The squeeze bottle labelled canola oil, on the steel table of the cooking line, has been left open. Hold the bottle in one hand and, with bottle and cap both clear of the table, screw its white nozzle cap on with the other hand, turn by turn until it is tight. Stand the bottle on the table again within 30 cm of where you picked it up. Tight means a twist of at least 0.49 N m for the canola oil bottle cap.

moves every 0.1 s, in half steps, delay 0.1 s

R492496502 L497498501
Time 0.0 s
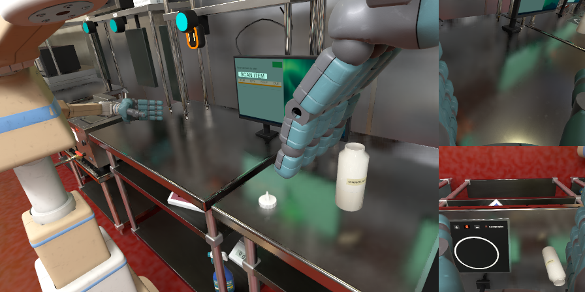C526 R535529300500600500433500574156t500404681i543593684m514593684r486593684l457593684e457478324 L399596586597513479482479404157t500597680i543407683m514407683r486407683l457407683e297560530

R495500511501492498500t500504500i500495500m500495500r500495500l500495500
R503506525501480498500
R510510544501464498500t500504500
R520516566502448497500t500502501i500499500m500499500r500499500l500499500
R527524585501434494500t500511503i500496501m500496501r500496501l500496501
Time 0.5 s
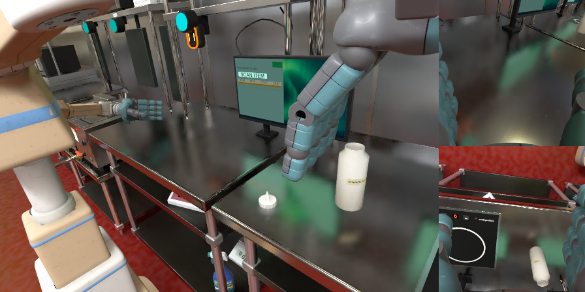C526 R539531309501600501417501555154t500408681i543588684m514588684r486588684l457588684e458480324 L399596586597513479482479404157t500597680i543407683m514407683r486407683l457407683e298560531

R535526599503422492500t500501500i500499500m500499500r500499500l500499500
R537528608502416489500t500508503i500497501m500497501r500497501l500497501
R538528610501416487500t500514504i500494502m500494502r500494502l500494502
R533530610500416486500t500498499i500501500m500501500r500501500l500501500
R533528610500416486500t500502500i500499500m500499500r500499500l500499500
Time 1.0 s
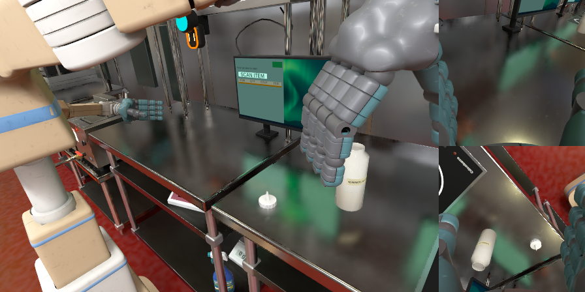C526 R550540337508600504402509481139t500418685i543583685m514583685r486583685l457583685e463491329 L399596586597513479482479404157t500597680i543407683m514407683r486407683l457407683e297560530

R532528612499418483500t500505501i500498500m500498500r500498500l500498500 L497496498
R531530613495418481500
R529530612492418479500t500505501
R528528614492420479500t500490495i500505498m500505498r500505498l500505498 L496498500
R527528613491422476500t500488495
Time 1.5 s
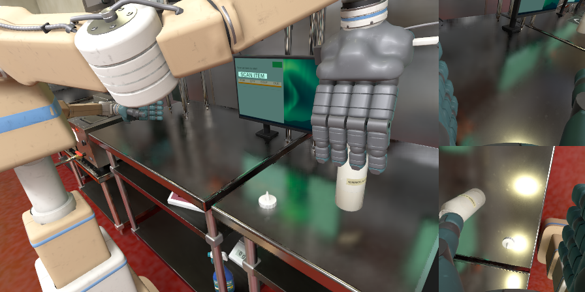C526 R560549367519598509445518418136t500420684i543582685m514582685r486582685l457582685e470505340 L399596586597513479482479404157t500597680i543407683m514407683r486407683l457407683e297560530

R525532612490422475500t500489496
R523534608487422475500
R522536605484422473500i500501500m500501500r500501500l500501500
R519538594484430473500
R514540579483440475500
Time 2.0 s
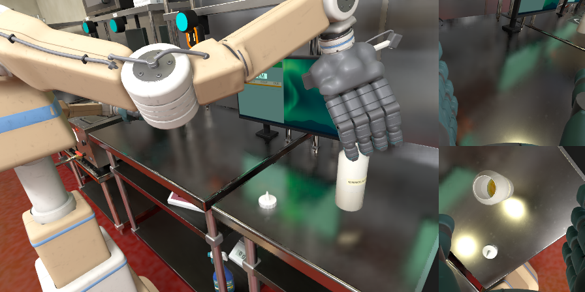C526 R567558394531594514511511401151t500410681i543587683m514587683r486587683l457587683e473516351 L399596586597513479482479404157t500597680i543407683m514407683r486407683l457407683e297560530

R511538554488458481500
R506538528495478490500
R503528507498494496500
R498512499
hold
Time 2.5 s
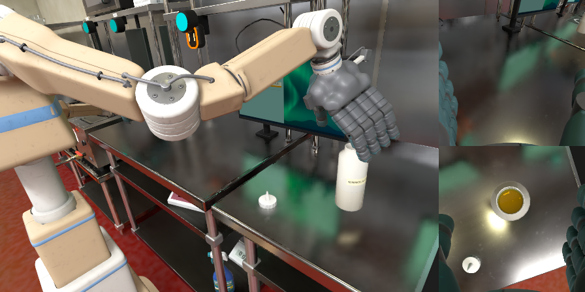C526 R571568405538591515538500408152t500410681i543588683m514588683r486588683l457588683e472525359 L399596586597513479482479404157t500597680i543407683m514407683r486407683l457407683e297560530

hold
hold
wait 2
R495492497
R493492496
hold
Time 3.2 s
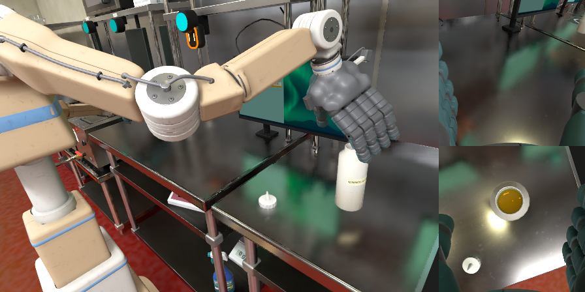C526 R571567404538591515537500407152t500410681i543588683m514588683r486588683l457588683e472525358 L399596586597513479482479404157t500597680i543407683m514407683r486407683l457407683e297560530

hold
hold
R501504503t500503500i500496500m500496500r500496500l500496500
R506514506t500508500i500491500m500491500r500491500l500491500
R512526507t500511500i500488500m500488500r500488500l500488500
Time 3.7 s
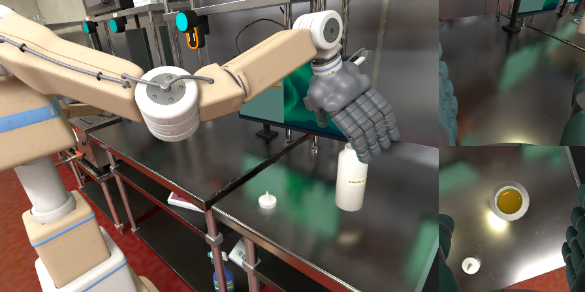C526 R571569404538591515537500407146t500412681i543584684m514584684r486584684l457584684e473526360 L399596586597513479482479404157t500597680i543407683m514407683r486407683l457407683e297560530

R515536509499498497500t500511500i500488500m500488500r500488500l500488500
R517548511t500510499i500488500m500488500r500488500l500488500
R518554509t500510499i500488500m500488500r500488500l500488500
R514552508t500510499i500488500m500488500r500488500l500488500
R510544506t500511500i500488500m500488500r500488500l500488500
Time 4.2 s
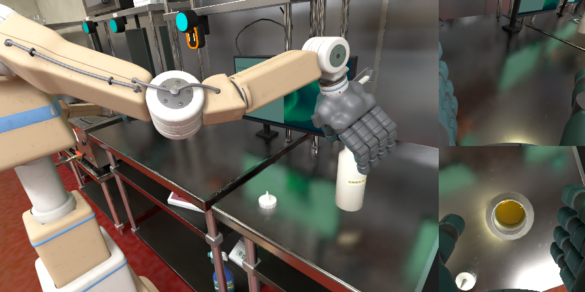C526 R577583407538591516539500408113t500427680i543566684m514566684r486566684l457566684e473530369 L399596586597513479482479404157t500597680i543407683m514407683r486407683l457407683e297560530

R507534504t500512500i500488500m500488500r500488500l500488500
R503528502t500512500i500488500m500488500r500488500l500488500
R502522501t500512500i500488500m500488500r500488500l500488500
R499516502t500512500i500488500m500488500r500488500l500488500
R497508501t500512500i500488500m500488500r500488500l500488500
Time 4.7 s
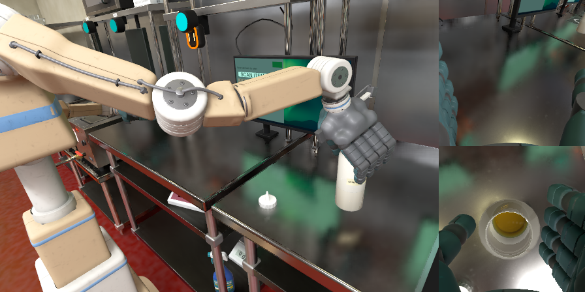C526 R579591408538591516539500408081t500442680i543548684m514548684r486548684l457548684e474531374 L399596586597513479482479404157t500597680i543407683m514407683r486407683l457407683e296560530

Rt500512500i500488500m500488500r500488500l500488500
Rt500512500i500488500m500488500r500488500l500488500
Rt500499500i500488500m500488500r500502500l500488500
Rt500505499i500498499m500498499r500498499l500498499
Rt500517497i500495498m500495498r500496498l500495498
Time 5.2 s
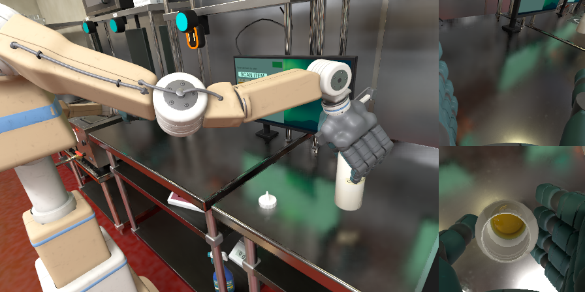C526 R579592408538591515538500408066t500445681i543538684m514538684r486538684l457538684e474531374 L399596586597513479482479404157t500597680i543407683m514407683r486407683l457407683e297560530

Rt500530494i500491497m500491497r500493497l500491497
Rt500532493i500489497m500489497r500490497l500489497
Ri500488498m500488498r500488498l500488498
hold
hold
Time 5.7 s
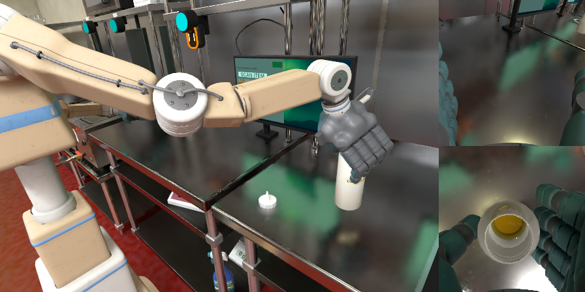C526 R579592408538591515538500408061t500451679i543538683m514538683r486538683l457538683e474531374 L399596586597513479482479404157t500597680i543407683m514407683r486407683l457407683e297560530

Rr500487498
hold
R496492500
hold
hold
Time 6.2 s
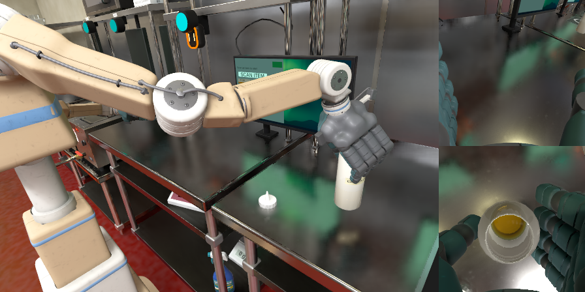C526 R579592408538591515538500408061t500451679i543538684m514538684r486538684l457538684e474531374 L399596586597513479482479404157t500597680i543407683m514407683r486407683l457407683e297560530

R493476500 L512500491504500500500t500495500i500505500m500505500r500505500l500505500
R492458502 L528502482509502501500
R487444513502496501500 L549504469512502503500t500495500i500505500m500505500r500505500l500505500
R477444530505490503500 L566508461518502504500t500498501i500501500m500501500r500501500l500501500
R460456560507478504500 L585510449523502505500t500490503i500504501m500504501r500504501l500504501
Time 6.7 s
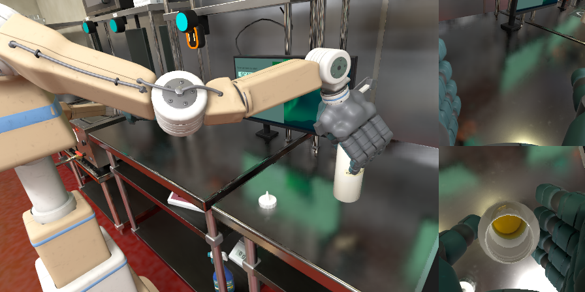C526 R577583411537591518541501409061t500451679i543538684m514538684r486538684l457538684e474529371 L409598580596517479481488403154t500591681i543412684m514412684r486412684l457412684e301564527

R444476583509470505500 L595510441527500505500t500498500i500501500m500501500r500501500l500501500
R432488599510466506500 L600510437530500505500t500492502i500504501m500504501r500504501l500504501
R427492603512464507500 L598510436530498505500t500488503i500505501m500505501r500505501l500505501
R425496602513464506500 L598508433531498503500t500503498i500499499m500499499r500499499l500499499
R426498600512466503500 L593506433531496503500
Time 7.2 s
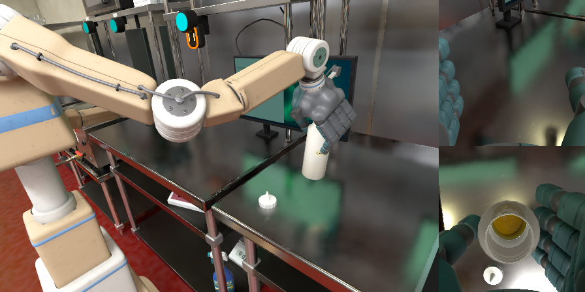C526 R561581437525590535566511426061t500451679i543538684m514538684r486538684l457538684e472535374 L436601563596525485481513403140t500582683i543416685m514416685r486416685l457416685e314573514

R425500599513468501500 L584502437528496503500
R423498601515468502500 L570502447523496505500i500498500m500498500r500498500l500498500
R420500599515470502500 L551500459518496504500t500503499
R420500599515472502500 L534498472513498501500
R419500596513472501500 L514498485
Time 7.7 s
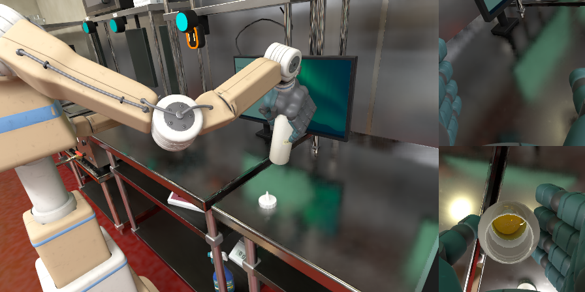C526 R541582464512585551584519449061t500451679i543538684m514538684r486538684l457538684e467544382 L454603551595530494484533407152t500590680i543412684m514412684r486412684l457412684e327577501

R419498596514472500500
R419498596514472500500
R419498593514474500500
R420498592514474497500
R420498592515474495500
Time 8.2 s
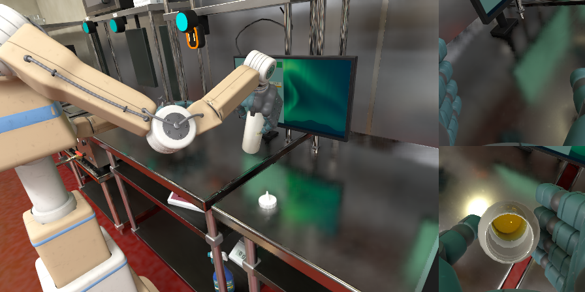C526 R520583490499578562594522474061t500451679i543538684m514538684r486538684l457538684e460551395 L455603550595530494484533407152t500590680i543412684m514412684r486412684l457412684e327577500

R419496593513474494500
R416494594511476493500
R416492594511476490500
R417494592510476487500
R418494590508476486500 L498496499
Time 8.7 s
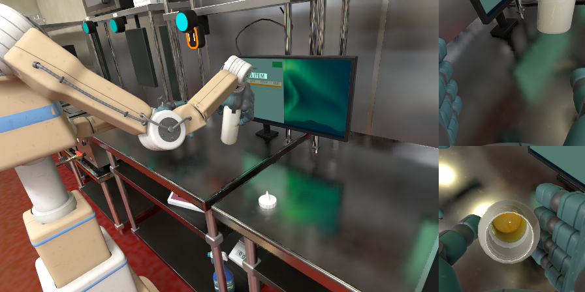C526 R499583516490572568599514499061t500451679i543538684m514538684r486538684l457538684e450556411 L455603550595530494484533407152t500590680i543412684m514412684r486412684l457412684e327577500

R423492586506478487500
R434490577506480487500
R445492562505484489500
R458492545505490491500
R472492530503494495500
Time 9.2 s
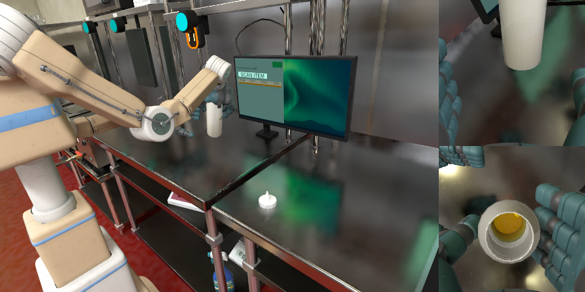C526 R483583536487571569599503516061t500451679i543538684m514538684r486538684l457538684e441556426 L455603551595530494484533407152t500590680i543412684m514412684r486412684l457412684e327577500

R484492514502496497500
hold
hold
hold
hold
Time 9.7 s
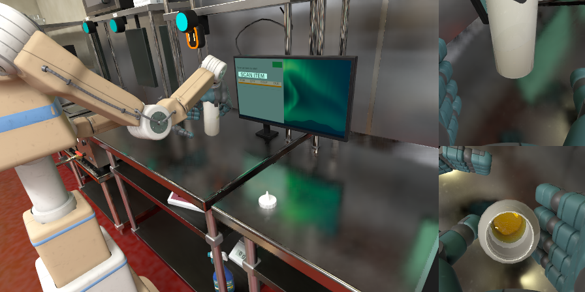C526 R481582538487571569598501518061t500451679i543538684m514538684r486538684l457538684e440556428 L455603551595530494484533407152t500590680i543412684m514412684r486412684l457412684e327577500

R499496497502500501500
Rt500528495i500488497m500488497r500487496l500488497 L498496496
L499494494
R498494496
L498494496
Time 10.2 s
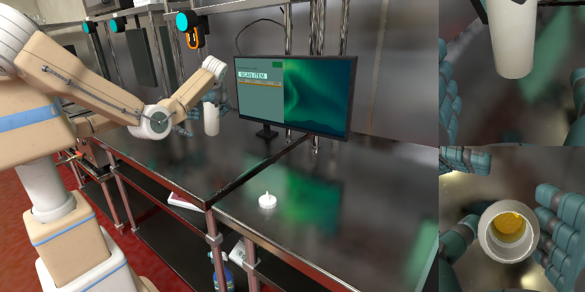C526 R481582538487570570598501518061t500451679i543538683m514538683r486538683l457538683e440556428 L455602550595530494484533407152t500590680i543412684m514412684r486412684l457412684e327577500

hold
hold
L510496495499500502500t500496500i500504500m500504500r500504500l500504500
L526498492t500490500i500510500m500510500r500510500l500510500
L544498490498498503500t500488500i500511500m500511500r500511500l500511500
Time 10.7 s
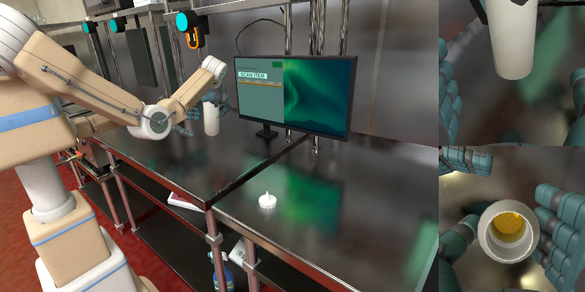C526 R481582538487571570598501517061t500451679i543538683m514538683r486538683l457538683e440556428 L457602550595531494483532407145t500587681i543416684m514416684r486416684l457416684e330577500

L552502488t500489500i500511500m500511500r500511500l500511500
L558502486500498504500t500489500i500511500m500511500r500511500l500511500
L556504490t500489500i500511500m500511500r500511500l500511500
L549500490t500489500i500511500m500511500r500511500l500511500
R498494496 L536502492t500489500i500511500m500511500r500511500l500511500
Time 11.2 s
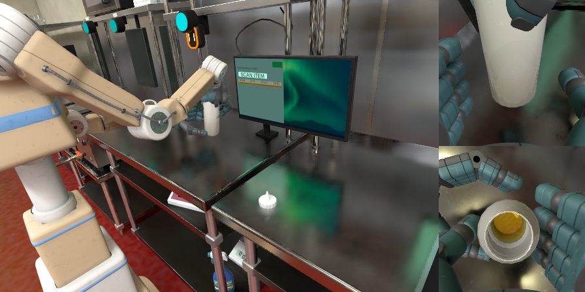C526 R481583538487571570598501517061t500451679i543538683m514538683r486538683l457538683e440556428 L472604548594533494483531406113t500572681i543433684m514433684r486433684l457433684e342573501

L528500494t500489500i500511500m500511500r500511500l500511500
L523498493t500489500i500511500m500511500r500511500l500511500
L512498496t500489500i500511500m500511500r500511500l500511500
Lt500489500i500511500m500511500r500511500l500511500
L497496498t500489500i500512500m500512500r500512500l500512500
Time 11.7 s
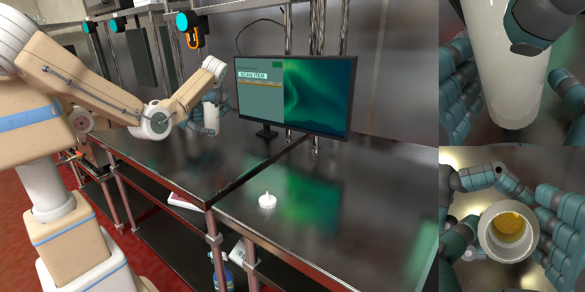C526 R481582538487570570598502517061t500451679i543538683m514538683r486538683l457538683e440556427 L478605547594533495484531406084t500558681i543449684m514449684r486449684l457449684e347571502

Lt500489500i500512500m500512500r500512500l500512500
Lt500489500i500512500m500512500r500512500l500512500
Lt500488499i500513499m500513499r500513499l500513499
Lt500500499i500508500m500508500r500508500l500501500
Lt500490498i500503499m500503499r500502499l500502499
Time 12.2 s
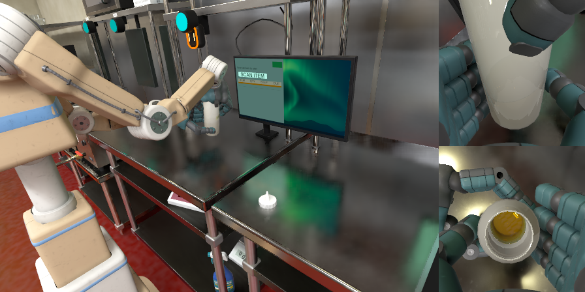C526 R481582538486571570598502518061t500451679i543538683m514538683r486538683l457538683e440556428 L478605547594533495484531406062t500551681i543463684m514463684r486463684l457463684e347571502

Lt500478496i500506498m500505498r500505498l500505498
Lt500468493i500510497m500509497r500508497l500508497
Lt500471493m500510497r500509497
Lt500471493i500513497m500513497r500512497l500512497
R499498494t500522497i500491499m500491499r500490498l500491499 Lm500514497
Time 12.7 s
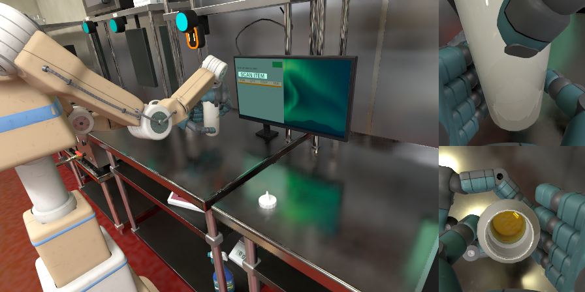C526 R481582538486570570598502517062t500450679i543538683m514538683r486538683l457538683e440556428 L478605547594533495484532407060t500547680i543462683m514462683r486462683l457462683e347571501

Rt500508499i500497499m500497499r500496499l500497499 Lr500513497
Rt500500499i500501500m500501500r500501500l500501500
Rt500499500
Rt500499500i500501500m500501500r500501500l500501500
Rt500499500i500502500m500502500r500502500l500502500
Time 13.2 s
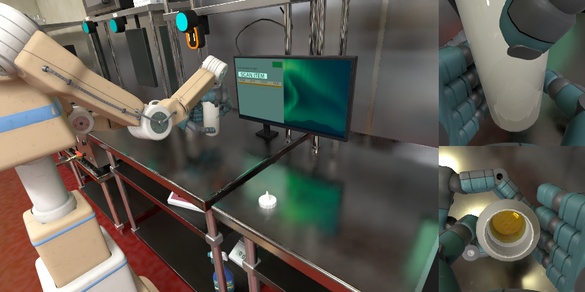C526 R481582538486570570598502518067t500447680i543540684m514540684r486540684l457540684e440556428 L478605547594533495484531406057t500546679i543463683m514463683r486463683l457463683e347571502

Rt500496500i500507500m500507500r500507500l500507500
Rt500489501i500514500m500514500r500517500l500514500
Rt500483501i500518500m500518500r500520500l500518500
R497496498t500488501r500515500
Rt500495500i500508500m500508500r500508500l500508500
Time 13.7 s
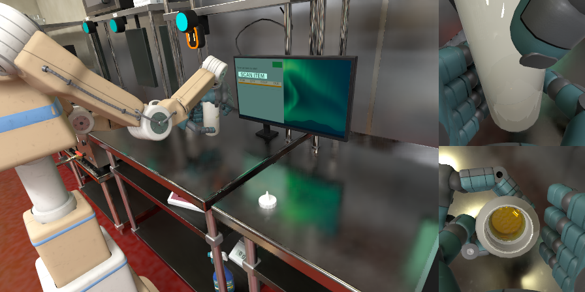C526 R481582538486570570598502517096t500435681i543557684m514557684r486557684l457557684e440556427 L478605547594533495484531406057t500545679i543463683m514463683r486463683l457463683e347571502

Rt500501500
R498494496
R499482490
R502466478
R505444465
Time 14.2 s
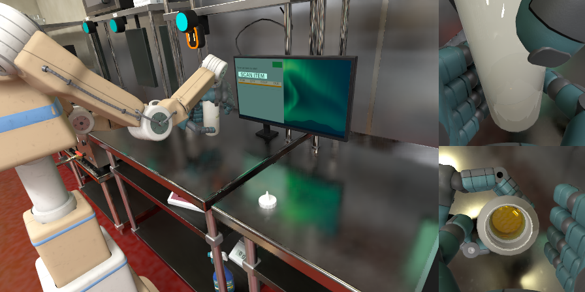C526 R482580537487570570598502517098t500436681i543560684m514560684r486560684l457560684e440556427 L478605547594533495484531406057t500545679i543463683m514463683r486463683l457463683e347571502

R509430451498500499500
R518434433494498499500
R527452415488496497500
R536482400482496496500
R541508391478494494500
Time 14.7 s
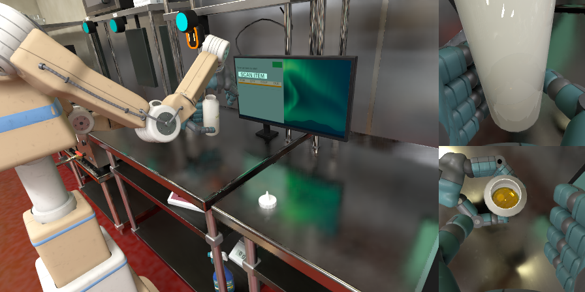C526 R488567517488576564598500518098t500436681i543560684m514560684r486560684l457560684e450554416 L478605547594533495484531406057t500545679i543463683m514463683r486463683l457463683e347571502

R543524388475496494500
R542530390475496494500
R540534390477498495500
R540534390477500495500
R538534389477500495500
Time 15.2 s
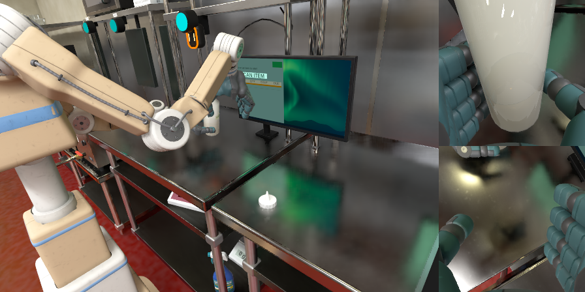C526 R499574490491587548598499520098t500436681i543560684m514560684r486560684l457560684e456554403 L478605547594533495484531406057t500545679i543463683m514463683r486463683l457463683e347571502

R537536391477502495500
R537538391476502497500
R536536393476502497500
R534536392476504497500
R534538392476506497500
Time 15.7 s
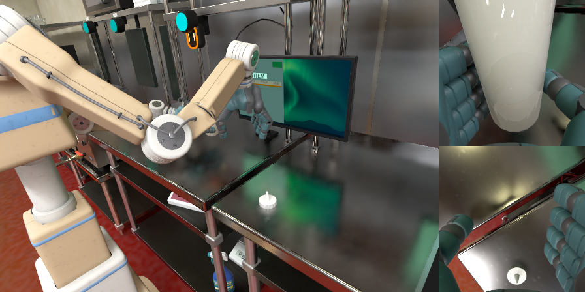C526 R510586457495596528598500519098t500436681i543560684m514560684r486560684l457560684e460553383 L478605547594533495484531406057t500545679i543463683m514463683r486463683l457463683e347570502

R531538392479506496500
R529540393479504496500
R529542393477504495500 Lt500474495i500514497l500512497
R528542397477506495500
R522544410479506496500
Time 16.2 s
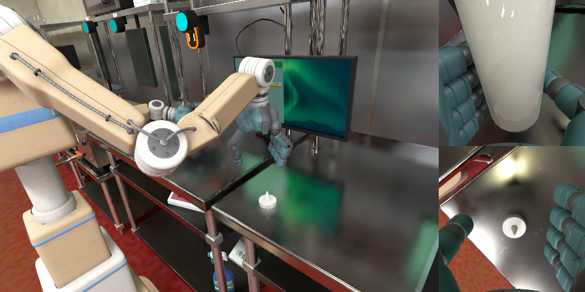C526 R519598428498600508599500514098t500436681i543560684m514560684r486560684l457560684e459551369 L478605546594533495484531406057t500545679i543463683m514463683r486463683l457463683e347570502

R516544428483504497500
R506540459490502496500
R501534484
R497518498498500499500
hold
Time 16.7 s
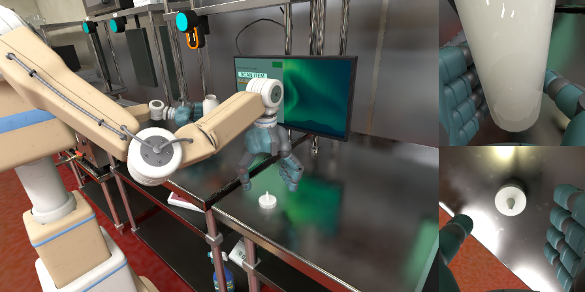C526 R522609418500600500599500512098t500436681i543560684m514560684r486560684l457560684e457553366 L478605547594533495484531406057t500545679i543463683m514463683r486463683l457463683e347570502

hold
hold
R496496500
hold
R496498502
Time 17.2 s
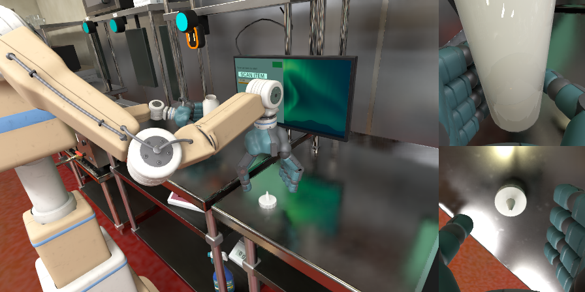C526 R522609418500600500599500512098t500436681i543560684m514560684r486560684l457560684e457553367 L478605547594533495484531406057t500545679i543463683m514463683r486463683l457463683e347570502

hold
hold
hold
R498506503t500502500i500498500m500498500r500498500l500498500
R497518508t500508500i500492500m500492500r500492500l500492500
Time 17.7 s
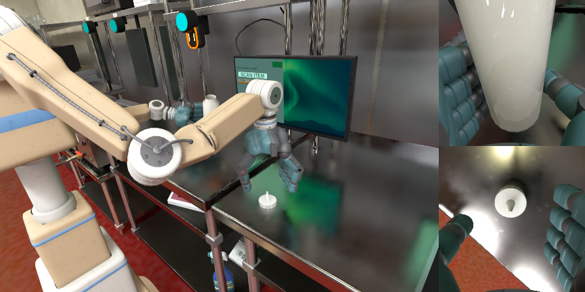C526 R522610418500600500599500512098t500436681i543560684m514560684r486560684l457560684e456554367 L478605547594533495484531406057t500545679i543463683m514463683r486463683l457463683e347570502

R498530511t500511500i500488500m500488500r500488500l500488500
R498538511t500511500i500488500m500488500r500488500l500488500
R499540506t500511500i500495500m500495500r500495500l500495500
R496536502t500505500i500495500m500495500r500495500l500495500
R496528500t500505500
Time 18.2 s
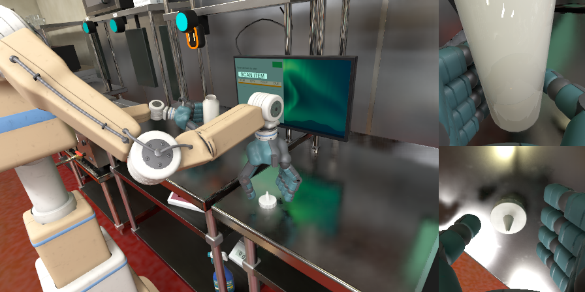C526 R523620420499600500599501512074t500448681i543548684m514548684r486548684l457548684e454557372 L478605547594533495484531406057t500545679i543463683m514463683r486463683l457463683e347570502

R496520500t500502500i500499500m500499500r500499500l500499500
R496514500t500511498i500496499m500496499r500496499l500496499
R497512501t500501500i500499500m500499500r500499500l500499500
R498506499t500508499i500495500m500495500r500495500l500495500
R496506500t500499500i500501500m500501500r500501500l500501500
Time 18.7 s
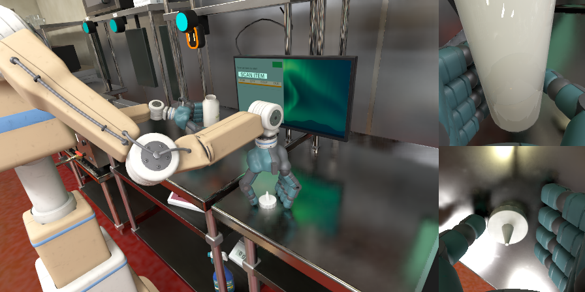C526 R523624420500600500599500512066t500452680i543545683m514544683r486545683l457545683e453558373 L477605547594533495484531406057t500545679i543463683m514463683r486463683l457463683e347570502

Ri500501500m500501500r500501500l500501500
Rt500499501
Rt500502501i500497500m500497500r500497500l500497500
R496502500t500508500i500491500m500491500r500491500l500491500
R496500500t500512500i500488500m500488500r500488500l500488500
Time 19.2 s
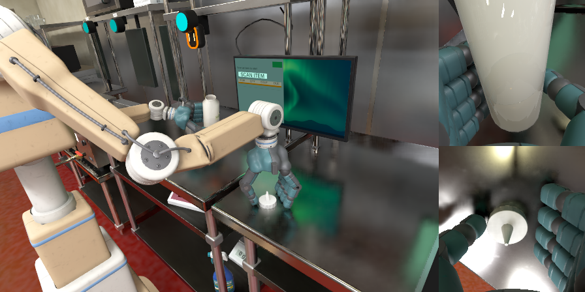C526 R523624421500600500599500512063t500453680i543542683m514542683r486542683l457542683e454558374 L478605547594533495484531406057t500545679i543463683m514463683r486463683l457463683e347570502

Rt500512500i500488500m500488500r500488500l500488500
Rt500512500i500488500m500488500r500488500l500488500
Rt500499500i500495500m500495500r500501500l500495500
Ri500494500m500494500l500494500
Rt500506499i500497499m500497499r500497499l500497499
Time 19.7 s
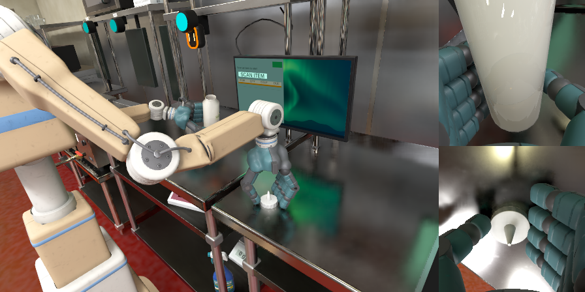C526 R523624421500600500599500512048t500458681i543532684m514532684r486532684l457532684e454558374 L478605547594533495484531406057t500545679i543463683m514463683r486463683l457463683e347570502

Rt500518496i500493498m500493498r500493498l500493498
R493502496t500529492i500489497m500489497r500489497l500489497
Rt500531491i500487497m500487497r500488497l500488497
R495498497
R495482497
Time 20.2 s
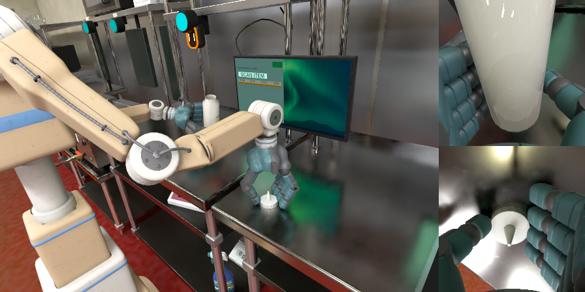C526 R523624421500600500599500512045t500460680i543531684m514531684r486531684l457531684e453558373 L478605547594533495484531406057t500545679i543463683m514463683r486463683l457463683e347570502

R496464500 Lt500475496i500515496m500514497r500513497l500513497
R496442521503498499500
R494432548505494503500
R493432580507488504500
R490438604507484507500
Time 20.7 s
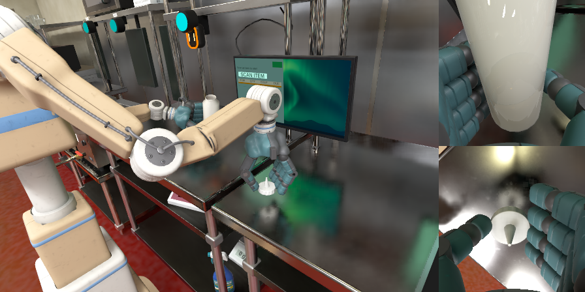C526 R522611430499600503599501516036t500466679i543528683m514528683r486528683l457528683e457555377 L478605546594533495484531406057t500546680i543463683m514463683r486463683l457463683e347570502

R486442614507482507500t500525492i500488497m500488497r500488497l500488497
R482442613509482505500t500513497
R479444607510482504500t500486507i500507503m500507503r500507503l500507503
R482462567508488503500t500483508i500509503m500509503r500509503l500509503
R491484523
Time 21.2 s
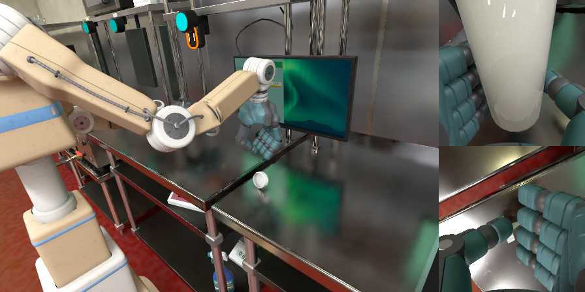C526 R518598457493599509595504532016t500480677i543523683m514523683r486523683l457523683e461550397 L478605547594533495484531406057t500546680i543463683m514463683r486463683l457463683e347571502

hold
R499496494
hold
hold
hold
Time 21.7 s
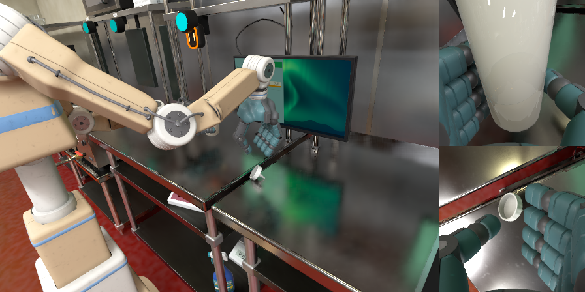C526 R519598457493599510595504532029t500471680i543526683m514526683r486526683l457526683e461550397 L478605547594533495484531406057t500546680i543463683m514463683r486463683l457463683e347571502

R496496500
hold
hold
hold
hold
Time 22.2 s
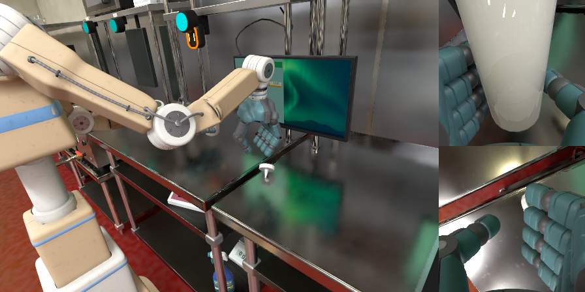C526 R518598457493599510595504531029t500471680i543526683m514526683r486526683l457526683e461550397 L478605547594533495484531406057t500546680i543463683m514463683r486463683l457463683e347571502

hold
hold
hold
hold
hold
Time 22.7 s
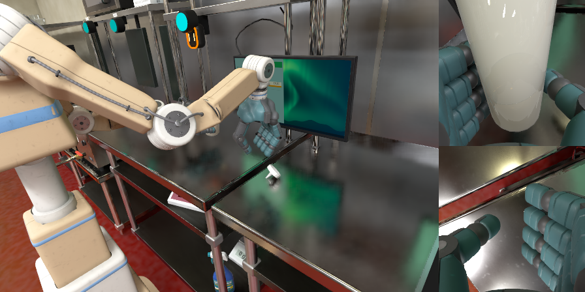C526 R518598457493599510595504531029t500471680i543526683m514526683r486526683l457526683e461550397 L478605547594533495484531406057t500546680i543463683m514463683r486463683l457463683e347571502

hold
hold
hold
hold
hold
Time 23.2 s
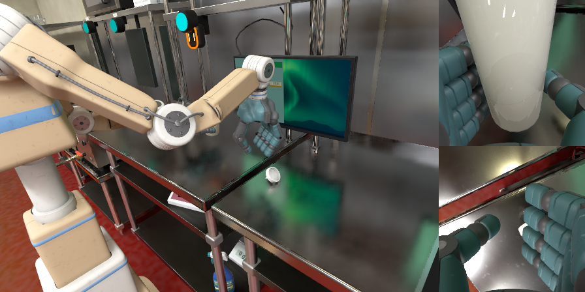C526 R518598457493599510595504531029t500471680i543526683m514526683r486526683l457526683e461550397 L478605547594533495484531406057t500546680i543463683m514463683r486463683l457463683e347571502

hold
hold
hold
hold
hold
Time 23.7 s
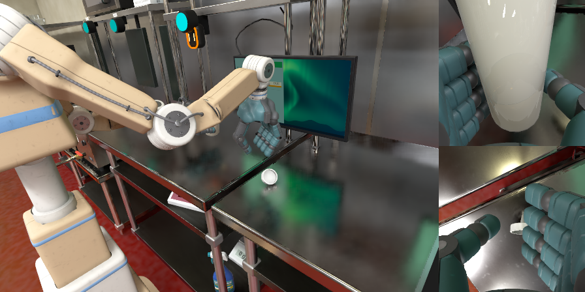C526 R518598457493599510595504531029t500471680i543526683m514526683r486526683l457526683e461550397 L478605547594533495484531406057t500546680i543463683m514463683r486463683l457463683e347571502

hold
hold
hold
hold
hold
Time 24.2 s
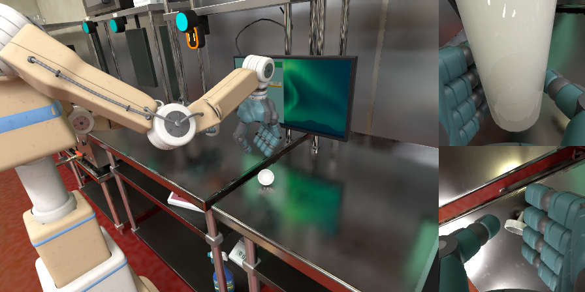C526 R518598457493599510595504531029t500471680i543526683m514526683r486526683l457526683e461550397 L478605547594533495484531406057t500546680i543463683m514463683r486463683l457463683e347571502

hold
Rt500494502i500506502m500506502r500506502l500506502
Rt500477507i500521505m500521505r500521505l500521505
Rt500457506i500544505m500544505r500544505l500544505
Rt500441500i500550501m500550501r500550501l500550501
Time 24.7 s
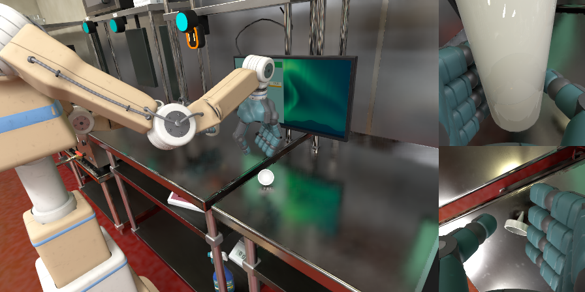C526 R518598457493599510595504531063t500456686i543544688m514544688r486544688l457544688e461550397 L478605547594533495484531406057t500546680i543463683m514463683r486463683l457463683e347571502

Rt500451496i500548495m500548495r500548495l500548495
hold
Rt500480494i500517496m500517496r500517496l500517496
hold
Rt500495497i500500499m500500499r500500499l500500499
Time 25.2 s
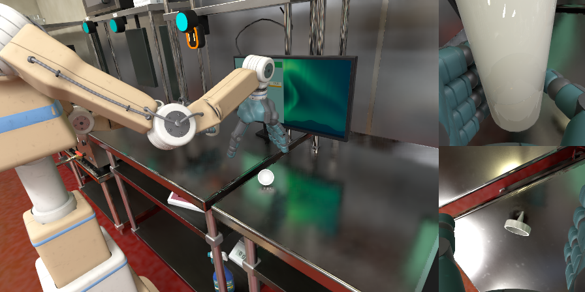C526 R518598457493599510595504531156t500406682i543593684m514593684r486593684l457593684e461550397 L478605547594533495484531406057t500546680i543463683m514463683r486463683l457463683e347571502

R498496496t500505499i500492500m500492500r500492500l500492500
R500500493498504499500t500511499i500488500m500488500r500488500l500488500
R505504489497508498500t500510499i500488500m500488500r500488500l500488500
R507508485494510499500t500509499i500489500m500489500r500489500l500489500
R510510480492514497500t500510499i500489500m500489500r500489500l500489500
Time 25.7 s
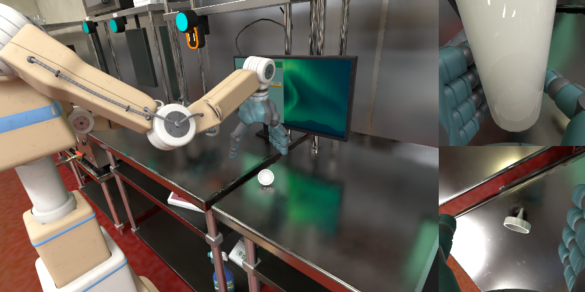C526 R520599455494599509596504528140t500415681i543580684m514580684r486580684l457580684e461550397 L478605547594533495484531406057t500546680i543463683m514463683r486463683l457463683e347571502

R512512477490518496500t500510500i500489500m500489500r500489500l500489500
R514516473489522495500t500511500i500489500m500489500r500489500l500489500
R513518475487524494500t500511500i500489500m500489500r500489500l500489500
R510516480487526494500t500510500i500489500m500489500r500489500l500489500
R507512488487526494500t500510500i500489500m500489500r500489500l500489500
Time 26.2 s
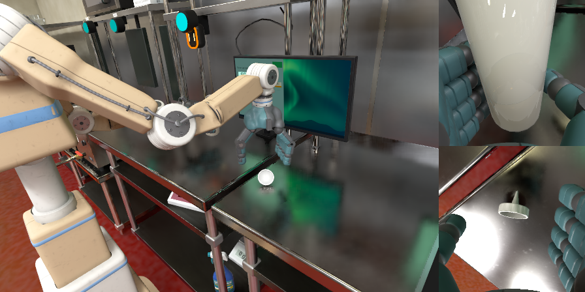C526 R524605449498600498600502506108t500429681i543563684m514563684r486563684l457563684e461550398 L478605547594533495484531406057t500546680i543463683m514463683r486463683l457463683e347571502

R501508494489522495500t500510500i500490500m500490500r500490500l500490500
R498504499492516497500t500510500i500496500m500496500r500496500l500496500
R497500498495508497500t500500499i500500499m500500499r500500499l500500499
R497496498t500507500i500497500m500497500r500497500l500497500
R494496499500500500500t500502500i500498500m500498500r500498500l500498500
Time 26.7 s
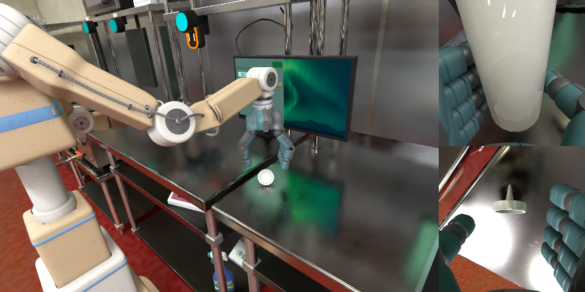C526 R525607448500600492600500493092t500437681i543556683m514556683r486556683l457556683e460550401 L478605547594533495484531406057t500546680i543463683m514463683r486463683l457463683e347571502

R496496500t500504500
Rt500504500
Rt500508500i500496500m500496500r500496500l500496500
R497500501500502500500t500502500i500497500m500497500r500497500l500497500
R500508500498504503500t500506500i500495500m500495500r500495500l500495500
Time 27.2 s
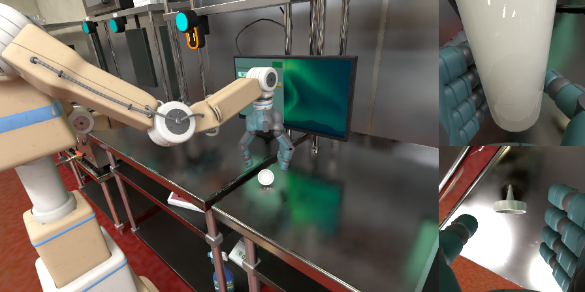C526 R526608448499600492600500493082t500444681i543552684m514552684r486552684l457552684e460550401 L478605547594533495484531406057t500546680i543463683m514463683r486463683l457463683e347571502

R502520501497506505500i500495500m500495500r500495500l500495500
R501528503496506507500i500495500m500495500r500495500l500495500
R499530502494506506500t500505500i500496500m500496500r500496500l500496500
R497526501495504504500t500505500
R494522499t500502500
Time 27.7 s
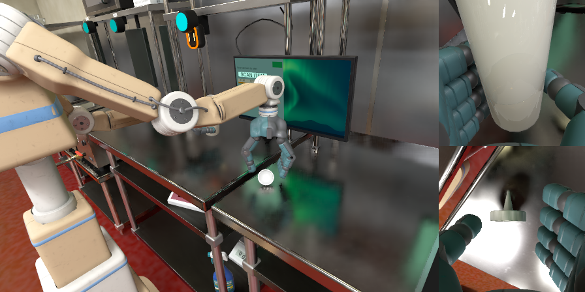C526 R527616448492599488599506487072t500448681i543546684m514546684r486546684l457546684e463544408 L478605547594533495484531406057t500546680i543463683m514463683r486463683l457463683e347571502

R493518496t500511498i500495499m500495499r500495499l500495499
R493514496t500502500i500499500m500499500r500499500l500499500
R495512497
R495506497i500502500m500502500r500502500l500502500
Rt500499500
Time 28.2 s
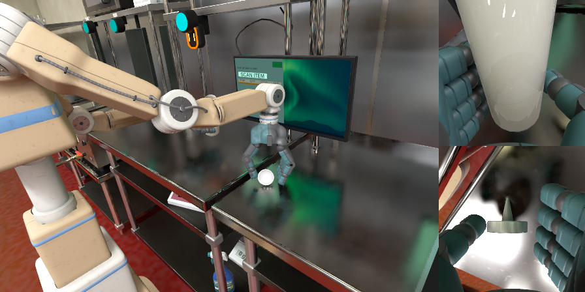C526 R526621448492599488599506488066t500452680i543544684m514544684r486544684l457544684e462545409 L478605547594533495484531406057t500546680i543463683m514463683r486463683l457463683e347571502

hold
R494494499
hold
hold
hold
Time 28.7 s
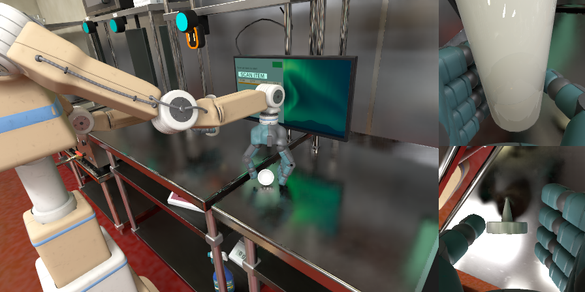C526 R527621448492599488599506488068t500452680i543545683m514545683r486545683l457545683e462545409 L478605547594533495484531406057t500546680i543463683m514463683r486463683l457463683e347571502

R494494499
hold
hold
Rt500501500i500499500m500499500r500499500l500499500
Rt500507500i500493500m500493500r500493500l500493500
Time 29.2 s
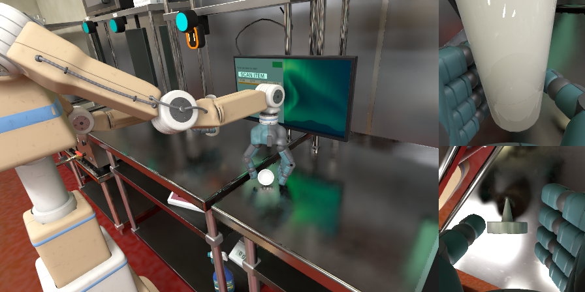C526 R526621448492599488599506488068t500452680i543545683m514545683r486545683l457545683e462545409 L478605547594533495484531406057t500546680i543463683m514463683r486463683l457463683e347571502

Rt500512500i500488500m500488500r500488500l500488500
Rt500512500i500488500m500488500r500488500l500488500
Rt500502500i500499500m500499500r500499500l500499500
Rt500509498i500497499m500497499r500497499l500497499
Rt500519494i500494498m500494498r500494498l500494498
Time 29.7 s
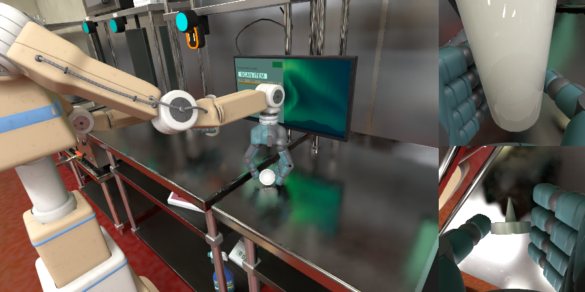C526 R526621448492599488599506488051t500460680i543537684m514537684r486537684l457537684e462545409 L478605547594533495484531406057t500546680i543463683m514463683r486463683l457463683e347571502

Rt500528491i500488497m500488497r500488497l500488497
Rt500525492
Rt500525493i500488498m500488498r500487498l500488498
Rr500486497
hold
Rr500487497
hold
R491490492501506498500
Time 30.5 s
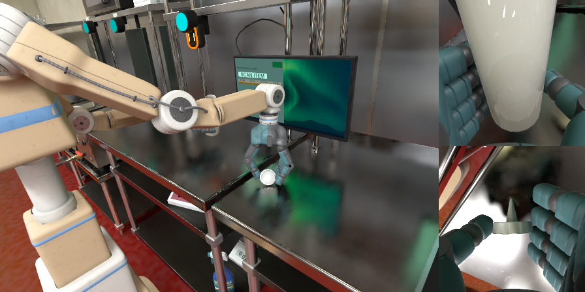C526 R526621448492599488599506488046t500463679i543535683m514535683r486535683l457535683e462545409 L478605547594533495484531406057t500546680i543463683m514463683r486463683l457463683e347571502

R488484485499514497500
R483484475498528496500
R480486469497540493500
R472490457495552492500 Li500516496r500512498l500512498
R469492448494562491500
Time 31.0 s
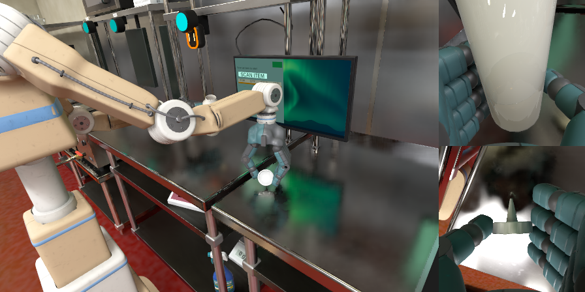C526 R524618443494599488595502469046t500463679i543535683m514535683r486535683l457535683e460550402 L478605547594533495484531406057t500546680i543463683m514463683r486463683l457463683e347571502

R466494444492568490500
R468496442491570492500
R468500445490570494500
R470502446488568497500
R474504455486558503500
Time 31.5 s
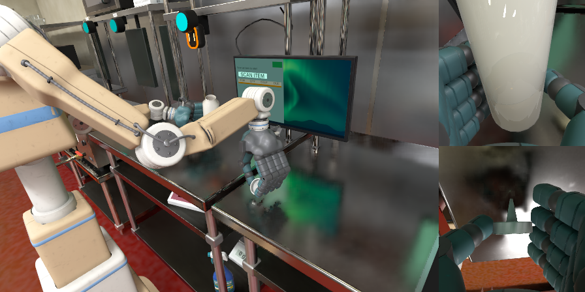C526 R516618429494599484559491420046t500463679i543535683m514535683r486535683l457535683e454558388 L478605547594533495484531406057t500546680i543463683m514464683r486463683l457463683e347570502

R482506468486544510500
R492506483487526518500
R499506494488512523500
R500502500492504524500
R500498500493502519500
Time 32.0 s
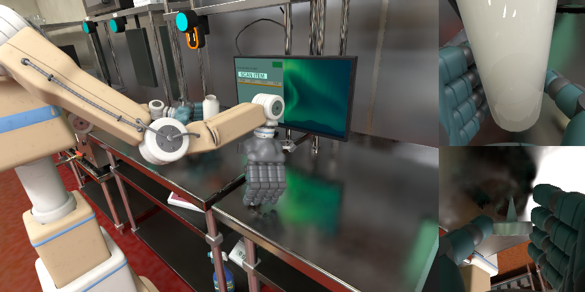C526 R513621421474594477529484406046t500463679i543535683m514535683r486535683l457535683e460551393 L478605547594533495484531406057t500546680i543463683m514464683r486463683l457463683e347570502

R498498499494502513500
R496498500496502510500
R494498499499500506500
hold
hold
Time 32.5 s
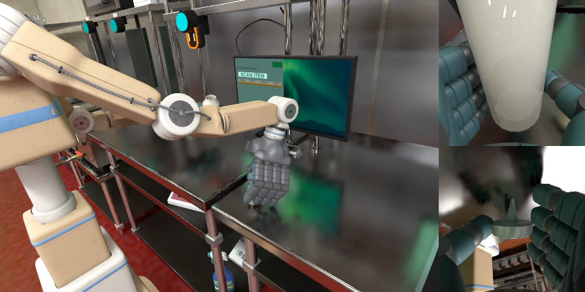C526 R513621421463589474529485406046t500463679i543535683m514535683r486535683l457535683e464545401 L478605547594533495484531406057t500546680i543463683m514464683r486463683l457463683e347570502

hold
R495494497507496497500
R497488498512492496500
R498484499518488494500
R499478502524484491500
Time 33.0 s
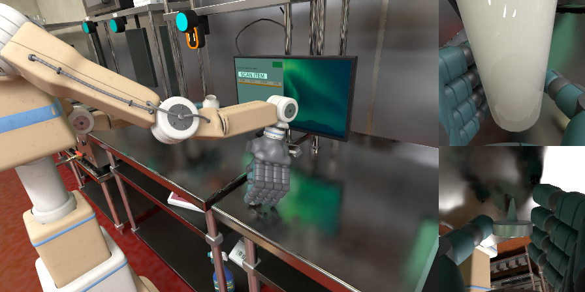C526 R514620422466591478533489406046t500464679i543535683m514535683r486535683l457535683e463548394 L478605547594533495484531406057t500546680i543464683m514464683r486463683l457463683e347571502

R500476500531480488500
R504474500534476486500
R508476503538474484500
R510476506539472482500
R512480507539474479500
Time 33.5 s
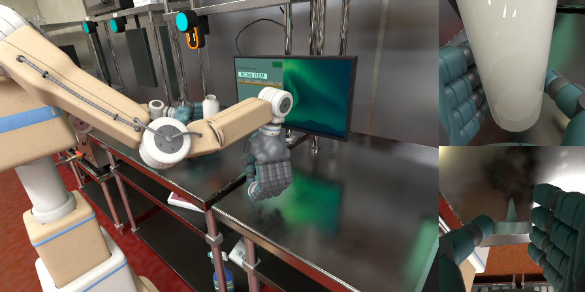C526 R516615423481598500553510416045t500463679i543535683m514535683r486535683l457535683e458553374 L478605547594533495484531406057t500546680i543464683m514464683r486463683l457463683e347570502

R515482507538474477500
R515486507536476473500
R515488509534478472500
R517492511534480472500
R520496510533480469500
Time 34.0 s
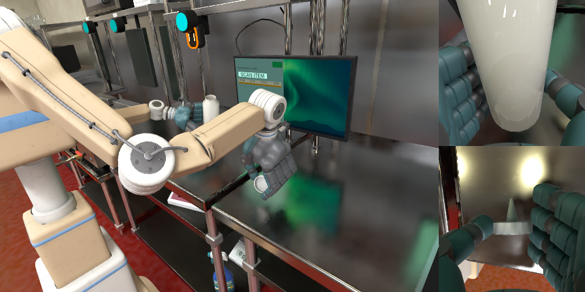C526 R521612426501595530574520436045t500463679i543535683m514535683r486535683l457535683e453553355 L478605547594533495484531406057t500546680i543464683m514464683r486464683l457463683e347570502

R520498510531482465500
R519500512530484462500
R519502512529488461500
R517506511527490460500t500524493r500486496
R517508511524492458500
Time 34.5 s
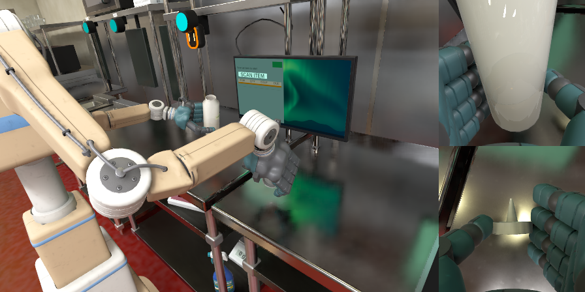C526 R527612429520582554587510452045t500463679i543535683m514535683r486535683l457535683e445554345 L478605547594533495484531406057t500546680i543464683m514464683r486464683l457463683e347570502

R515512509522496457500
R513514510517500457500
R511516509516504456500
R509516508513506456500
R506518506511510460500
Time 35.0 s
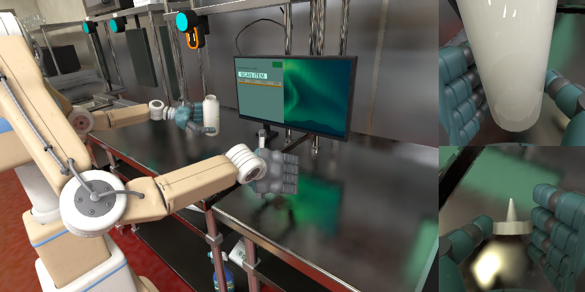C526 R532615432545558568588484456045t500463679i543535683m514535683r486535683l457535683e433561342 L478605547594533495484531406057t500546680i543464683m514464683r486464683l457463683e347570502

R501516506508512465500
R498514503505510470500
R496508502502508478500
R496506500501508487500
R496502500501506494500
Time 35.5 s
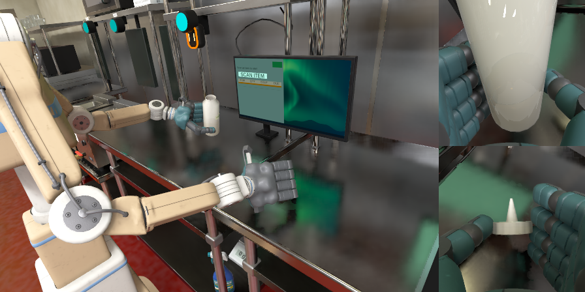C526 R533620433565538566576461448045t500463679i543535683m514535683r486535683l457535683e423569347 L478605547594533495484531406057t500546680i543464683m514464683r486464683l457463683e347570502

hold
hold
hold
hold
R499494502
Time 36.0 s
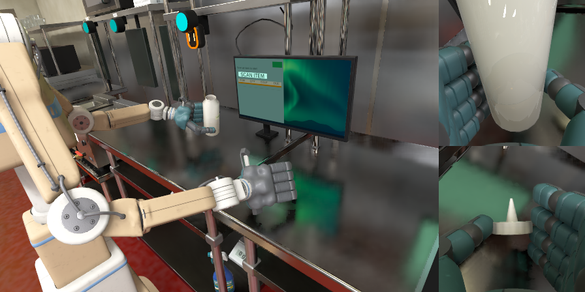C526 R533620433567535565574460446045t500463679i543535683m514535683r486535683l457535683e421570348 L478605547594533495484531406057t500546680i543464683m514464683r486464683l457463683e347570502

hold
hold
hold
R494492494499502497500
R492490486500504496500 Li500516495r500511498
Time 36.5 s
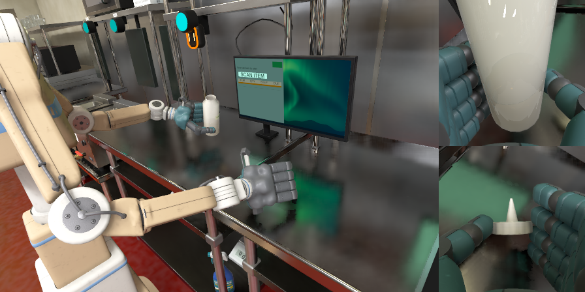C526 R534620433567535565574460446045t500463679i543535683m514535683r486535683l457535683e421570349 L478605547594533495484531406057t500546680i543464683m514464683r486464683l457463683e347570502

R488488478500506496500
R486482470501508494500
R482478461503510492500
R481478458505512491500
R484480469505512491500
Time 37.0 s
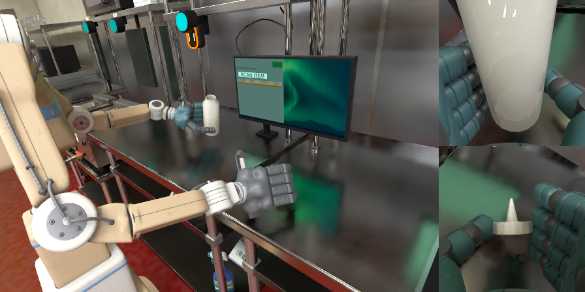C526 R531617425574531560567457440045t500463679i543535683m514535683r486535683l457535683e415569342 L478605547594533495484531406057t500546680i543464683m514464683r486464683l457463683e347570502

R489486484506508494500
R493490489504506498500
R492494486502506497500
R491492485503506495500
R491490488505504496500
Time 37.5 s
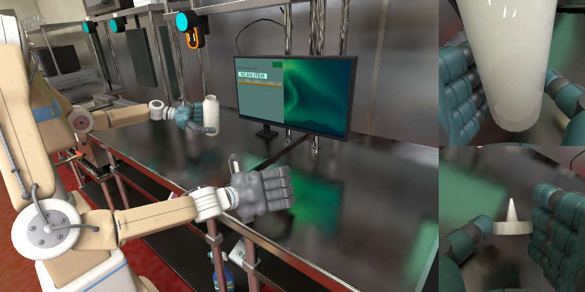C526 R529616420579526556561456434045t500463679i543535683m514535683r486535683l457535683e411570340 L478605547594533495484531406057t500546680i543464683m514464683r486464683l457463683e347570503

R491490488505502496500
R491492485503504495500
R486496477509508494500
R481500467515512491500
R475510468517514492500
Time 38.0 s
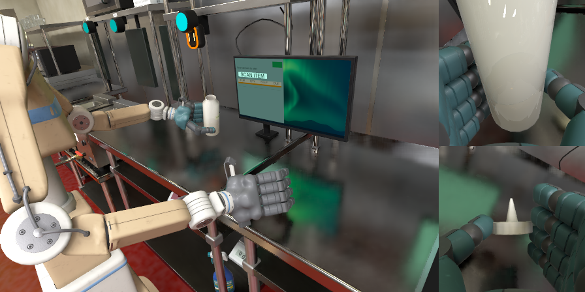C526 R527615415582521553556457429045t500463679i543535683m514535683r486535683l457535683e407570339 L478605547594533495484531406057t500546680i543464683m514464683r486464683l457463683e347570502

R475516475516512493500
R482516487512508496500
R487514494508504498500
R491508499
hold
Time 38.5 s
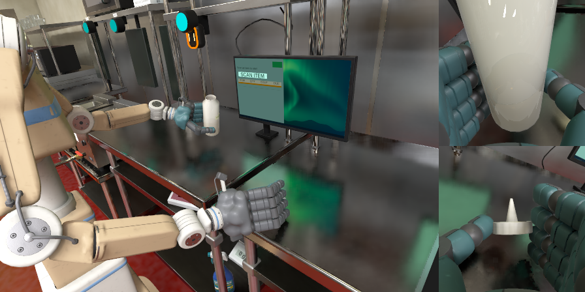C526 R522619410588510547548464420045t500463679i543535683m514535683r486535683l457535683e401573342 L478605547594533495484531406057t500546680i543464683m514464683r486464683l457463683e347570503

hold
hold
Rt500520495i500490498m500490498r500487496l500490498
Rt500508498i500496499m500496499r500495498l500496499
Rt500499500i500501500m500501500r500501500l500501500
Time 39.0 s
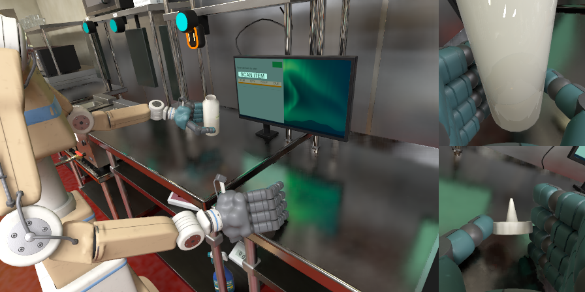C526 R522620410588510547547464420046t500463679i543535683m514535683r486535683l457535683e401573342 L478605547594533495484531406057t500546680i543464683m514464683r486464683l457463683e347570503

Rt500499500
Rt500499500i500502500m500502500r500502500l500502500
Rt500499500i500502500m500502500r500502500l500502500
Rt500496500i500505500m500505500r500505500l500505500
Rt500489500i500509500m500509500r500511500l500509500
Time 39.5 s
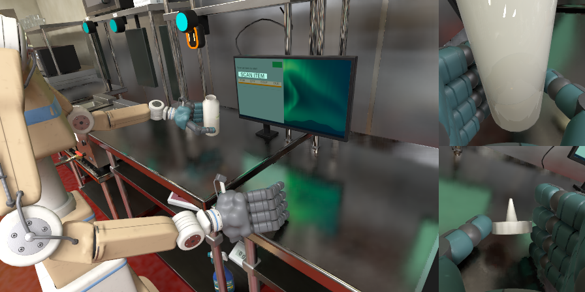C526 R522620410588510547547464420051t500461679i543537683m514537683r486537683l457537683e401573342 L478605547594533495484531406057t500546680i543464683m514464683r486464683l457463683e347570503

Rt500489501
Rt500492501r500506500
hold
hold
hold
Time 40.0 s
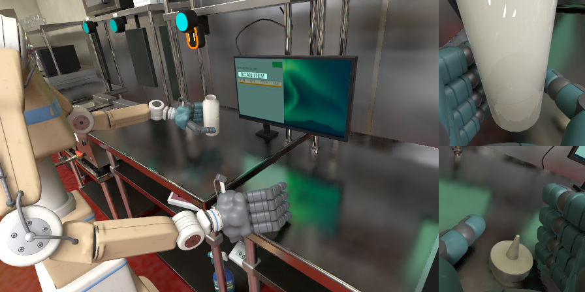C526 R522620410588510547547464420069t500451680i543546683m514546683r486546683l457546683e401573342 L478605547594533495484531406057t500546680i543464683m514464683r486464683l457463683e347570503

hold
hold
R497482501499498497500t500496500i500505500m500505500r500505500l500505500
R498464499495494497500t500490500i500510500m500510500r500510500l500510500
R498448496487484499500t500486500i500514500m500514500r500514500l500514500
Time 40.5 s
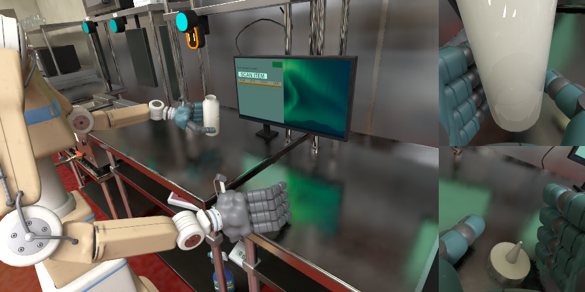C526 R522618410587509548548463420072t500450680i543548683m514548683r486548683l457548683e401572340 L478605547594533495484531406057t500546680i543464683m514464683r486464683l457463683e347570503

R497440493476476504500
R497442493465470507500
R497448493457468509500
R496458495452470513500
R492464497449472513500
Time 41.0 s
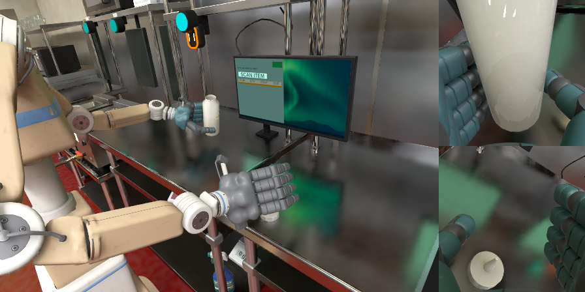C526 R523606408573531561567447447097t500438680i543560683m514560683r486560683l457560683e413554320 L478605546594533495484531406057t500546680i543464683m514464683r486464683l457463683e348570503

R491474499448478515500
R492480497450484516500
R493486496454490521500
R493494493454496525500
R493500493458504530500
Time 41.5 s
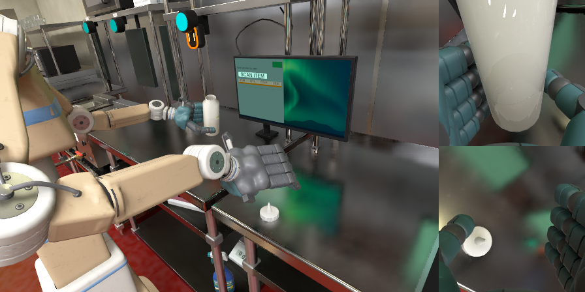C526 R521602407555568549582445484097t500437680i543560683m514560683r486560683l457560683e430539316 L478605547594533495484531406057t500546680i543464683m514464683r486464683l457463683e347570503

R493502496461510532500
R495506497466514536500
R497508498470518540500
R496510500474522543500
R496510502476524542500
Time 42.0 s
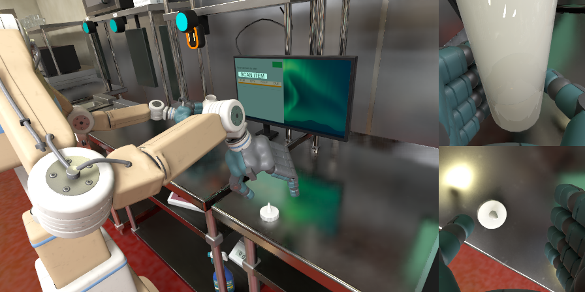C526 R521604405535591521594467489097t500437680i543560683m514560683r486560683l457560683e442545329 L478605547594533495484531406057t500546680i543464683m514464683r486464683l457463683e347570502

R496508502481522538500
R496504502486518534500
R494502501490514527500
R494500501493510519500
R494498501496506510500
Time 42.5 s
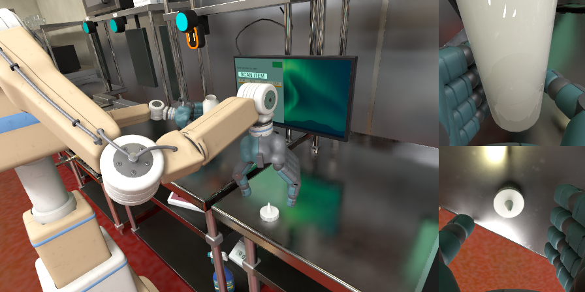C526 R520607404503600501596497474097t500437680i543560683m514560683r486560683l457560683e454549351 L478605547594533495484531406057t500546680i543464683m514464683r486464683l457463683e347570502

hold
hold
hold
hold
R498498499
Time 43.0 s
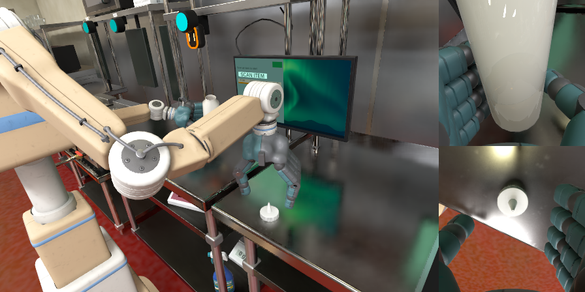C526 R520607405500600500596500472097t500437680i543560683m514560683r486560683l457560683e455550352 L478605547594533495484531406057t500546680i543464683m514464683r486464683l457463683e347570502

R499498497 Li500517494
hold
hold
hold
Rt500498501i500502501m500502501r500502501l500502501
Rt500489503i500510502m500510502r500510502l500510502
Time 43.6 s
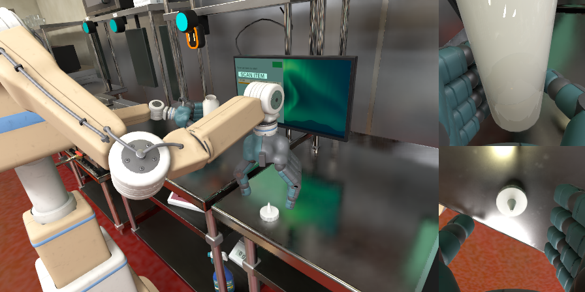C526 R520607404500600500596500472098t500437681i543561684m514561684r486561684l457561684e455550352 L478605547594533495484531406057t500546680i543464683m514464683r486464683l457464683e347570502

Rt500481503i500516502m500516502r500516502l500516502
Rt500471500i500526500m500526500r500526500l500526500
Rt500478500i500519500m500519500r500519500l500519500
hold
Rt500491497i500509498m500509498r500509498l500509498
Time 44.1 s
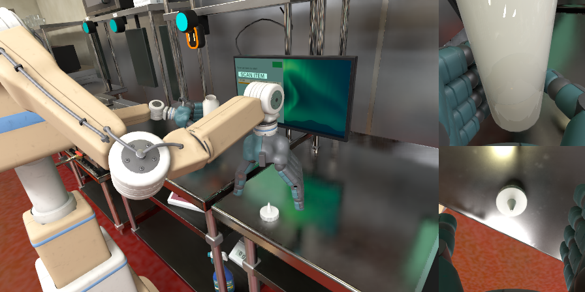C526 R520607404501600500596500472153t500409683i543587685m514587685r486587685l457587685e455550352 L478605547594533495484531406057t500546680i543464683m514464683r486464683l457464683e347570502

hold
Ri500505499m500505499r500505499l500505499
R497498501t500503499i500495500m500495500r500495500l500495500
R498504503t500510499i500488500m500488500r500488500l500488500
R498510503t500511500
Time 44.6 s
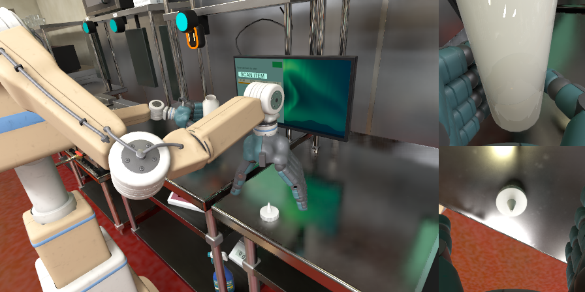C526 R520608404501600500596500472156t500406681i543590684m514590684r486590684l457590684e454550352 L478605547594533495484531406057t500546680i543464683m514464683r486464683l457464683e347570502

R499516506t500510499i500490499m500490499r500490499l500490499
R499522506499500502500t500510499i500489499m500489499r500489499l500489499
R499526506t500510500i500489500m500489500r500489500l500489500
R498530503t500511500i500488500m500488500r500488500l500488500
R496530502t500511500i500487500m500487500r500487500l500487500
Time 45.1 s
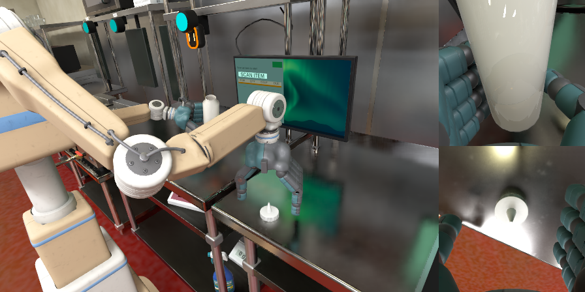C526 R521615406499600500596501472122t500423681i543571683m514571683r486571683l457571683e453553357 L478605547594533495484531406057t500546680i543464683m514464683r486464683l457464683e347570502

R497526501t500511500i500488500m500488500r500488500l500488500
R497522501t500511500i500488500m500488500r500488500l500488500
R497516501t500511500i500488500m500488500r500488500l500488500
R497510501t500511500i500488500m500488500r500488500l500488500
R496510500t500511500i500489500m500489500r500489500l500489500
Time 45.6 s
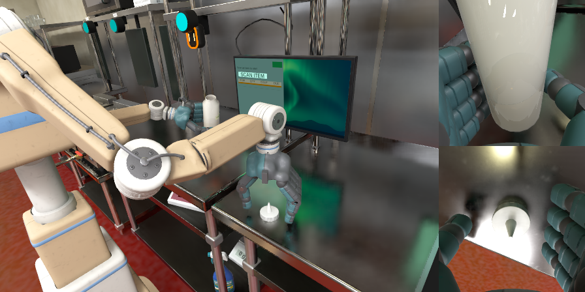C526 R521622406499600500596501472090t500437681i543553683m514553683r486553683l457553683e452556359 L478605547594533495484531406057t500546680i543464683m514464683r486464683l457464683e347570502

R497510498t500511500i500495500m500495500r500495500l500495500
R497508498t500511500i500496500m500496500r500496500l500496500
R497506501t500502500
R496504500t500510499i500493500m500493500r500493500l500493500
R496504500t500504500i500498500m500498500r500498500l500498500
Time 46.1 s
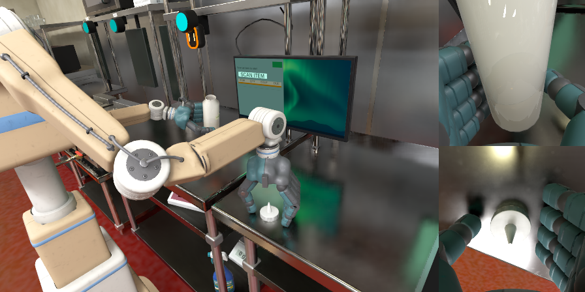C526 R521624406500600500596500472073t500447681i543546684m514546684r486546684l457546684e451556360 L478605547594533495484531406057t500546680i543464683m514464683r486464683l457464683e347570502

Rt500505500
Rt500507500i500498500m500498500r500498500l500498500
Rt500515498i500494499m500494499r500494499l500494499
R496502500t500524495i500489498m500489498r500489498l500489498
R496500500t500528493i500486498m500486498r500486498l500486498
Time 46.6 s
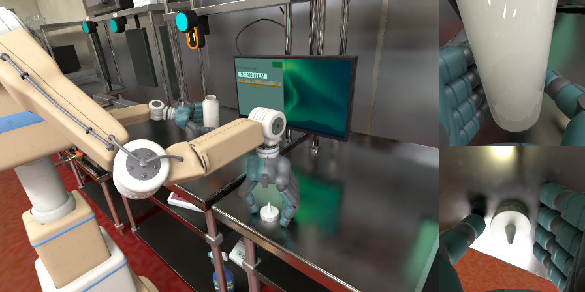C526 R521624406500600500596500472056t500458679i543540683m514540683r486540683l457540683e451556360 L478605547594533495484531406057t500546680i543464683m514464683r486464683l457464683e347570502

Rt500525493i500486498m500486498r500486498l500486498
R494496499t500520494i500486498m500486498r500486498l500486498
Rt500520495i500486498m500486498r500486498l500486498
Rt500521495
Ri500488498m500488498
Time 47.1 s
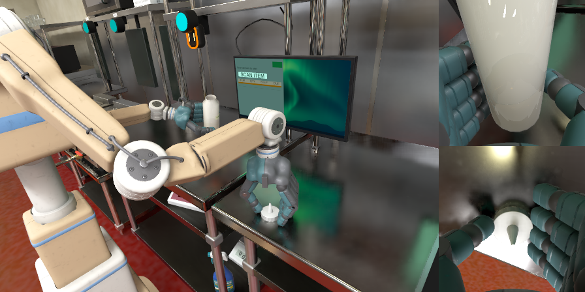C526 R521624406500600500596500472045t500463678i543534683m514534683r486534683l457534683e451557360 L478605547594533495484531406057t500546680i543464683m514464683r486464683l457464683e347570502

Rl500489498
hold
hold
R496492502
R497482505
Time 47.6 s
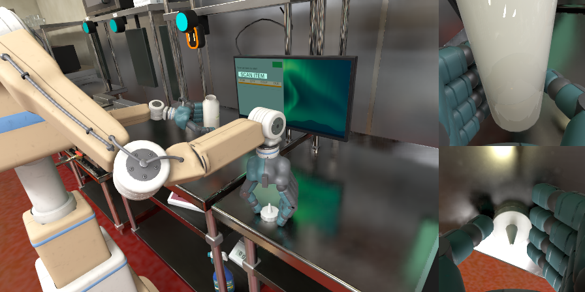C526 R521624406500600500596500472045t500463679i543534683m514534683r486534683l457534683e451556360 L478605547594533495484531406057t500546680i543464683m514464683r486464683l457464683e347570502

R501470510
R503466511
R500476507
hold
hold
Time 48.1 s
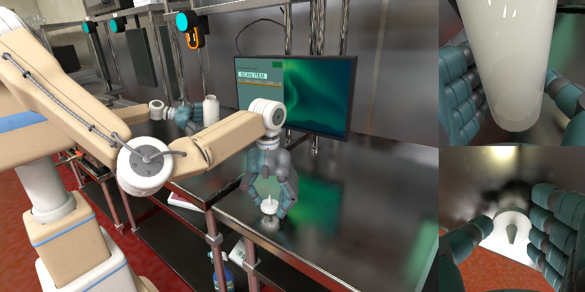C526 R522619408500600500596500472045t500463679i543533683m514533683r486534683l457533683e453555361 L478605547594533495484531406057t500546680i543464683m514464683r486464683l457464683e347570502

R498478499
R496458502
R495442520502494501500
R493436542505488503500
R491436572510480504500
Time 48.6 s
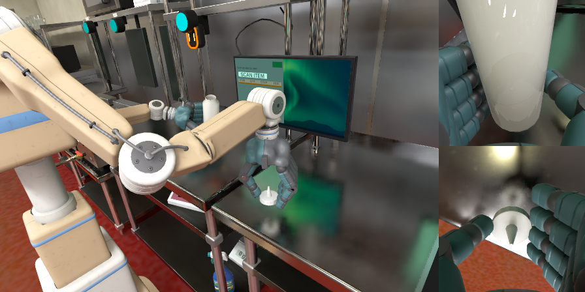C526 R521611411499600501597501475045t500463679i543533683m514533683r486534683l457533683e455553360 L478605546594533495484531406057t500546680i543464683m514464683r486464683l457464683e347570502

R486442595511472505500
R483446607511470505500
R482446609512470503500
R479448609512472503500
R478450608513472501500
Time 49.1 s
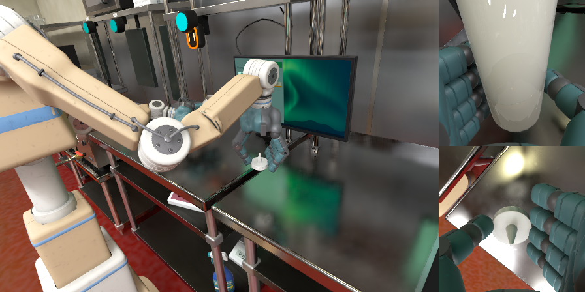C526 R518595441494599511600506503045t500463679i543533683m514533683r486534683l457533683e461551380 L478605547594533495484531406057t500546680i543464683m514464683r486464683l457464683e347570502

R478450608514472500500
R476450607514474500500
R472450610513474498500
R470450609514474497500
R469448608514474497500
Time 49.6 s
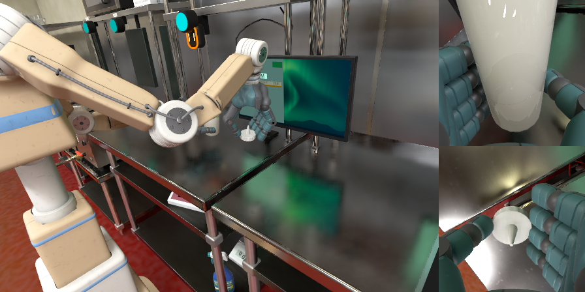C526 R512583470490597521596504529045t500463679i543533683m514533683r486534683l457533683e462547401 L478605547594533495484531406057t500546680i543464683m514464683r486464683l457464683e347571502

R466446604512474496500
R463444602510474495500
R460444602510476495500
R458440601509476494500
R456438598507474493500
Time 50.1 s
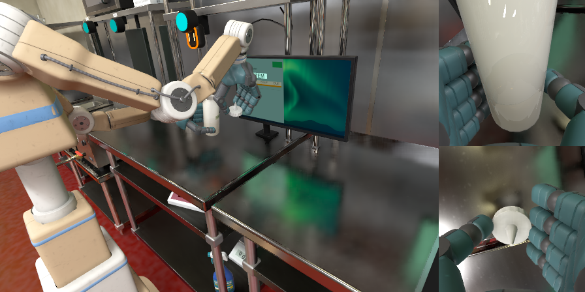C526 R504571496488596527587497549045t500463679i543533683m514533683r486534683l457533683e461541418 L478605547594533495484531406057t500546680i543464683m514464683r486464683l457464683e347571502

R451436594507474493500
R449438591505474491500
R452442578505478491500
R457450565505482491500
R467462546504486493500
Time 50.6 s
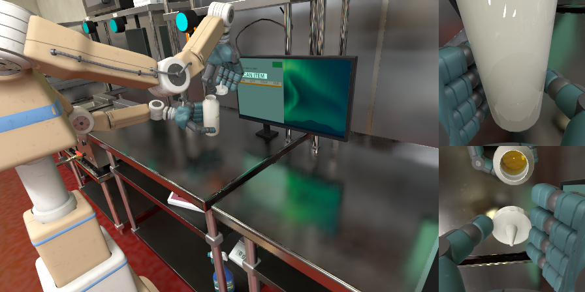C526 R492556520488595528573489567045t500463679i543533683m514533683r486534683l457533683e456528438 L478605547594533495484531406057t500546680i543464683m514464683r486464683l457464683e347571502

R477470530503490495500
R487484513502496497500
hold
hold
hold
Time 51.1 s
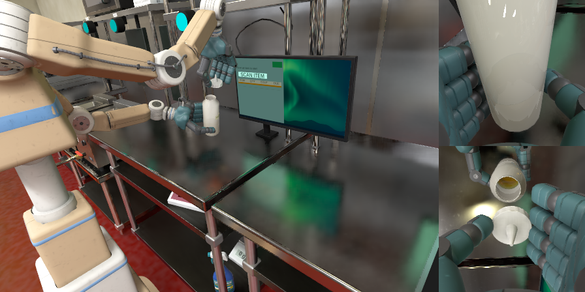C526 R488551527490595529569486571045t500463679i543533683m514533683r486534683l457533683e453524444 L478605547594533495484531406057t500546680i543464683m514464683r486464683l457464683e347571502

R498496496
hold
R494498499
R490502501
R485506505500498500500
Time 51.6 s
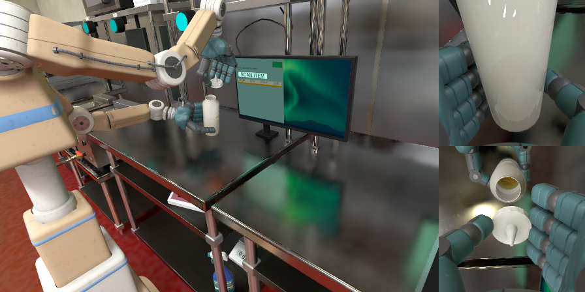C526 R488551527490595529569486571045t500463679i543533683m514533683r486534683l457533683e453524444 L478605547594533495484531406057t500546680i543464683m514464683r486464683l457464683e347571502

R482510510
R477514514
R474520515
R476522516
R480522513499500502500
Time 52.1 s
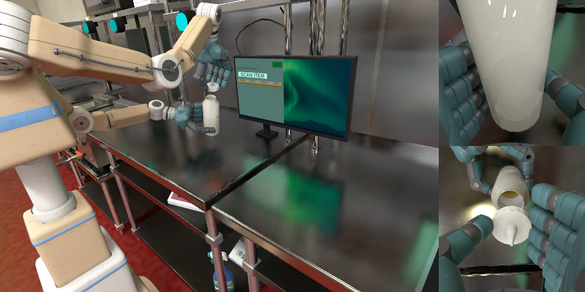C526 R483557531489595529568486572045t500463679i543533683m514533683r486534683l457533683e449527447 L478605547594533495484531406057t500546680i543464683m514464683r486464683l457464683e347571502

R486518508
R491514504
R493508500
hold
hold
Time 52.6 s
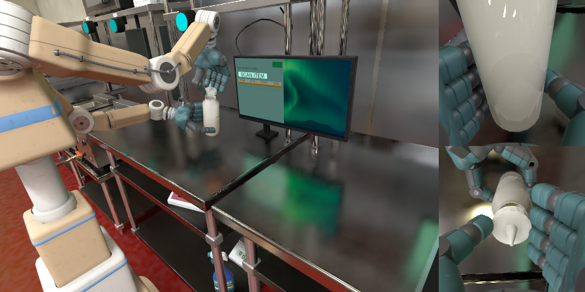C526 R481561533489595528568487572045t500463679i543533683m514533683r486534683l457533683e447527448 L478605547594533495484531406057t500546680i543464683m514464683r486464683l457464683e347571502

hold
R498502496
R498510499503500499500
R497516501
R496518502
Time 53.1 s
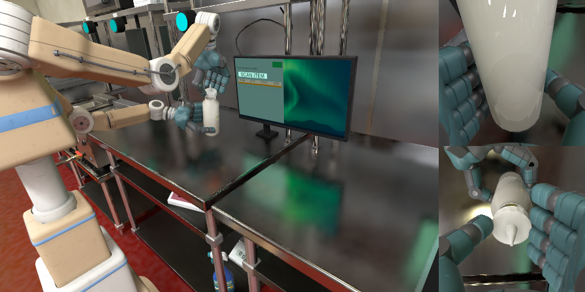C526 R481563534489595529568486572045t500463679i543533683m514533683r486534683l457533683e447529448 L477605547594533495484531406057t500546680i543464683m514464683r486464683l457464683e347571502

R494516501500502500500
R494512501499506502500
R494506499500514504500
R495502497499520506500
R498502496499524506500
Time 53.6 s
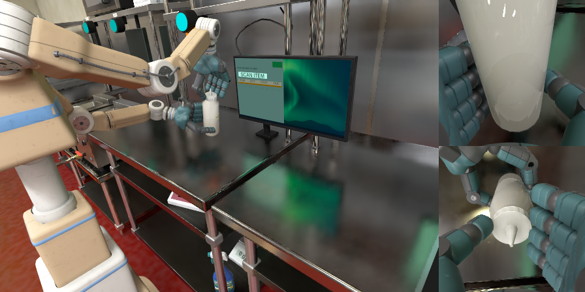C526 R481567535489595529575489565045t500463679i543533683m514533683r486534683l457533683e446530448 L477605547594533495484531406057t500546680i543464683m514464683r486464683l457464683e347571502

R499502497497528508500
R498500499496530510500
R497500501497528508500
R496500500497528508500
R494500499497528508500
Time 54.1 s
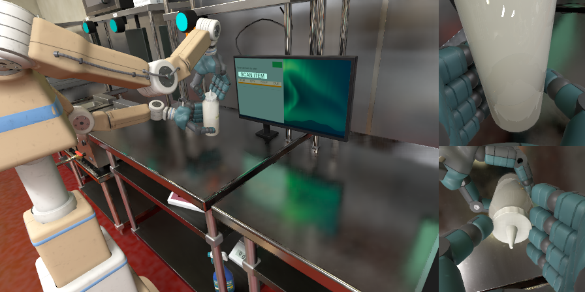C526 R481567535489595529590497544045t500463679i543534683m514533683r486534683l457533683e446530448 L477606547594533494484530406056t500546680i543464683m514464683r486464683l457464683e347570502

R495502497
R495506497499506502500
hold
hold
hold
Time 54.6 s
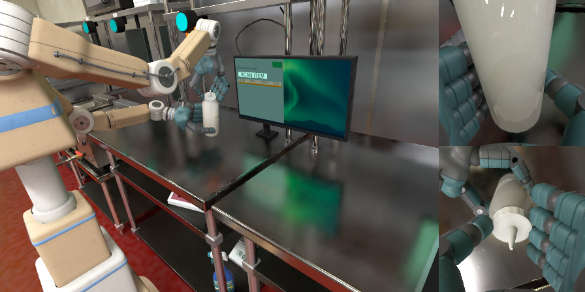C526 R481568535489595529593500537045t500463679i543534683m514533683r486534683l457533683e445530448 L477606547594533494483530406056t500545680i543464683m514464683r486464683l457464683e347570502

R499494494
R498488492
R497482493
R497482493
R498486496
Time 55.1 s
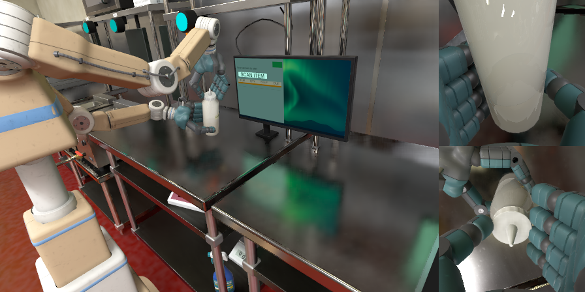C526 R481565535489595529593500536045t500463679i543533683m514533683r486534683l457533683e446530448 L478605547594533494484531406056t500545680i543464683m514464683r486464683l457464683e347571502

hold
hold
hold
hold
hold
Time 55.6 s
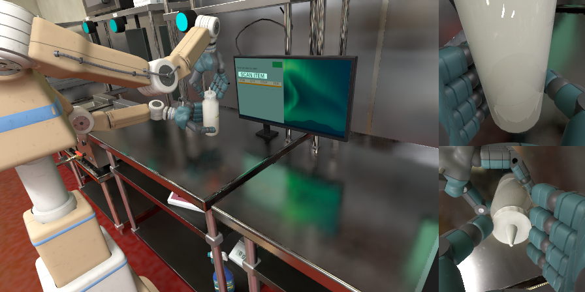C526 R481565535489595529593499537045t500463679i543533683m514533683r486534683l457533683e446529448 L478605547594533495484531406056t500545680i543464683m514464683r486464683l457464683e347571502

R497496493
hold
R497496493
hold
hold
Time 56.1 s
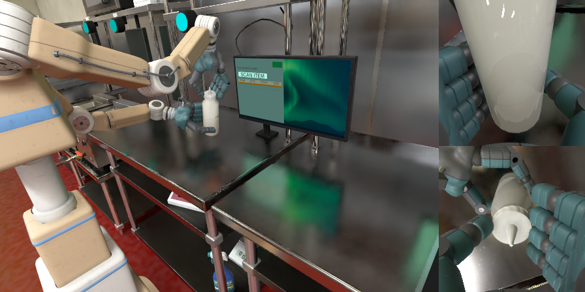C526 R481565534489595529593499537045t500463679i543533683m514533683r486534683l457533683e446530448 L478605547594533495484531406056t500545680i543464683m514464683r486464683l457464683e347571502

R498496496
R498496499498500499500
R501496503496500500500
R500496504496498500500
R497498501
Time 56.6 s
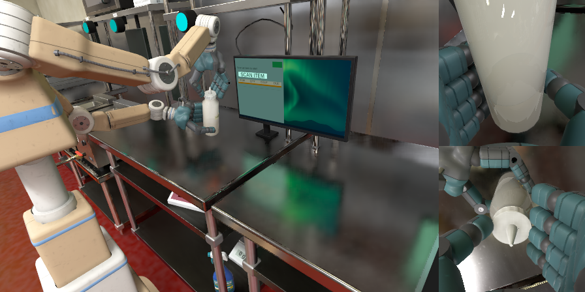C526 R481565535489596527593500537045t500463679i543533683m514533683r486534683l457533683e446528449 L478605547594533495484531406056t500545680i543464683m514464683r486464683l457464683e347571502

R497502498
R495504497
R495506497
R497504498
R497504498
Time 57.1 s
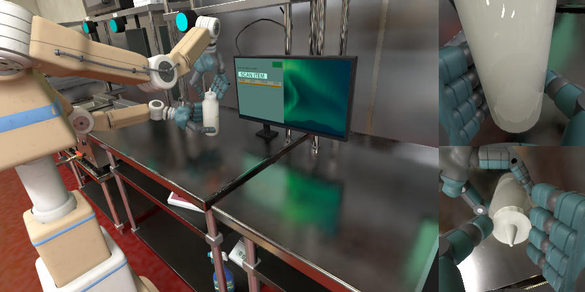C526 R481567536489596527593500537045t500463679i543533683m514533683r486534683l457533683e446527450 L477605547594533495484531406056t500545680i543464683m514464683r486464683l457464683e347571502

R497502498
hold
R496498495
hold
hold
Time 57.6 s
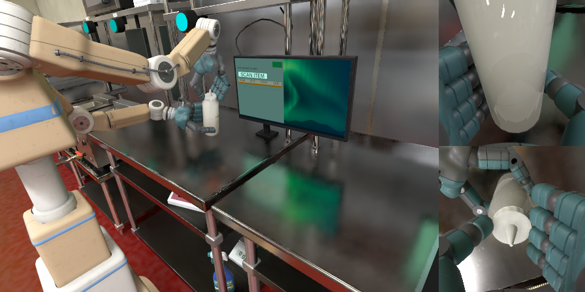C526 R481568536489596527593500537045t500463679i543533683m514533683r486534683l457533683e445527450 L478605547594533495484531406056t500545680i543464683m514464683r486464683l457464683e347571502

R498496496
R497498498
R497500498
R497502498
R497502498
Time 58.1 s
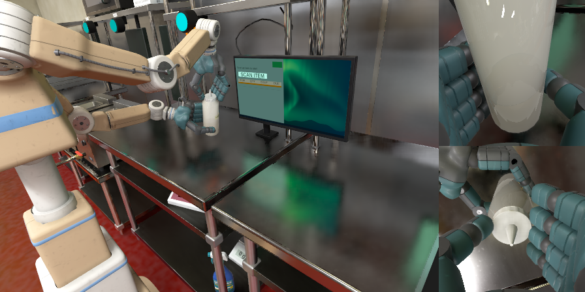C526 R481568537489596527593500537045t500463679i543533683m514533683r486534683l457533683e445527450 L477605547594533495484531406056t500545680i543464683m514464683r486464683l457464683e347571502

R498502496498512503500
R496500495496532510500
R496500495495558516500
R497500493491580523500
R496502495488594528500
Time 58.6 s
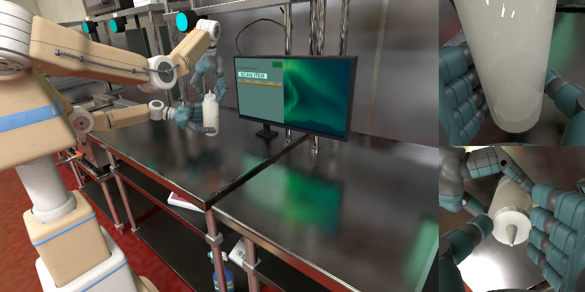C526 R481569537489596527599512499045t500463679i543533683m514533683r486534683l457533683e445527450 L477606547594533494484531406056t500545680i543464683m514464683r486464683l457464683e347571502

R496500495489598529500
R494500494489598529500r500488496l500489497
R494502494489598529500
R493502496489598529500
R493500496489598529500
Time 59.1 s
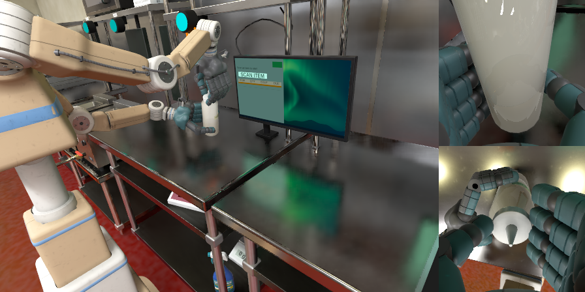C526 R481569536489596527555528421045t500463679i543533683m514533683r486533683l457533683e445527450 L477605547594533494484531406055t500545680i543464683m514464683r486464683l457464683e347571502

R493500496491598530500
R493500496491598530500
R492500497489598529500
R492500497489598529500
R492500497491598530500
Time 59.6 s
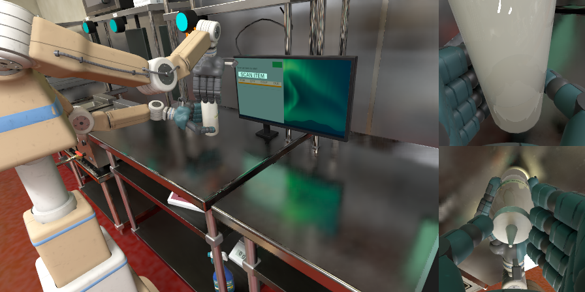C526 R481569536489595528464522409045t500463679i543533683m514533683r486533683l457533683e445529449 L477605547594533494484530406053t500544680i543465683m514465683r486465683l457464683e347571502

R494500499491598530500
R496500500489598529500 Lt500478496i500517494
R496498500489596529500
R496498500489596529500
R496498500489598529500
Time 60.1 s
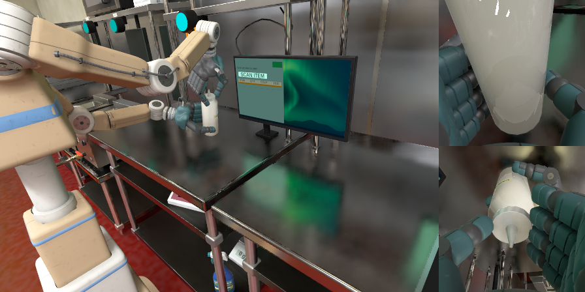C526 R480569536489595528407500464045t500463679i543533683m514533683r486533683l457533683e445529449 L477605547594533494484529406053t500543680i543464683m514464683r486464683l457464683e347570502

R496498500489598529500
R496498500489598529500
R496498500489598529500
R497496501489598529500
R497496501492592528500
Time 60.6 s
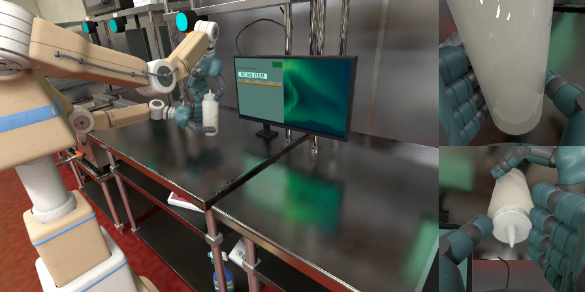C526 R480569536491596527423476559045t500462679i543533683m514533683r486533683l457533683e444529449 L478606547594534494484529406053t500543680i543464683m514464683r486464683l457464683e347570502

R498498499494582525500
R498498499495568520500
R498498499495552516500
R499498497497538512500
R499498497499528509500
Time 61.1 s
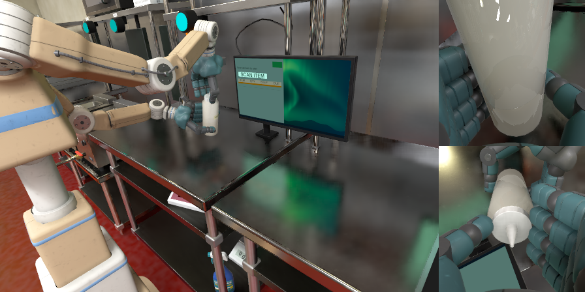C526 R480569537490596526471472592045t500462679i543533683m514533683r486533683l457533683e444528450 L478606547594535494483529406052t500543680i543465683m514465683r486465683l457465683e347570503

R501498498501520506500
hold
hold
R499498497502512504500
R499498497501520506500
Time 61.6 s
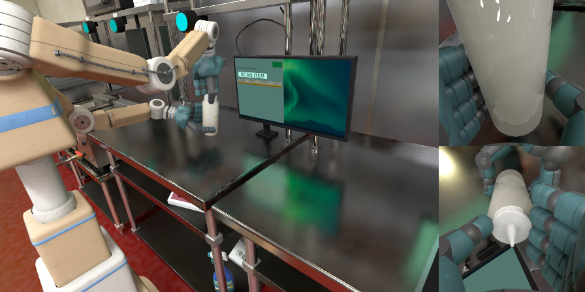C526 R480569537490596526481472594045t500462679i543533683m514533683r486533683l457533683e444528450 L478606547593535494482530406052t500543680i543465683m514465683r486465683l457465683e348570503

R502498497501516503500
hold
R499498497502506501500
hold
hold
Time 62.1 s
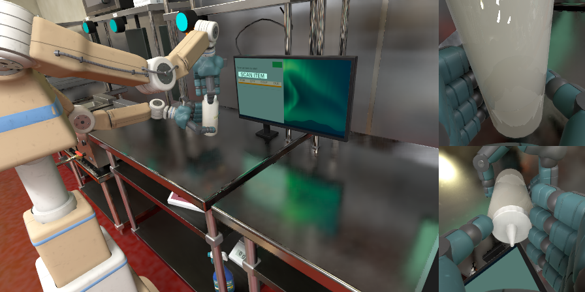C526 R480569537490596526487473595045t500462679i543533683m514533683r486533683l457533683e444528450 L478606547593535493482530406051t500543680i543466683m514466683r486466683l457466683e348570503

R501498498502510501500
R501498498501514503500
hold
R500498496502508501500
hold
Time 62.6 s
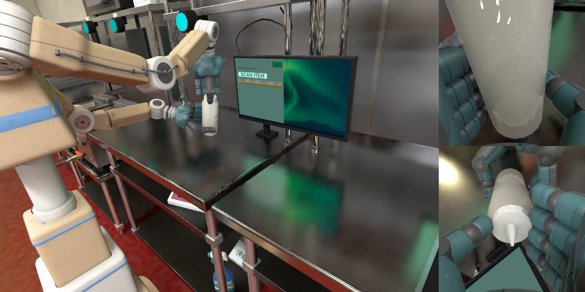C526 R480569537490596526491473596045t500462679i543533683m514533683r486533683l457533683e444528450 L478606547593535493482529406051t500543680i543466683m514466683r486466683l457466683e348570503

hold
R500498496502510501500
R501498498501512503500
R501500498501510503500
hold
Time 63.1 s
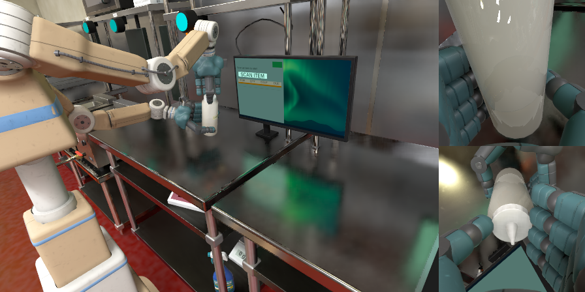C526 R480569537490596526495473596045t500463679i543533683m514533683r486533683l457533683e444528450 L478606547594535493482529406051t500543680i543466683m514466683r486466683l457466683e347570503

hold
hold
R499498494501512503500
R499498494500516504500
R499500497501512503500
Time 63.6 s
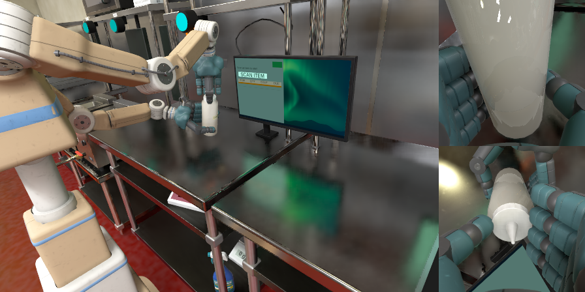C526 R480569537490596527500473596044t500463679i543533683m514533683r486533683l457533683e444528450 L478606547594534493482529406051t500543680i543466683m514466683r486466683l457466683e347570503

R499500497
hold
hold
R498500496501510503500
R498500496500516504500
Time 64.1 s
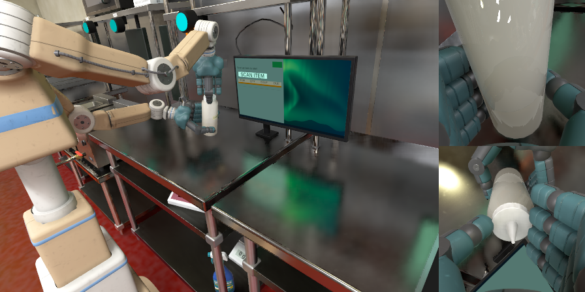C526 R480569537490596527502473596044t500463679i543533683m514533683r486533683l457533683e444528450 L478606547594535493482529406051t500543680i543466683m514466683r486466683l457466683e347570503

R499500497500514504500
hold
hold
hold
R498500496501508503500
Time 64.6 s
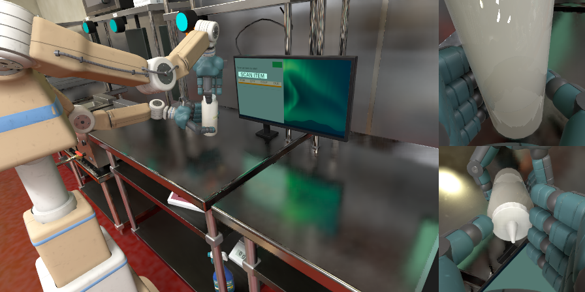C526 R480569537490596527507474596044t500463679i543533683m514533683r486533683l457533683e445528450 L477606547594535493482529406051t500543680i543466683m514466683r486466683l457466683e347570503

R498500496501512503500
hold
R498500496499508502500
hold
hold
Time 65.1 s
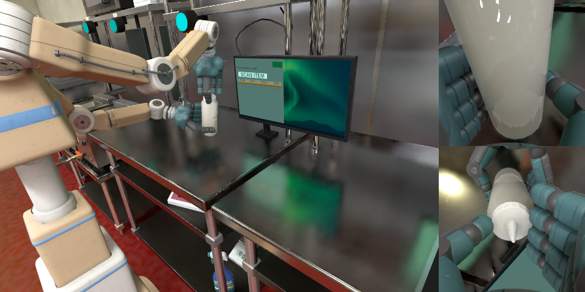C526 R480569537490596527510474596044t500463679i543533683m514533683r486533683l457533683e444528450 L477606547594535492482529406051t500543680i543466683m514466683r486466683l457466683e347570503

R500498496t500517496i500492498m500493498r500491497l500492498
Rt500506499i500497499m500498499r500497499l500497499
Rt500499500i500501500m500501500r500501500l500501500
Rt500499500i500502500m500502500r500502500l500502500
R498498496t500499500i500502500m500502500r500502500l500502500 Lr500507499l500508499
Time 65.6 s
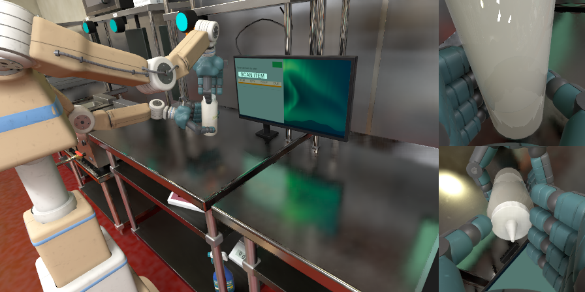C526 R480569537490596527511474596047t500461679i543534683m514534683r486534683l457534683e445528450 L478606547594534493482529406051t500543680i543467682m514467682r486467682l457467682e347570503

Rt500499500i500503500m500503500r500503500l500503500
Rt500495500i500507500m500508500r500507500l500507500
Rt500487501i500513501m500514501r500513501l500513501
Rt500478501i500517501m500517501r500517501l500517501
Rt500477500i500516500m500516500r500516500l500516500
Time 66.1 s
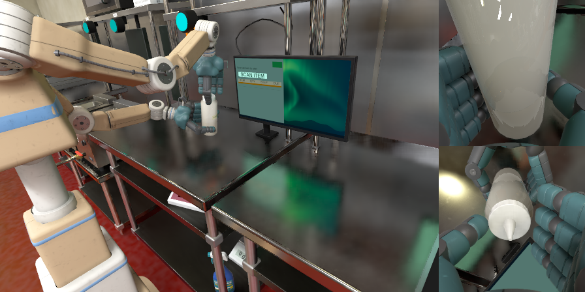C526 R480569537490596527512474596069t500451680i543546684m514546684r486546684l457546684e445528450 L478605547594533494484531406050t500543680i543467682m514467682r486467682l457467682e347571502

Rt500488501i500510500l500510500
Rt500496500m500505500r500505500
Rt500501500i500502500m500502500r500502500l500502500
R497498493502488497500
R497498493506474494500
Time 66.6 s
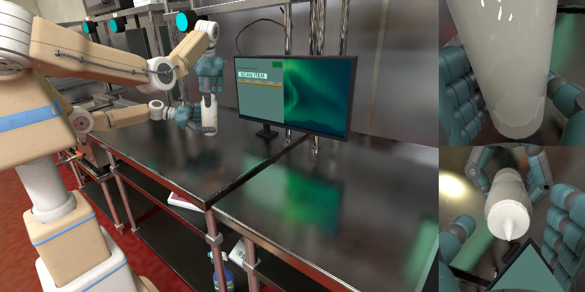C526 R480569537490596527511474596090t500439680i543556683m514556683r486556683l457556683e445528450 L478605547594533495484531406050t500543680i543467682m514467682r486467682l457467682e347571502

R498500496509458489500
R498502496512444484500
R496502495514428481500
R498502496519416477500
R497504498521412473500
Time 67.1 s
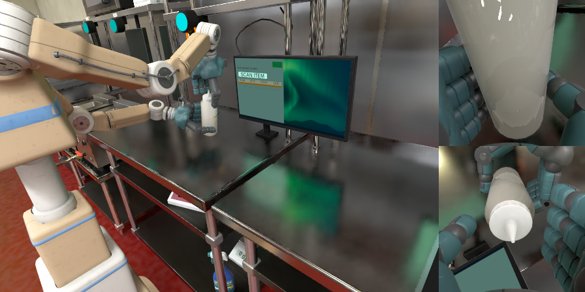C526 R480570537487594532452466581090t500440680i543556683m514556683r486556683l457556683e445531447 L477605547594533495484531406050t500543680i543467682m514467682r486467682l457467682e347571502

R496506495521412470500
R495504497522412469500
R498506496522412469500
R498506496523412467500
R498504496524414465500
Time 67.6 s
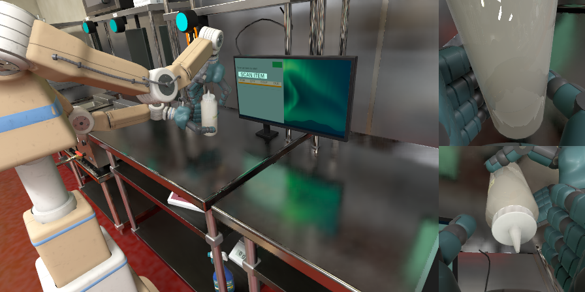C526 R480573537484591539403479510090t500440680i543556683m514556683r486556683l457556683e446535444 L477605547594533495484531406050t500543680i543467682m514467682r486467682l457467682e347571502

R498504496525416464500
R497504498525416464500
R497504498526416462500
R495504497527416460500
R495504497526418457500
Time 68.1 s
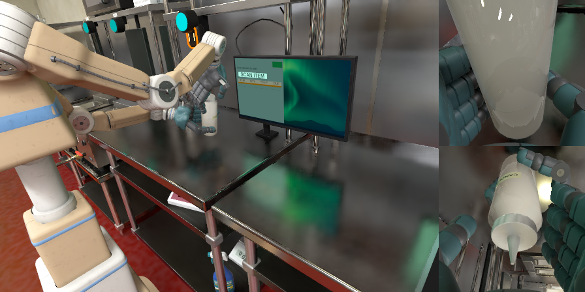C526 R480575538481587546425518436090t500440680i543556683m514556683r486556683l457556683e446540440 L478605547594533495484531406050t500543680i543467682m514467682r486467682l457467682e347571502

R495504497527420456500
R497506498527420456500
R497504498528420454500
R497506498528422454500
R498504496529422452500
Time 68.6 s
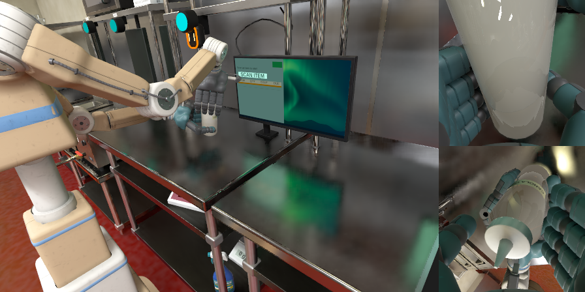C526 R479577538480582553501554416090t500440680i543556683m514556683r486556683l457556683e445544437 L478605547594533495484531406050t500543680i543467682m514467682r486467682l457467682e347571502

R498504496529424450500
R495504497530424448500
R495504497530426448500
R497504498529426445500
R497506498529428445500
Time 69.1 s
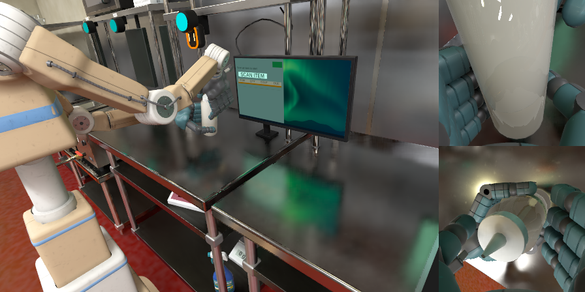C526 R479579538478577560576552461090t500440680i543556683m514556683r486556683l457556683e444548433 L478605547594533495484531406050t500543680i543467682m514467682r486467682l457467682e347571502

R497504498529430445500
R498504496527438449500 Lt500477495m500508498r500505500l500506499
R497502498524446454500
R497500498515466472500
R497498498506486490500
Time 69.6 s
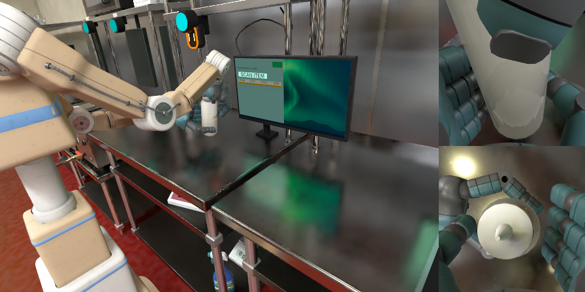C526 R479581538477573565597516516090t500440680i543556683m514556683r486556683l457556683e443551431 L478605547594533495484531406050t500543680i543467682m514467682r486467682l457467682e347571502

hold
hold
hold
hold
R497498498504492490500t500505500i500495500m500495500r500495500l500495500
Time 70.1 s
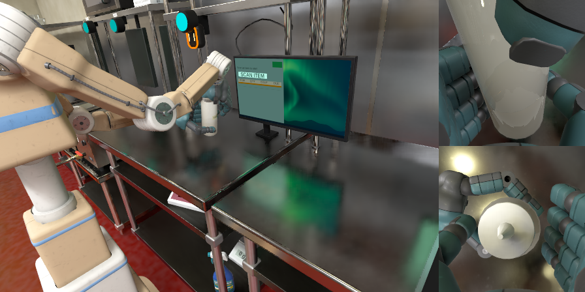C526 R479581538477573565597515517090t500440680i543556683m514556683r486556683l457556683e444551431 L478605547594533495484531406050t500543680i543467682m514467682r486467682l457467682e347571502

R496498500508482484500t500511500i500490500m500490500r500490500l500490500
R496498500507486488500t500513500i500488500m500488500r500488500l500488500
Rt500513500i500488500m500488500r500488500l500488500
Rt500512500i500488500m500488500r500488500l500488500
R498496496t500512500i500488500m500488500r500488500l500488500
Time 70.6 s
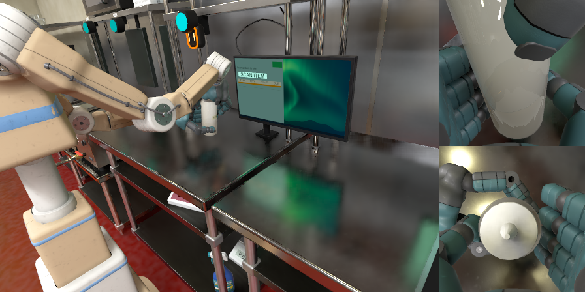C526 R479581539477572566596507526064t500452680i543542684m514542684r486542684l457542684e443551430 L478605547594533495484531406050t500543680i543467682m514467682r486467682l457467682e347571502

Rt500499500i500488500m500501500r500501500l500488500
Rt500501500i500499500m500500499r500500499l500499500
Rt500513498i500496499m500497499r500497499l500496499
Rt500525495i500492498m500493498r500493498l500492498
Rt500532492i500488497m500488497r500488497l500488497
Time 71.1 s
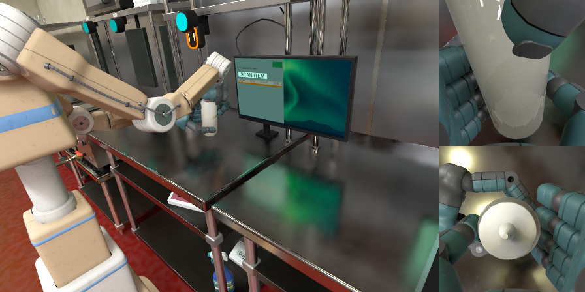C526 R479581538477572566596507526061t500453680i543540684m514540684r486540684l457540684e443551430 L478605547594533495484531406050t500543680i543467682m514467682r486467682l457467682e347571502

hold
Ri500487497m500487497r500487497l500487497 Lt500483497i500511496m500506499r500504500l500505500
Lt500494499i500504499m500502500r500501500l500502500
Lt500500499i500499500m500499500r500499500l500499500
Lt500501500
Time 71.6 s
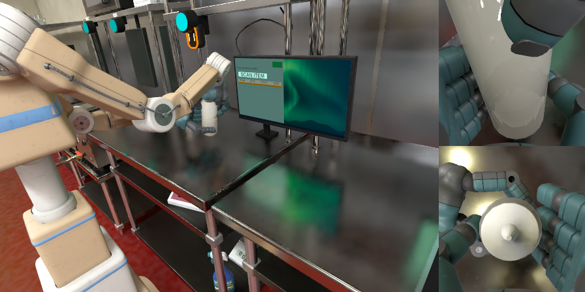C526 R479581538477572566596507526058t500455679i543539683m514539683r486539683l457539683e443552430 L478605547594534495484531406053t500545680i543466683m514466683r486466683l457466683e347571502

Lt500501500i500498500m500498500r500498500l500498500
Lt500501500i500497500m500497500r500497500l500497500
Lt500505500i500492500m500492500r500492500l500492500
Lt500512500i500486501m500486501r500486501l500485501
Lt500519500i500481501m500481501r500481501l500481501
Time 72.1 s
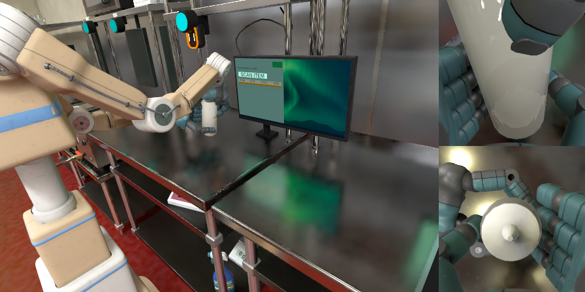C526 R479582538477572566596507526058t500455679i543539683m514539683r486539683l457539683e443552430 L478605547594533495484531406065t500549680i543459683m514459683r486459683l457459683e347571502

Lt500522500i500480501m500480501r500480501l500480501
Lt500513500i500486500m500486500r500486500l500486500
Lt500505500
hold
Lt500499500
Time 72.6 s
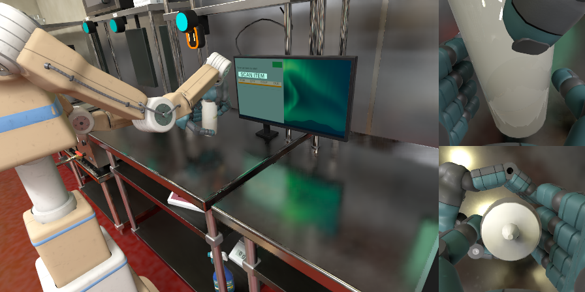C526 R479582538477572566596507526058t500455679i543539683m514539683r486539683l457539683e443551430 L478605547594533495484531406101t500566681i543440684m514440684r486440684l457440684e347571502

L495496497
L479492499t500499500
L462490500
L439486504t500499500
R498494496 L421482505
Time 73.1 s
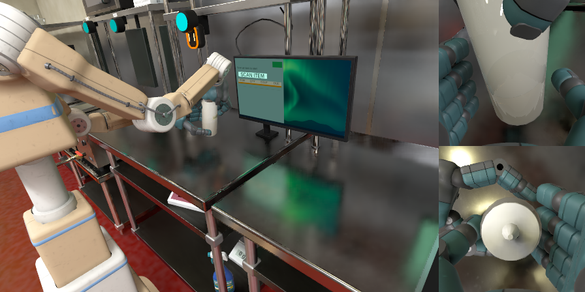C526 R479582538477572566596507526058t500455679i543539683m514539683r486539683l457539683e443551430 L470604548594534495484531406100t500565680i543439683m514439683r486439683l457439683e340574500

R508494486498502499500 L411482506
R522494476497506501500 L416484507
R539496460494508501500 L435490502
R551496447493512503500 L458496500
R567494433492516502500 L479498499
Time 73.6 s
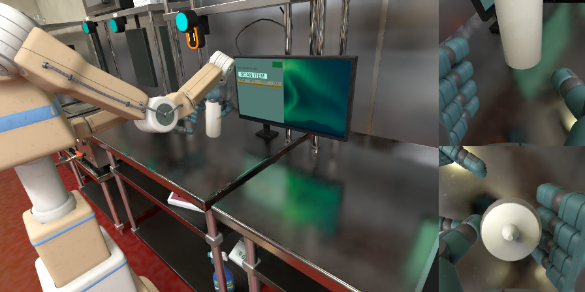C526 R486581531481574564598509519058t500455679i543539683m514539683r486539683l457539683e447551426 L451602549594533495484531406100t500565680i543439683m514439683r486439683l457439683e324578498

R578494424491518504500
R583494415489520503500
R584496411489522503500
R580494408489522503500
R578492407489524503500
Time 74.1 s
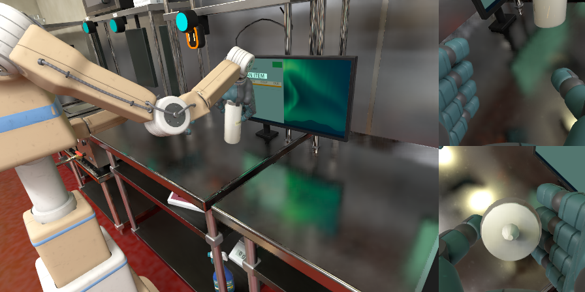C526 R509581509490580559599513500058t500455679i543539683m514539683r486539683l457539683e458549412 L451602549594533495484531406100t500565680i543439683m514439683r486439683l457439683e324578499

R577490409490524501500
R576492408490526501500
R573492404490526501500
R572490403490526501500
R572488403491528499500
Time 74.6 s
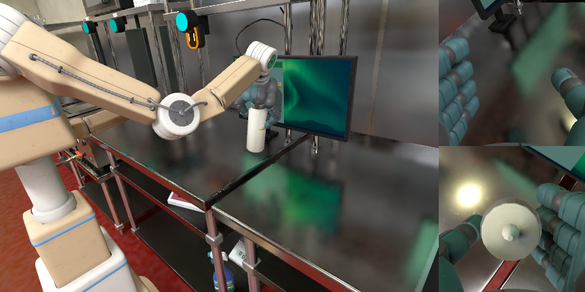C526 R530580484502585553596513475058t500455679i543539683m514539683r486539683l457539683e466544397 L451602549594533495484531406100t500565680i543439683m514439683r486439683l457439683e324578499

R570490402491528499500
R565492402491530499500
R565490402492530497500
R565488402492530497500
R564488401492530497500
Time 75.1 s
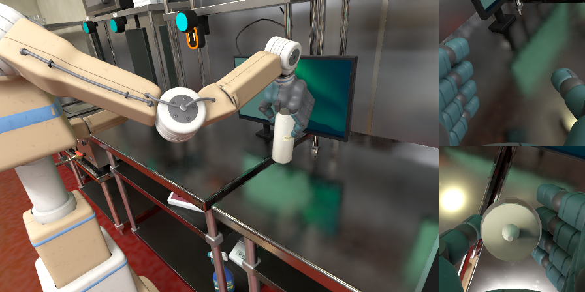C526 R550579457516588544585510449058t500455679i543539683m514539683r486539683l457539683e471538383 L451602549594533495484531406100t500565680i543439683m514439683r486439683l457439683e324578499

R561490397493532496500
R560490396494534494500
R558492395494534494500
R557494396494534494500t500526494m500486497r500486497
R555496400497534493500
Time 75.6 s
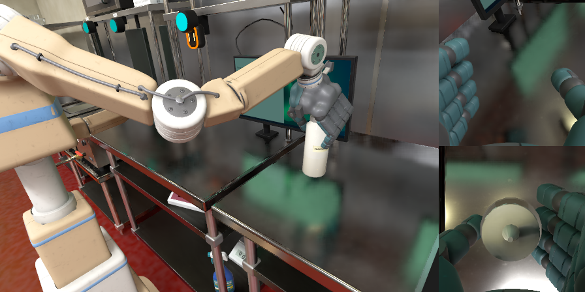C526 R566578431529590533569505427058t500455679i543539683m514539683r486539683l457539683e472533373 L451602549594533495484531406100t500565680i543439683m514439683r486439683l457439683e324578499

R552498405498534492500
R543502416498530492500
R530506432497524493500
R517514457499516494500
R506518478499508497500
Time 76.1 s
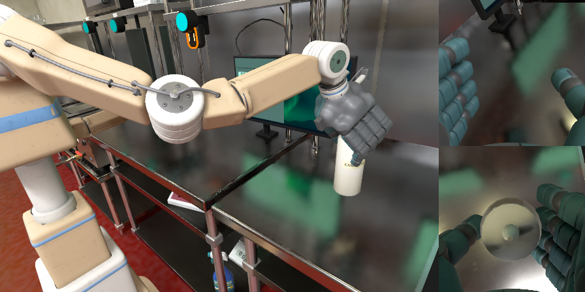C526 R579581408542588522546500411058t500455679i543539683m514539683r486539683l457539683e472530365 L451602549594533495484531406100t500565680i543439683m514439683r486439683l457439683e324578499

R498512492499504497500
hold
hold
hold
hold
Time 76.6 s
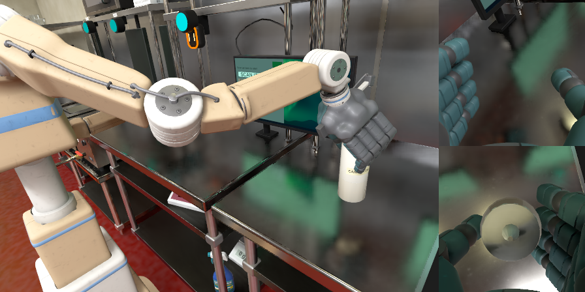C526 R579583407543588521545500411058t500455679i543539683m514539683r486539683l457539683e472531365 L451602549594533495484531406100t500565680i543439683m514439683r486439683l457439683e324578499

hold
L494498501
hold
hold
hold
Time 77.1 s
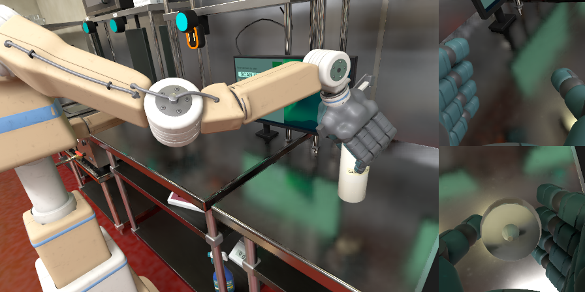C526 R579583407543588521545500411058t500455679i543539683m514539683r486539683l457539683e472531365 L451602549594533495484531406100t500565680i543439683m514439683r486439683l457439683e323578499

R496498500
R496504500
R496510500 L497496501
R496514500
R494516499
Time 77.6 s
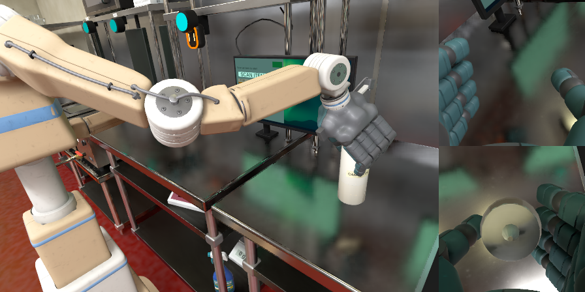C526 R579586407543588521545500411058t500455679i543539683m514539683r486539683l457539683e472532366 L451602549594533495484531406100t500565680i543439683m514439683r486439683l457439683e323578499

R493516500502500501500
R493512500
R494508501
R496506500
R495506497
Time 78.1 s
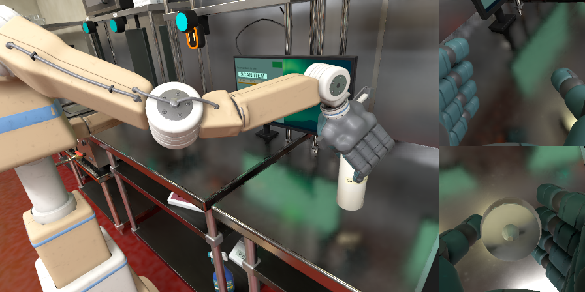C526 R579592407542588522545501411058t500455679i543539683m514539683r486539683l457539683e471534367 L451602549594533495484531406100t500565680i543439683m514439683r486439683l457439683e323578499

hold
hold
hold
R496498500
R496500500t500520496i500491498m500490498r500490498l500491498
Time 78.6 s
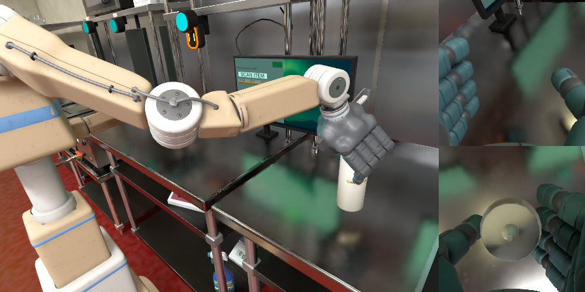C526 R579592407543588522545500411058t500455679i543539683m514539683r486539683l457539683e471534367 L451602549594533495484531406100t500565680i543439683m514439683r486439683l457439683e324578499

Rt500507499i500497499m500497499r500497499l500497499
Rt500499500i500501500m500501500r500501500l500501500
Rt500499500i500501500m500501500r500501500l500501500
Rt500499500i500502500m500502500r500502500l500502500
Rt500499500i500502500m500502500r500502500l500502500
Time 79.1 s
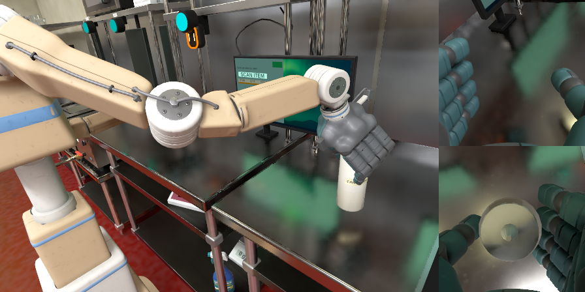C526 R580592407543588522545500411063t500452679i543541683m514541683r486541683l457541683e471533368 L451602549594533495484531406100t500565680i543439683m514439683r486439683l457439683e324578499

Rt500496500i500507500m500507500r500507500l500507500
Rt500489500i500512500m500514500r500514500l500512500
Rt500481500i500516500m500520500r500518500l500516500
Rt500483501i500515500r500516500l500515500
Rt500490501m500510500r500510500
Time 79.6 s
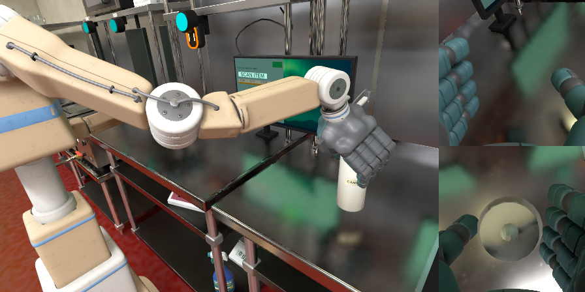C526 R579593407542588522545501411093t500439680i543558683m514558683r486558683l457558683e471534367 L451602549594533495484531406100t500565680i543439683m514439683r486439683l457439683e323578499

hold
hold
hold
R496492500
R492482497
R490470496
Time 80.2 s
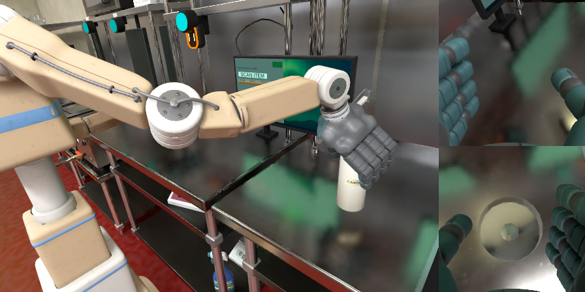C526 R579591407543588522545501411102t500434680i543562683m514562683r486562683l457562683e471534367 L451602549594533495484531406100t500565680i543439683m514439683r486439683l457439683e323578499

R485454493
R483440494
R479426492
R479416489
R479410489
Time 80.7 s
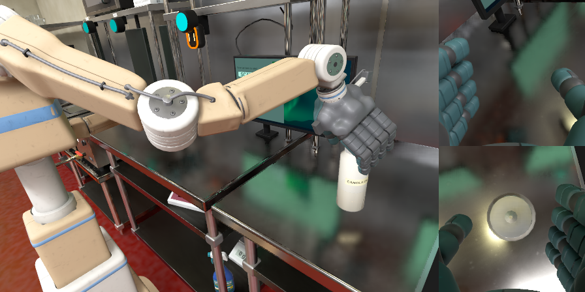C526 R575576405543588522545500411102t500434680i543562683m514562683r486562683l457562683e471529358 L451602549594533495484531406100t500565680i543439683m514439683r486439683l457439683e323578499

R479410489
R480420490
R484434492
R486450496
R489462495
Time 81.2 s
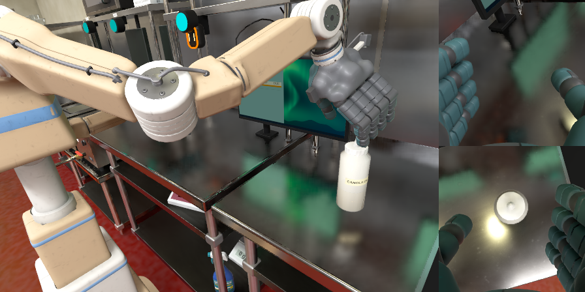C526 R572559403543588522545500411102t500434680i543562683m514562683r486562683l457562683e471522352 L451602549594533495484531406100t500565680i543439683m514439683r486439683l457439683e323578499

R492478497
hold
R496496500
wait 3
R494494501
R493494503
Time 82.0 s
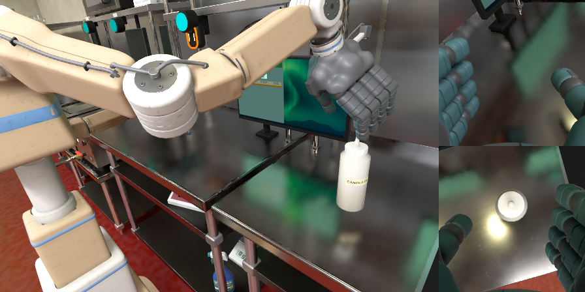C526 R571555403542588522545501411102t500434680i543562683m514562683r486562683l457562683e472520351 L451602549594533495484531406100t500565680i543439683m514439683r486439683l457439683e323578499

hold
hold
hold
hold
hold
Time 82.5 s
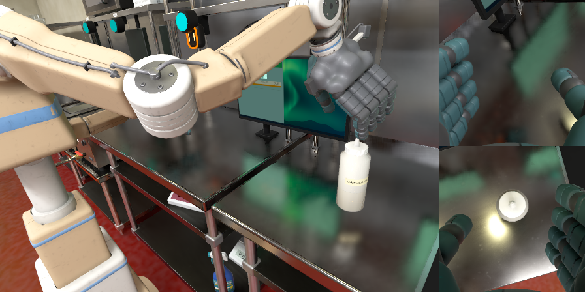C526 R571555404542588522545501411102t500434680i543562683m514562683r486562683l457562683e472520351 L451602549594533495484531406100t500565680i543439683m514439683r486439683l457439683e323578499

hold
hold
hold
hold
hold
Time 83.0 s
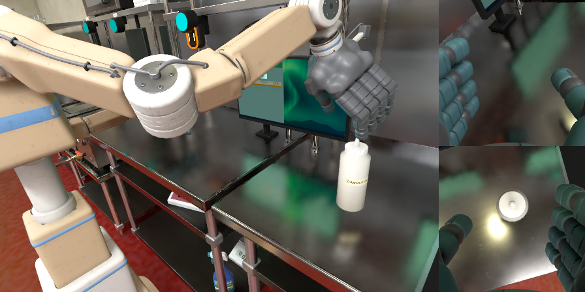C526 R571555404542588522545501411102t500434680i543562683m514562683r486562683l457562683e472520351 L451602549594533495484531406100t500565680i543439683m514439683r486439683l457439683e323578499

done
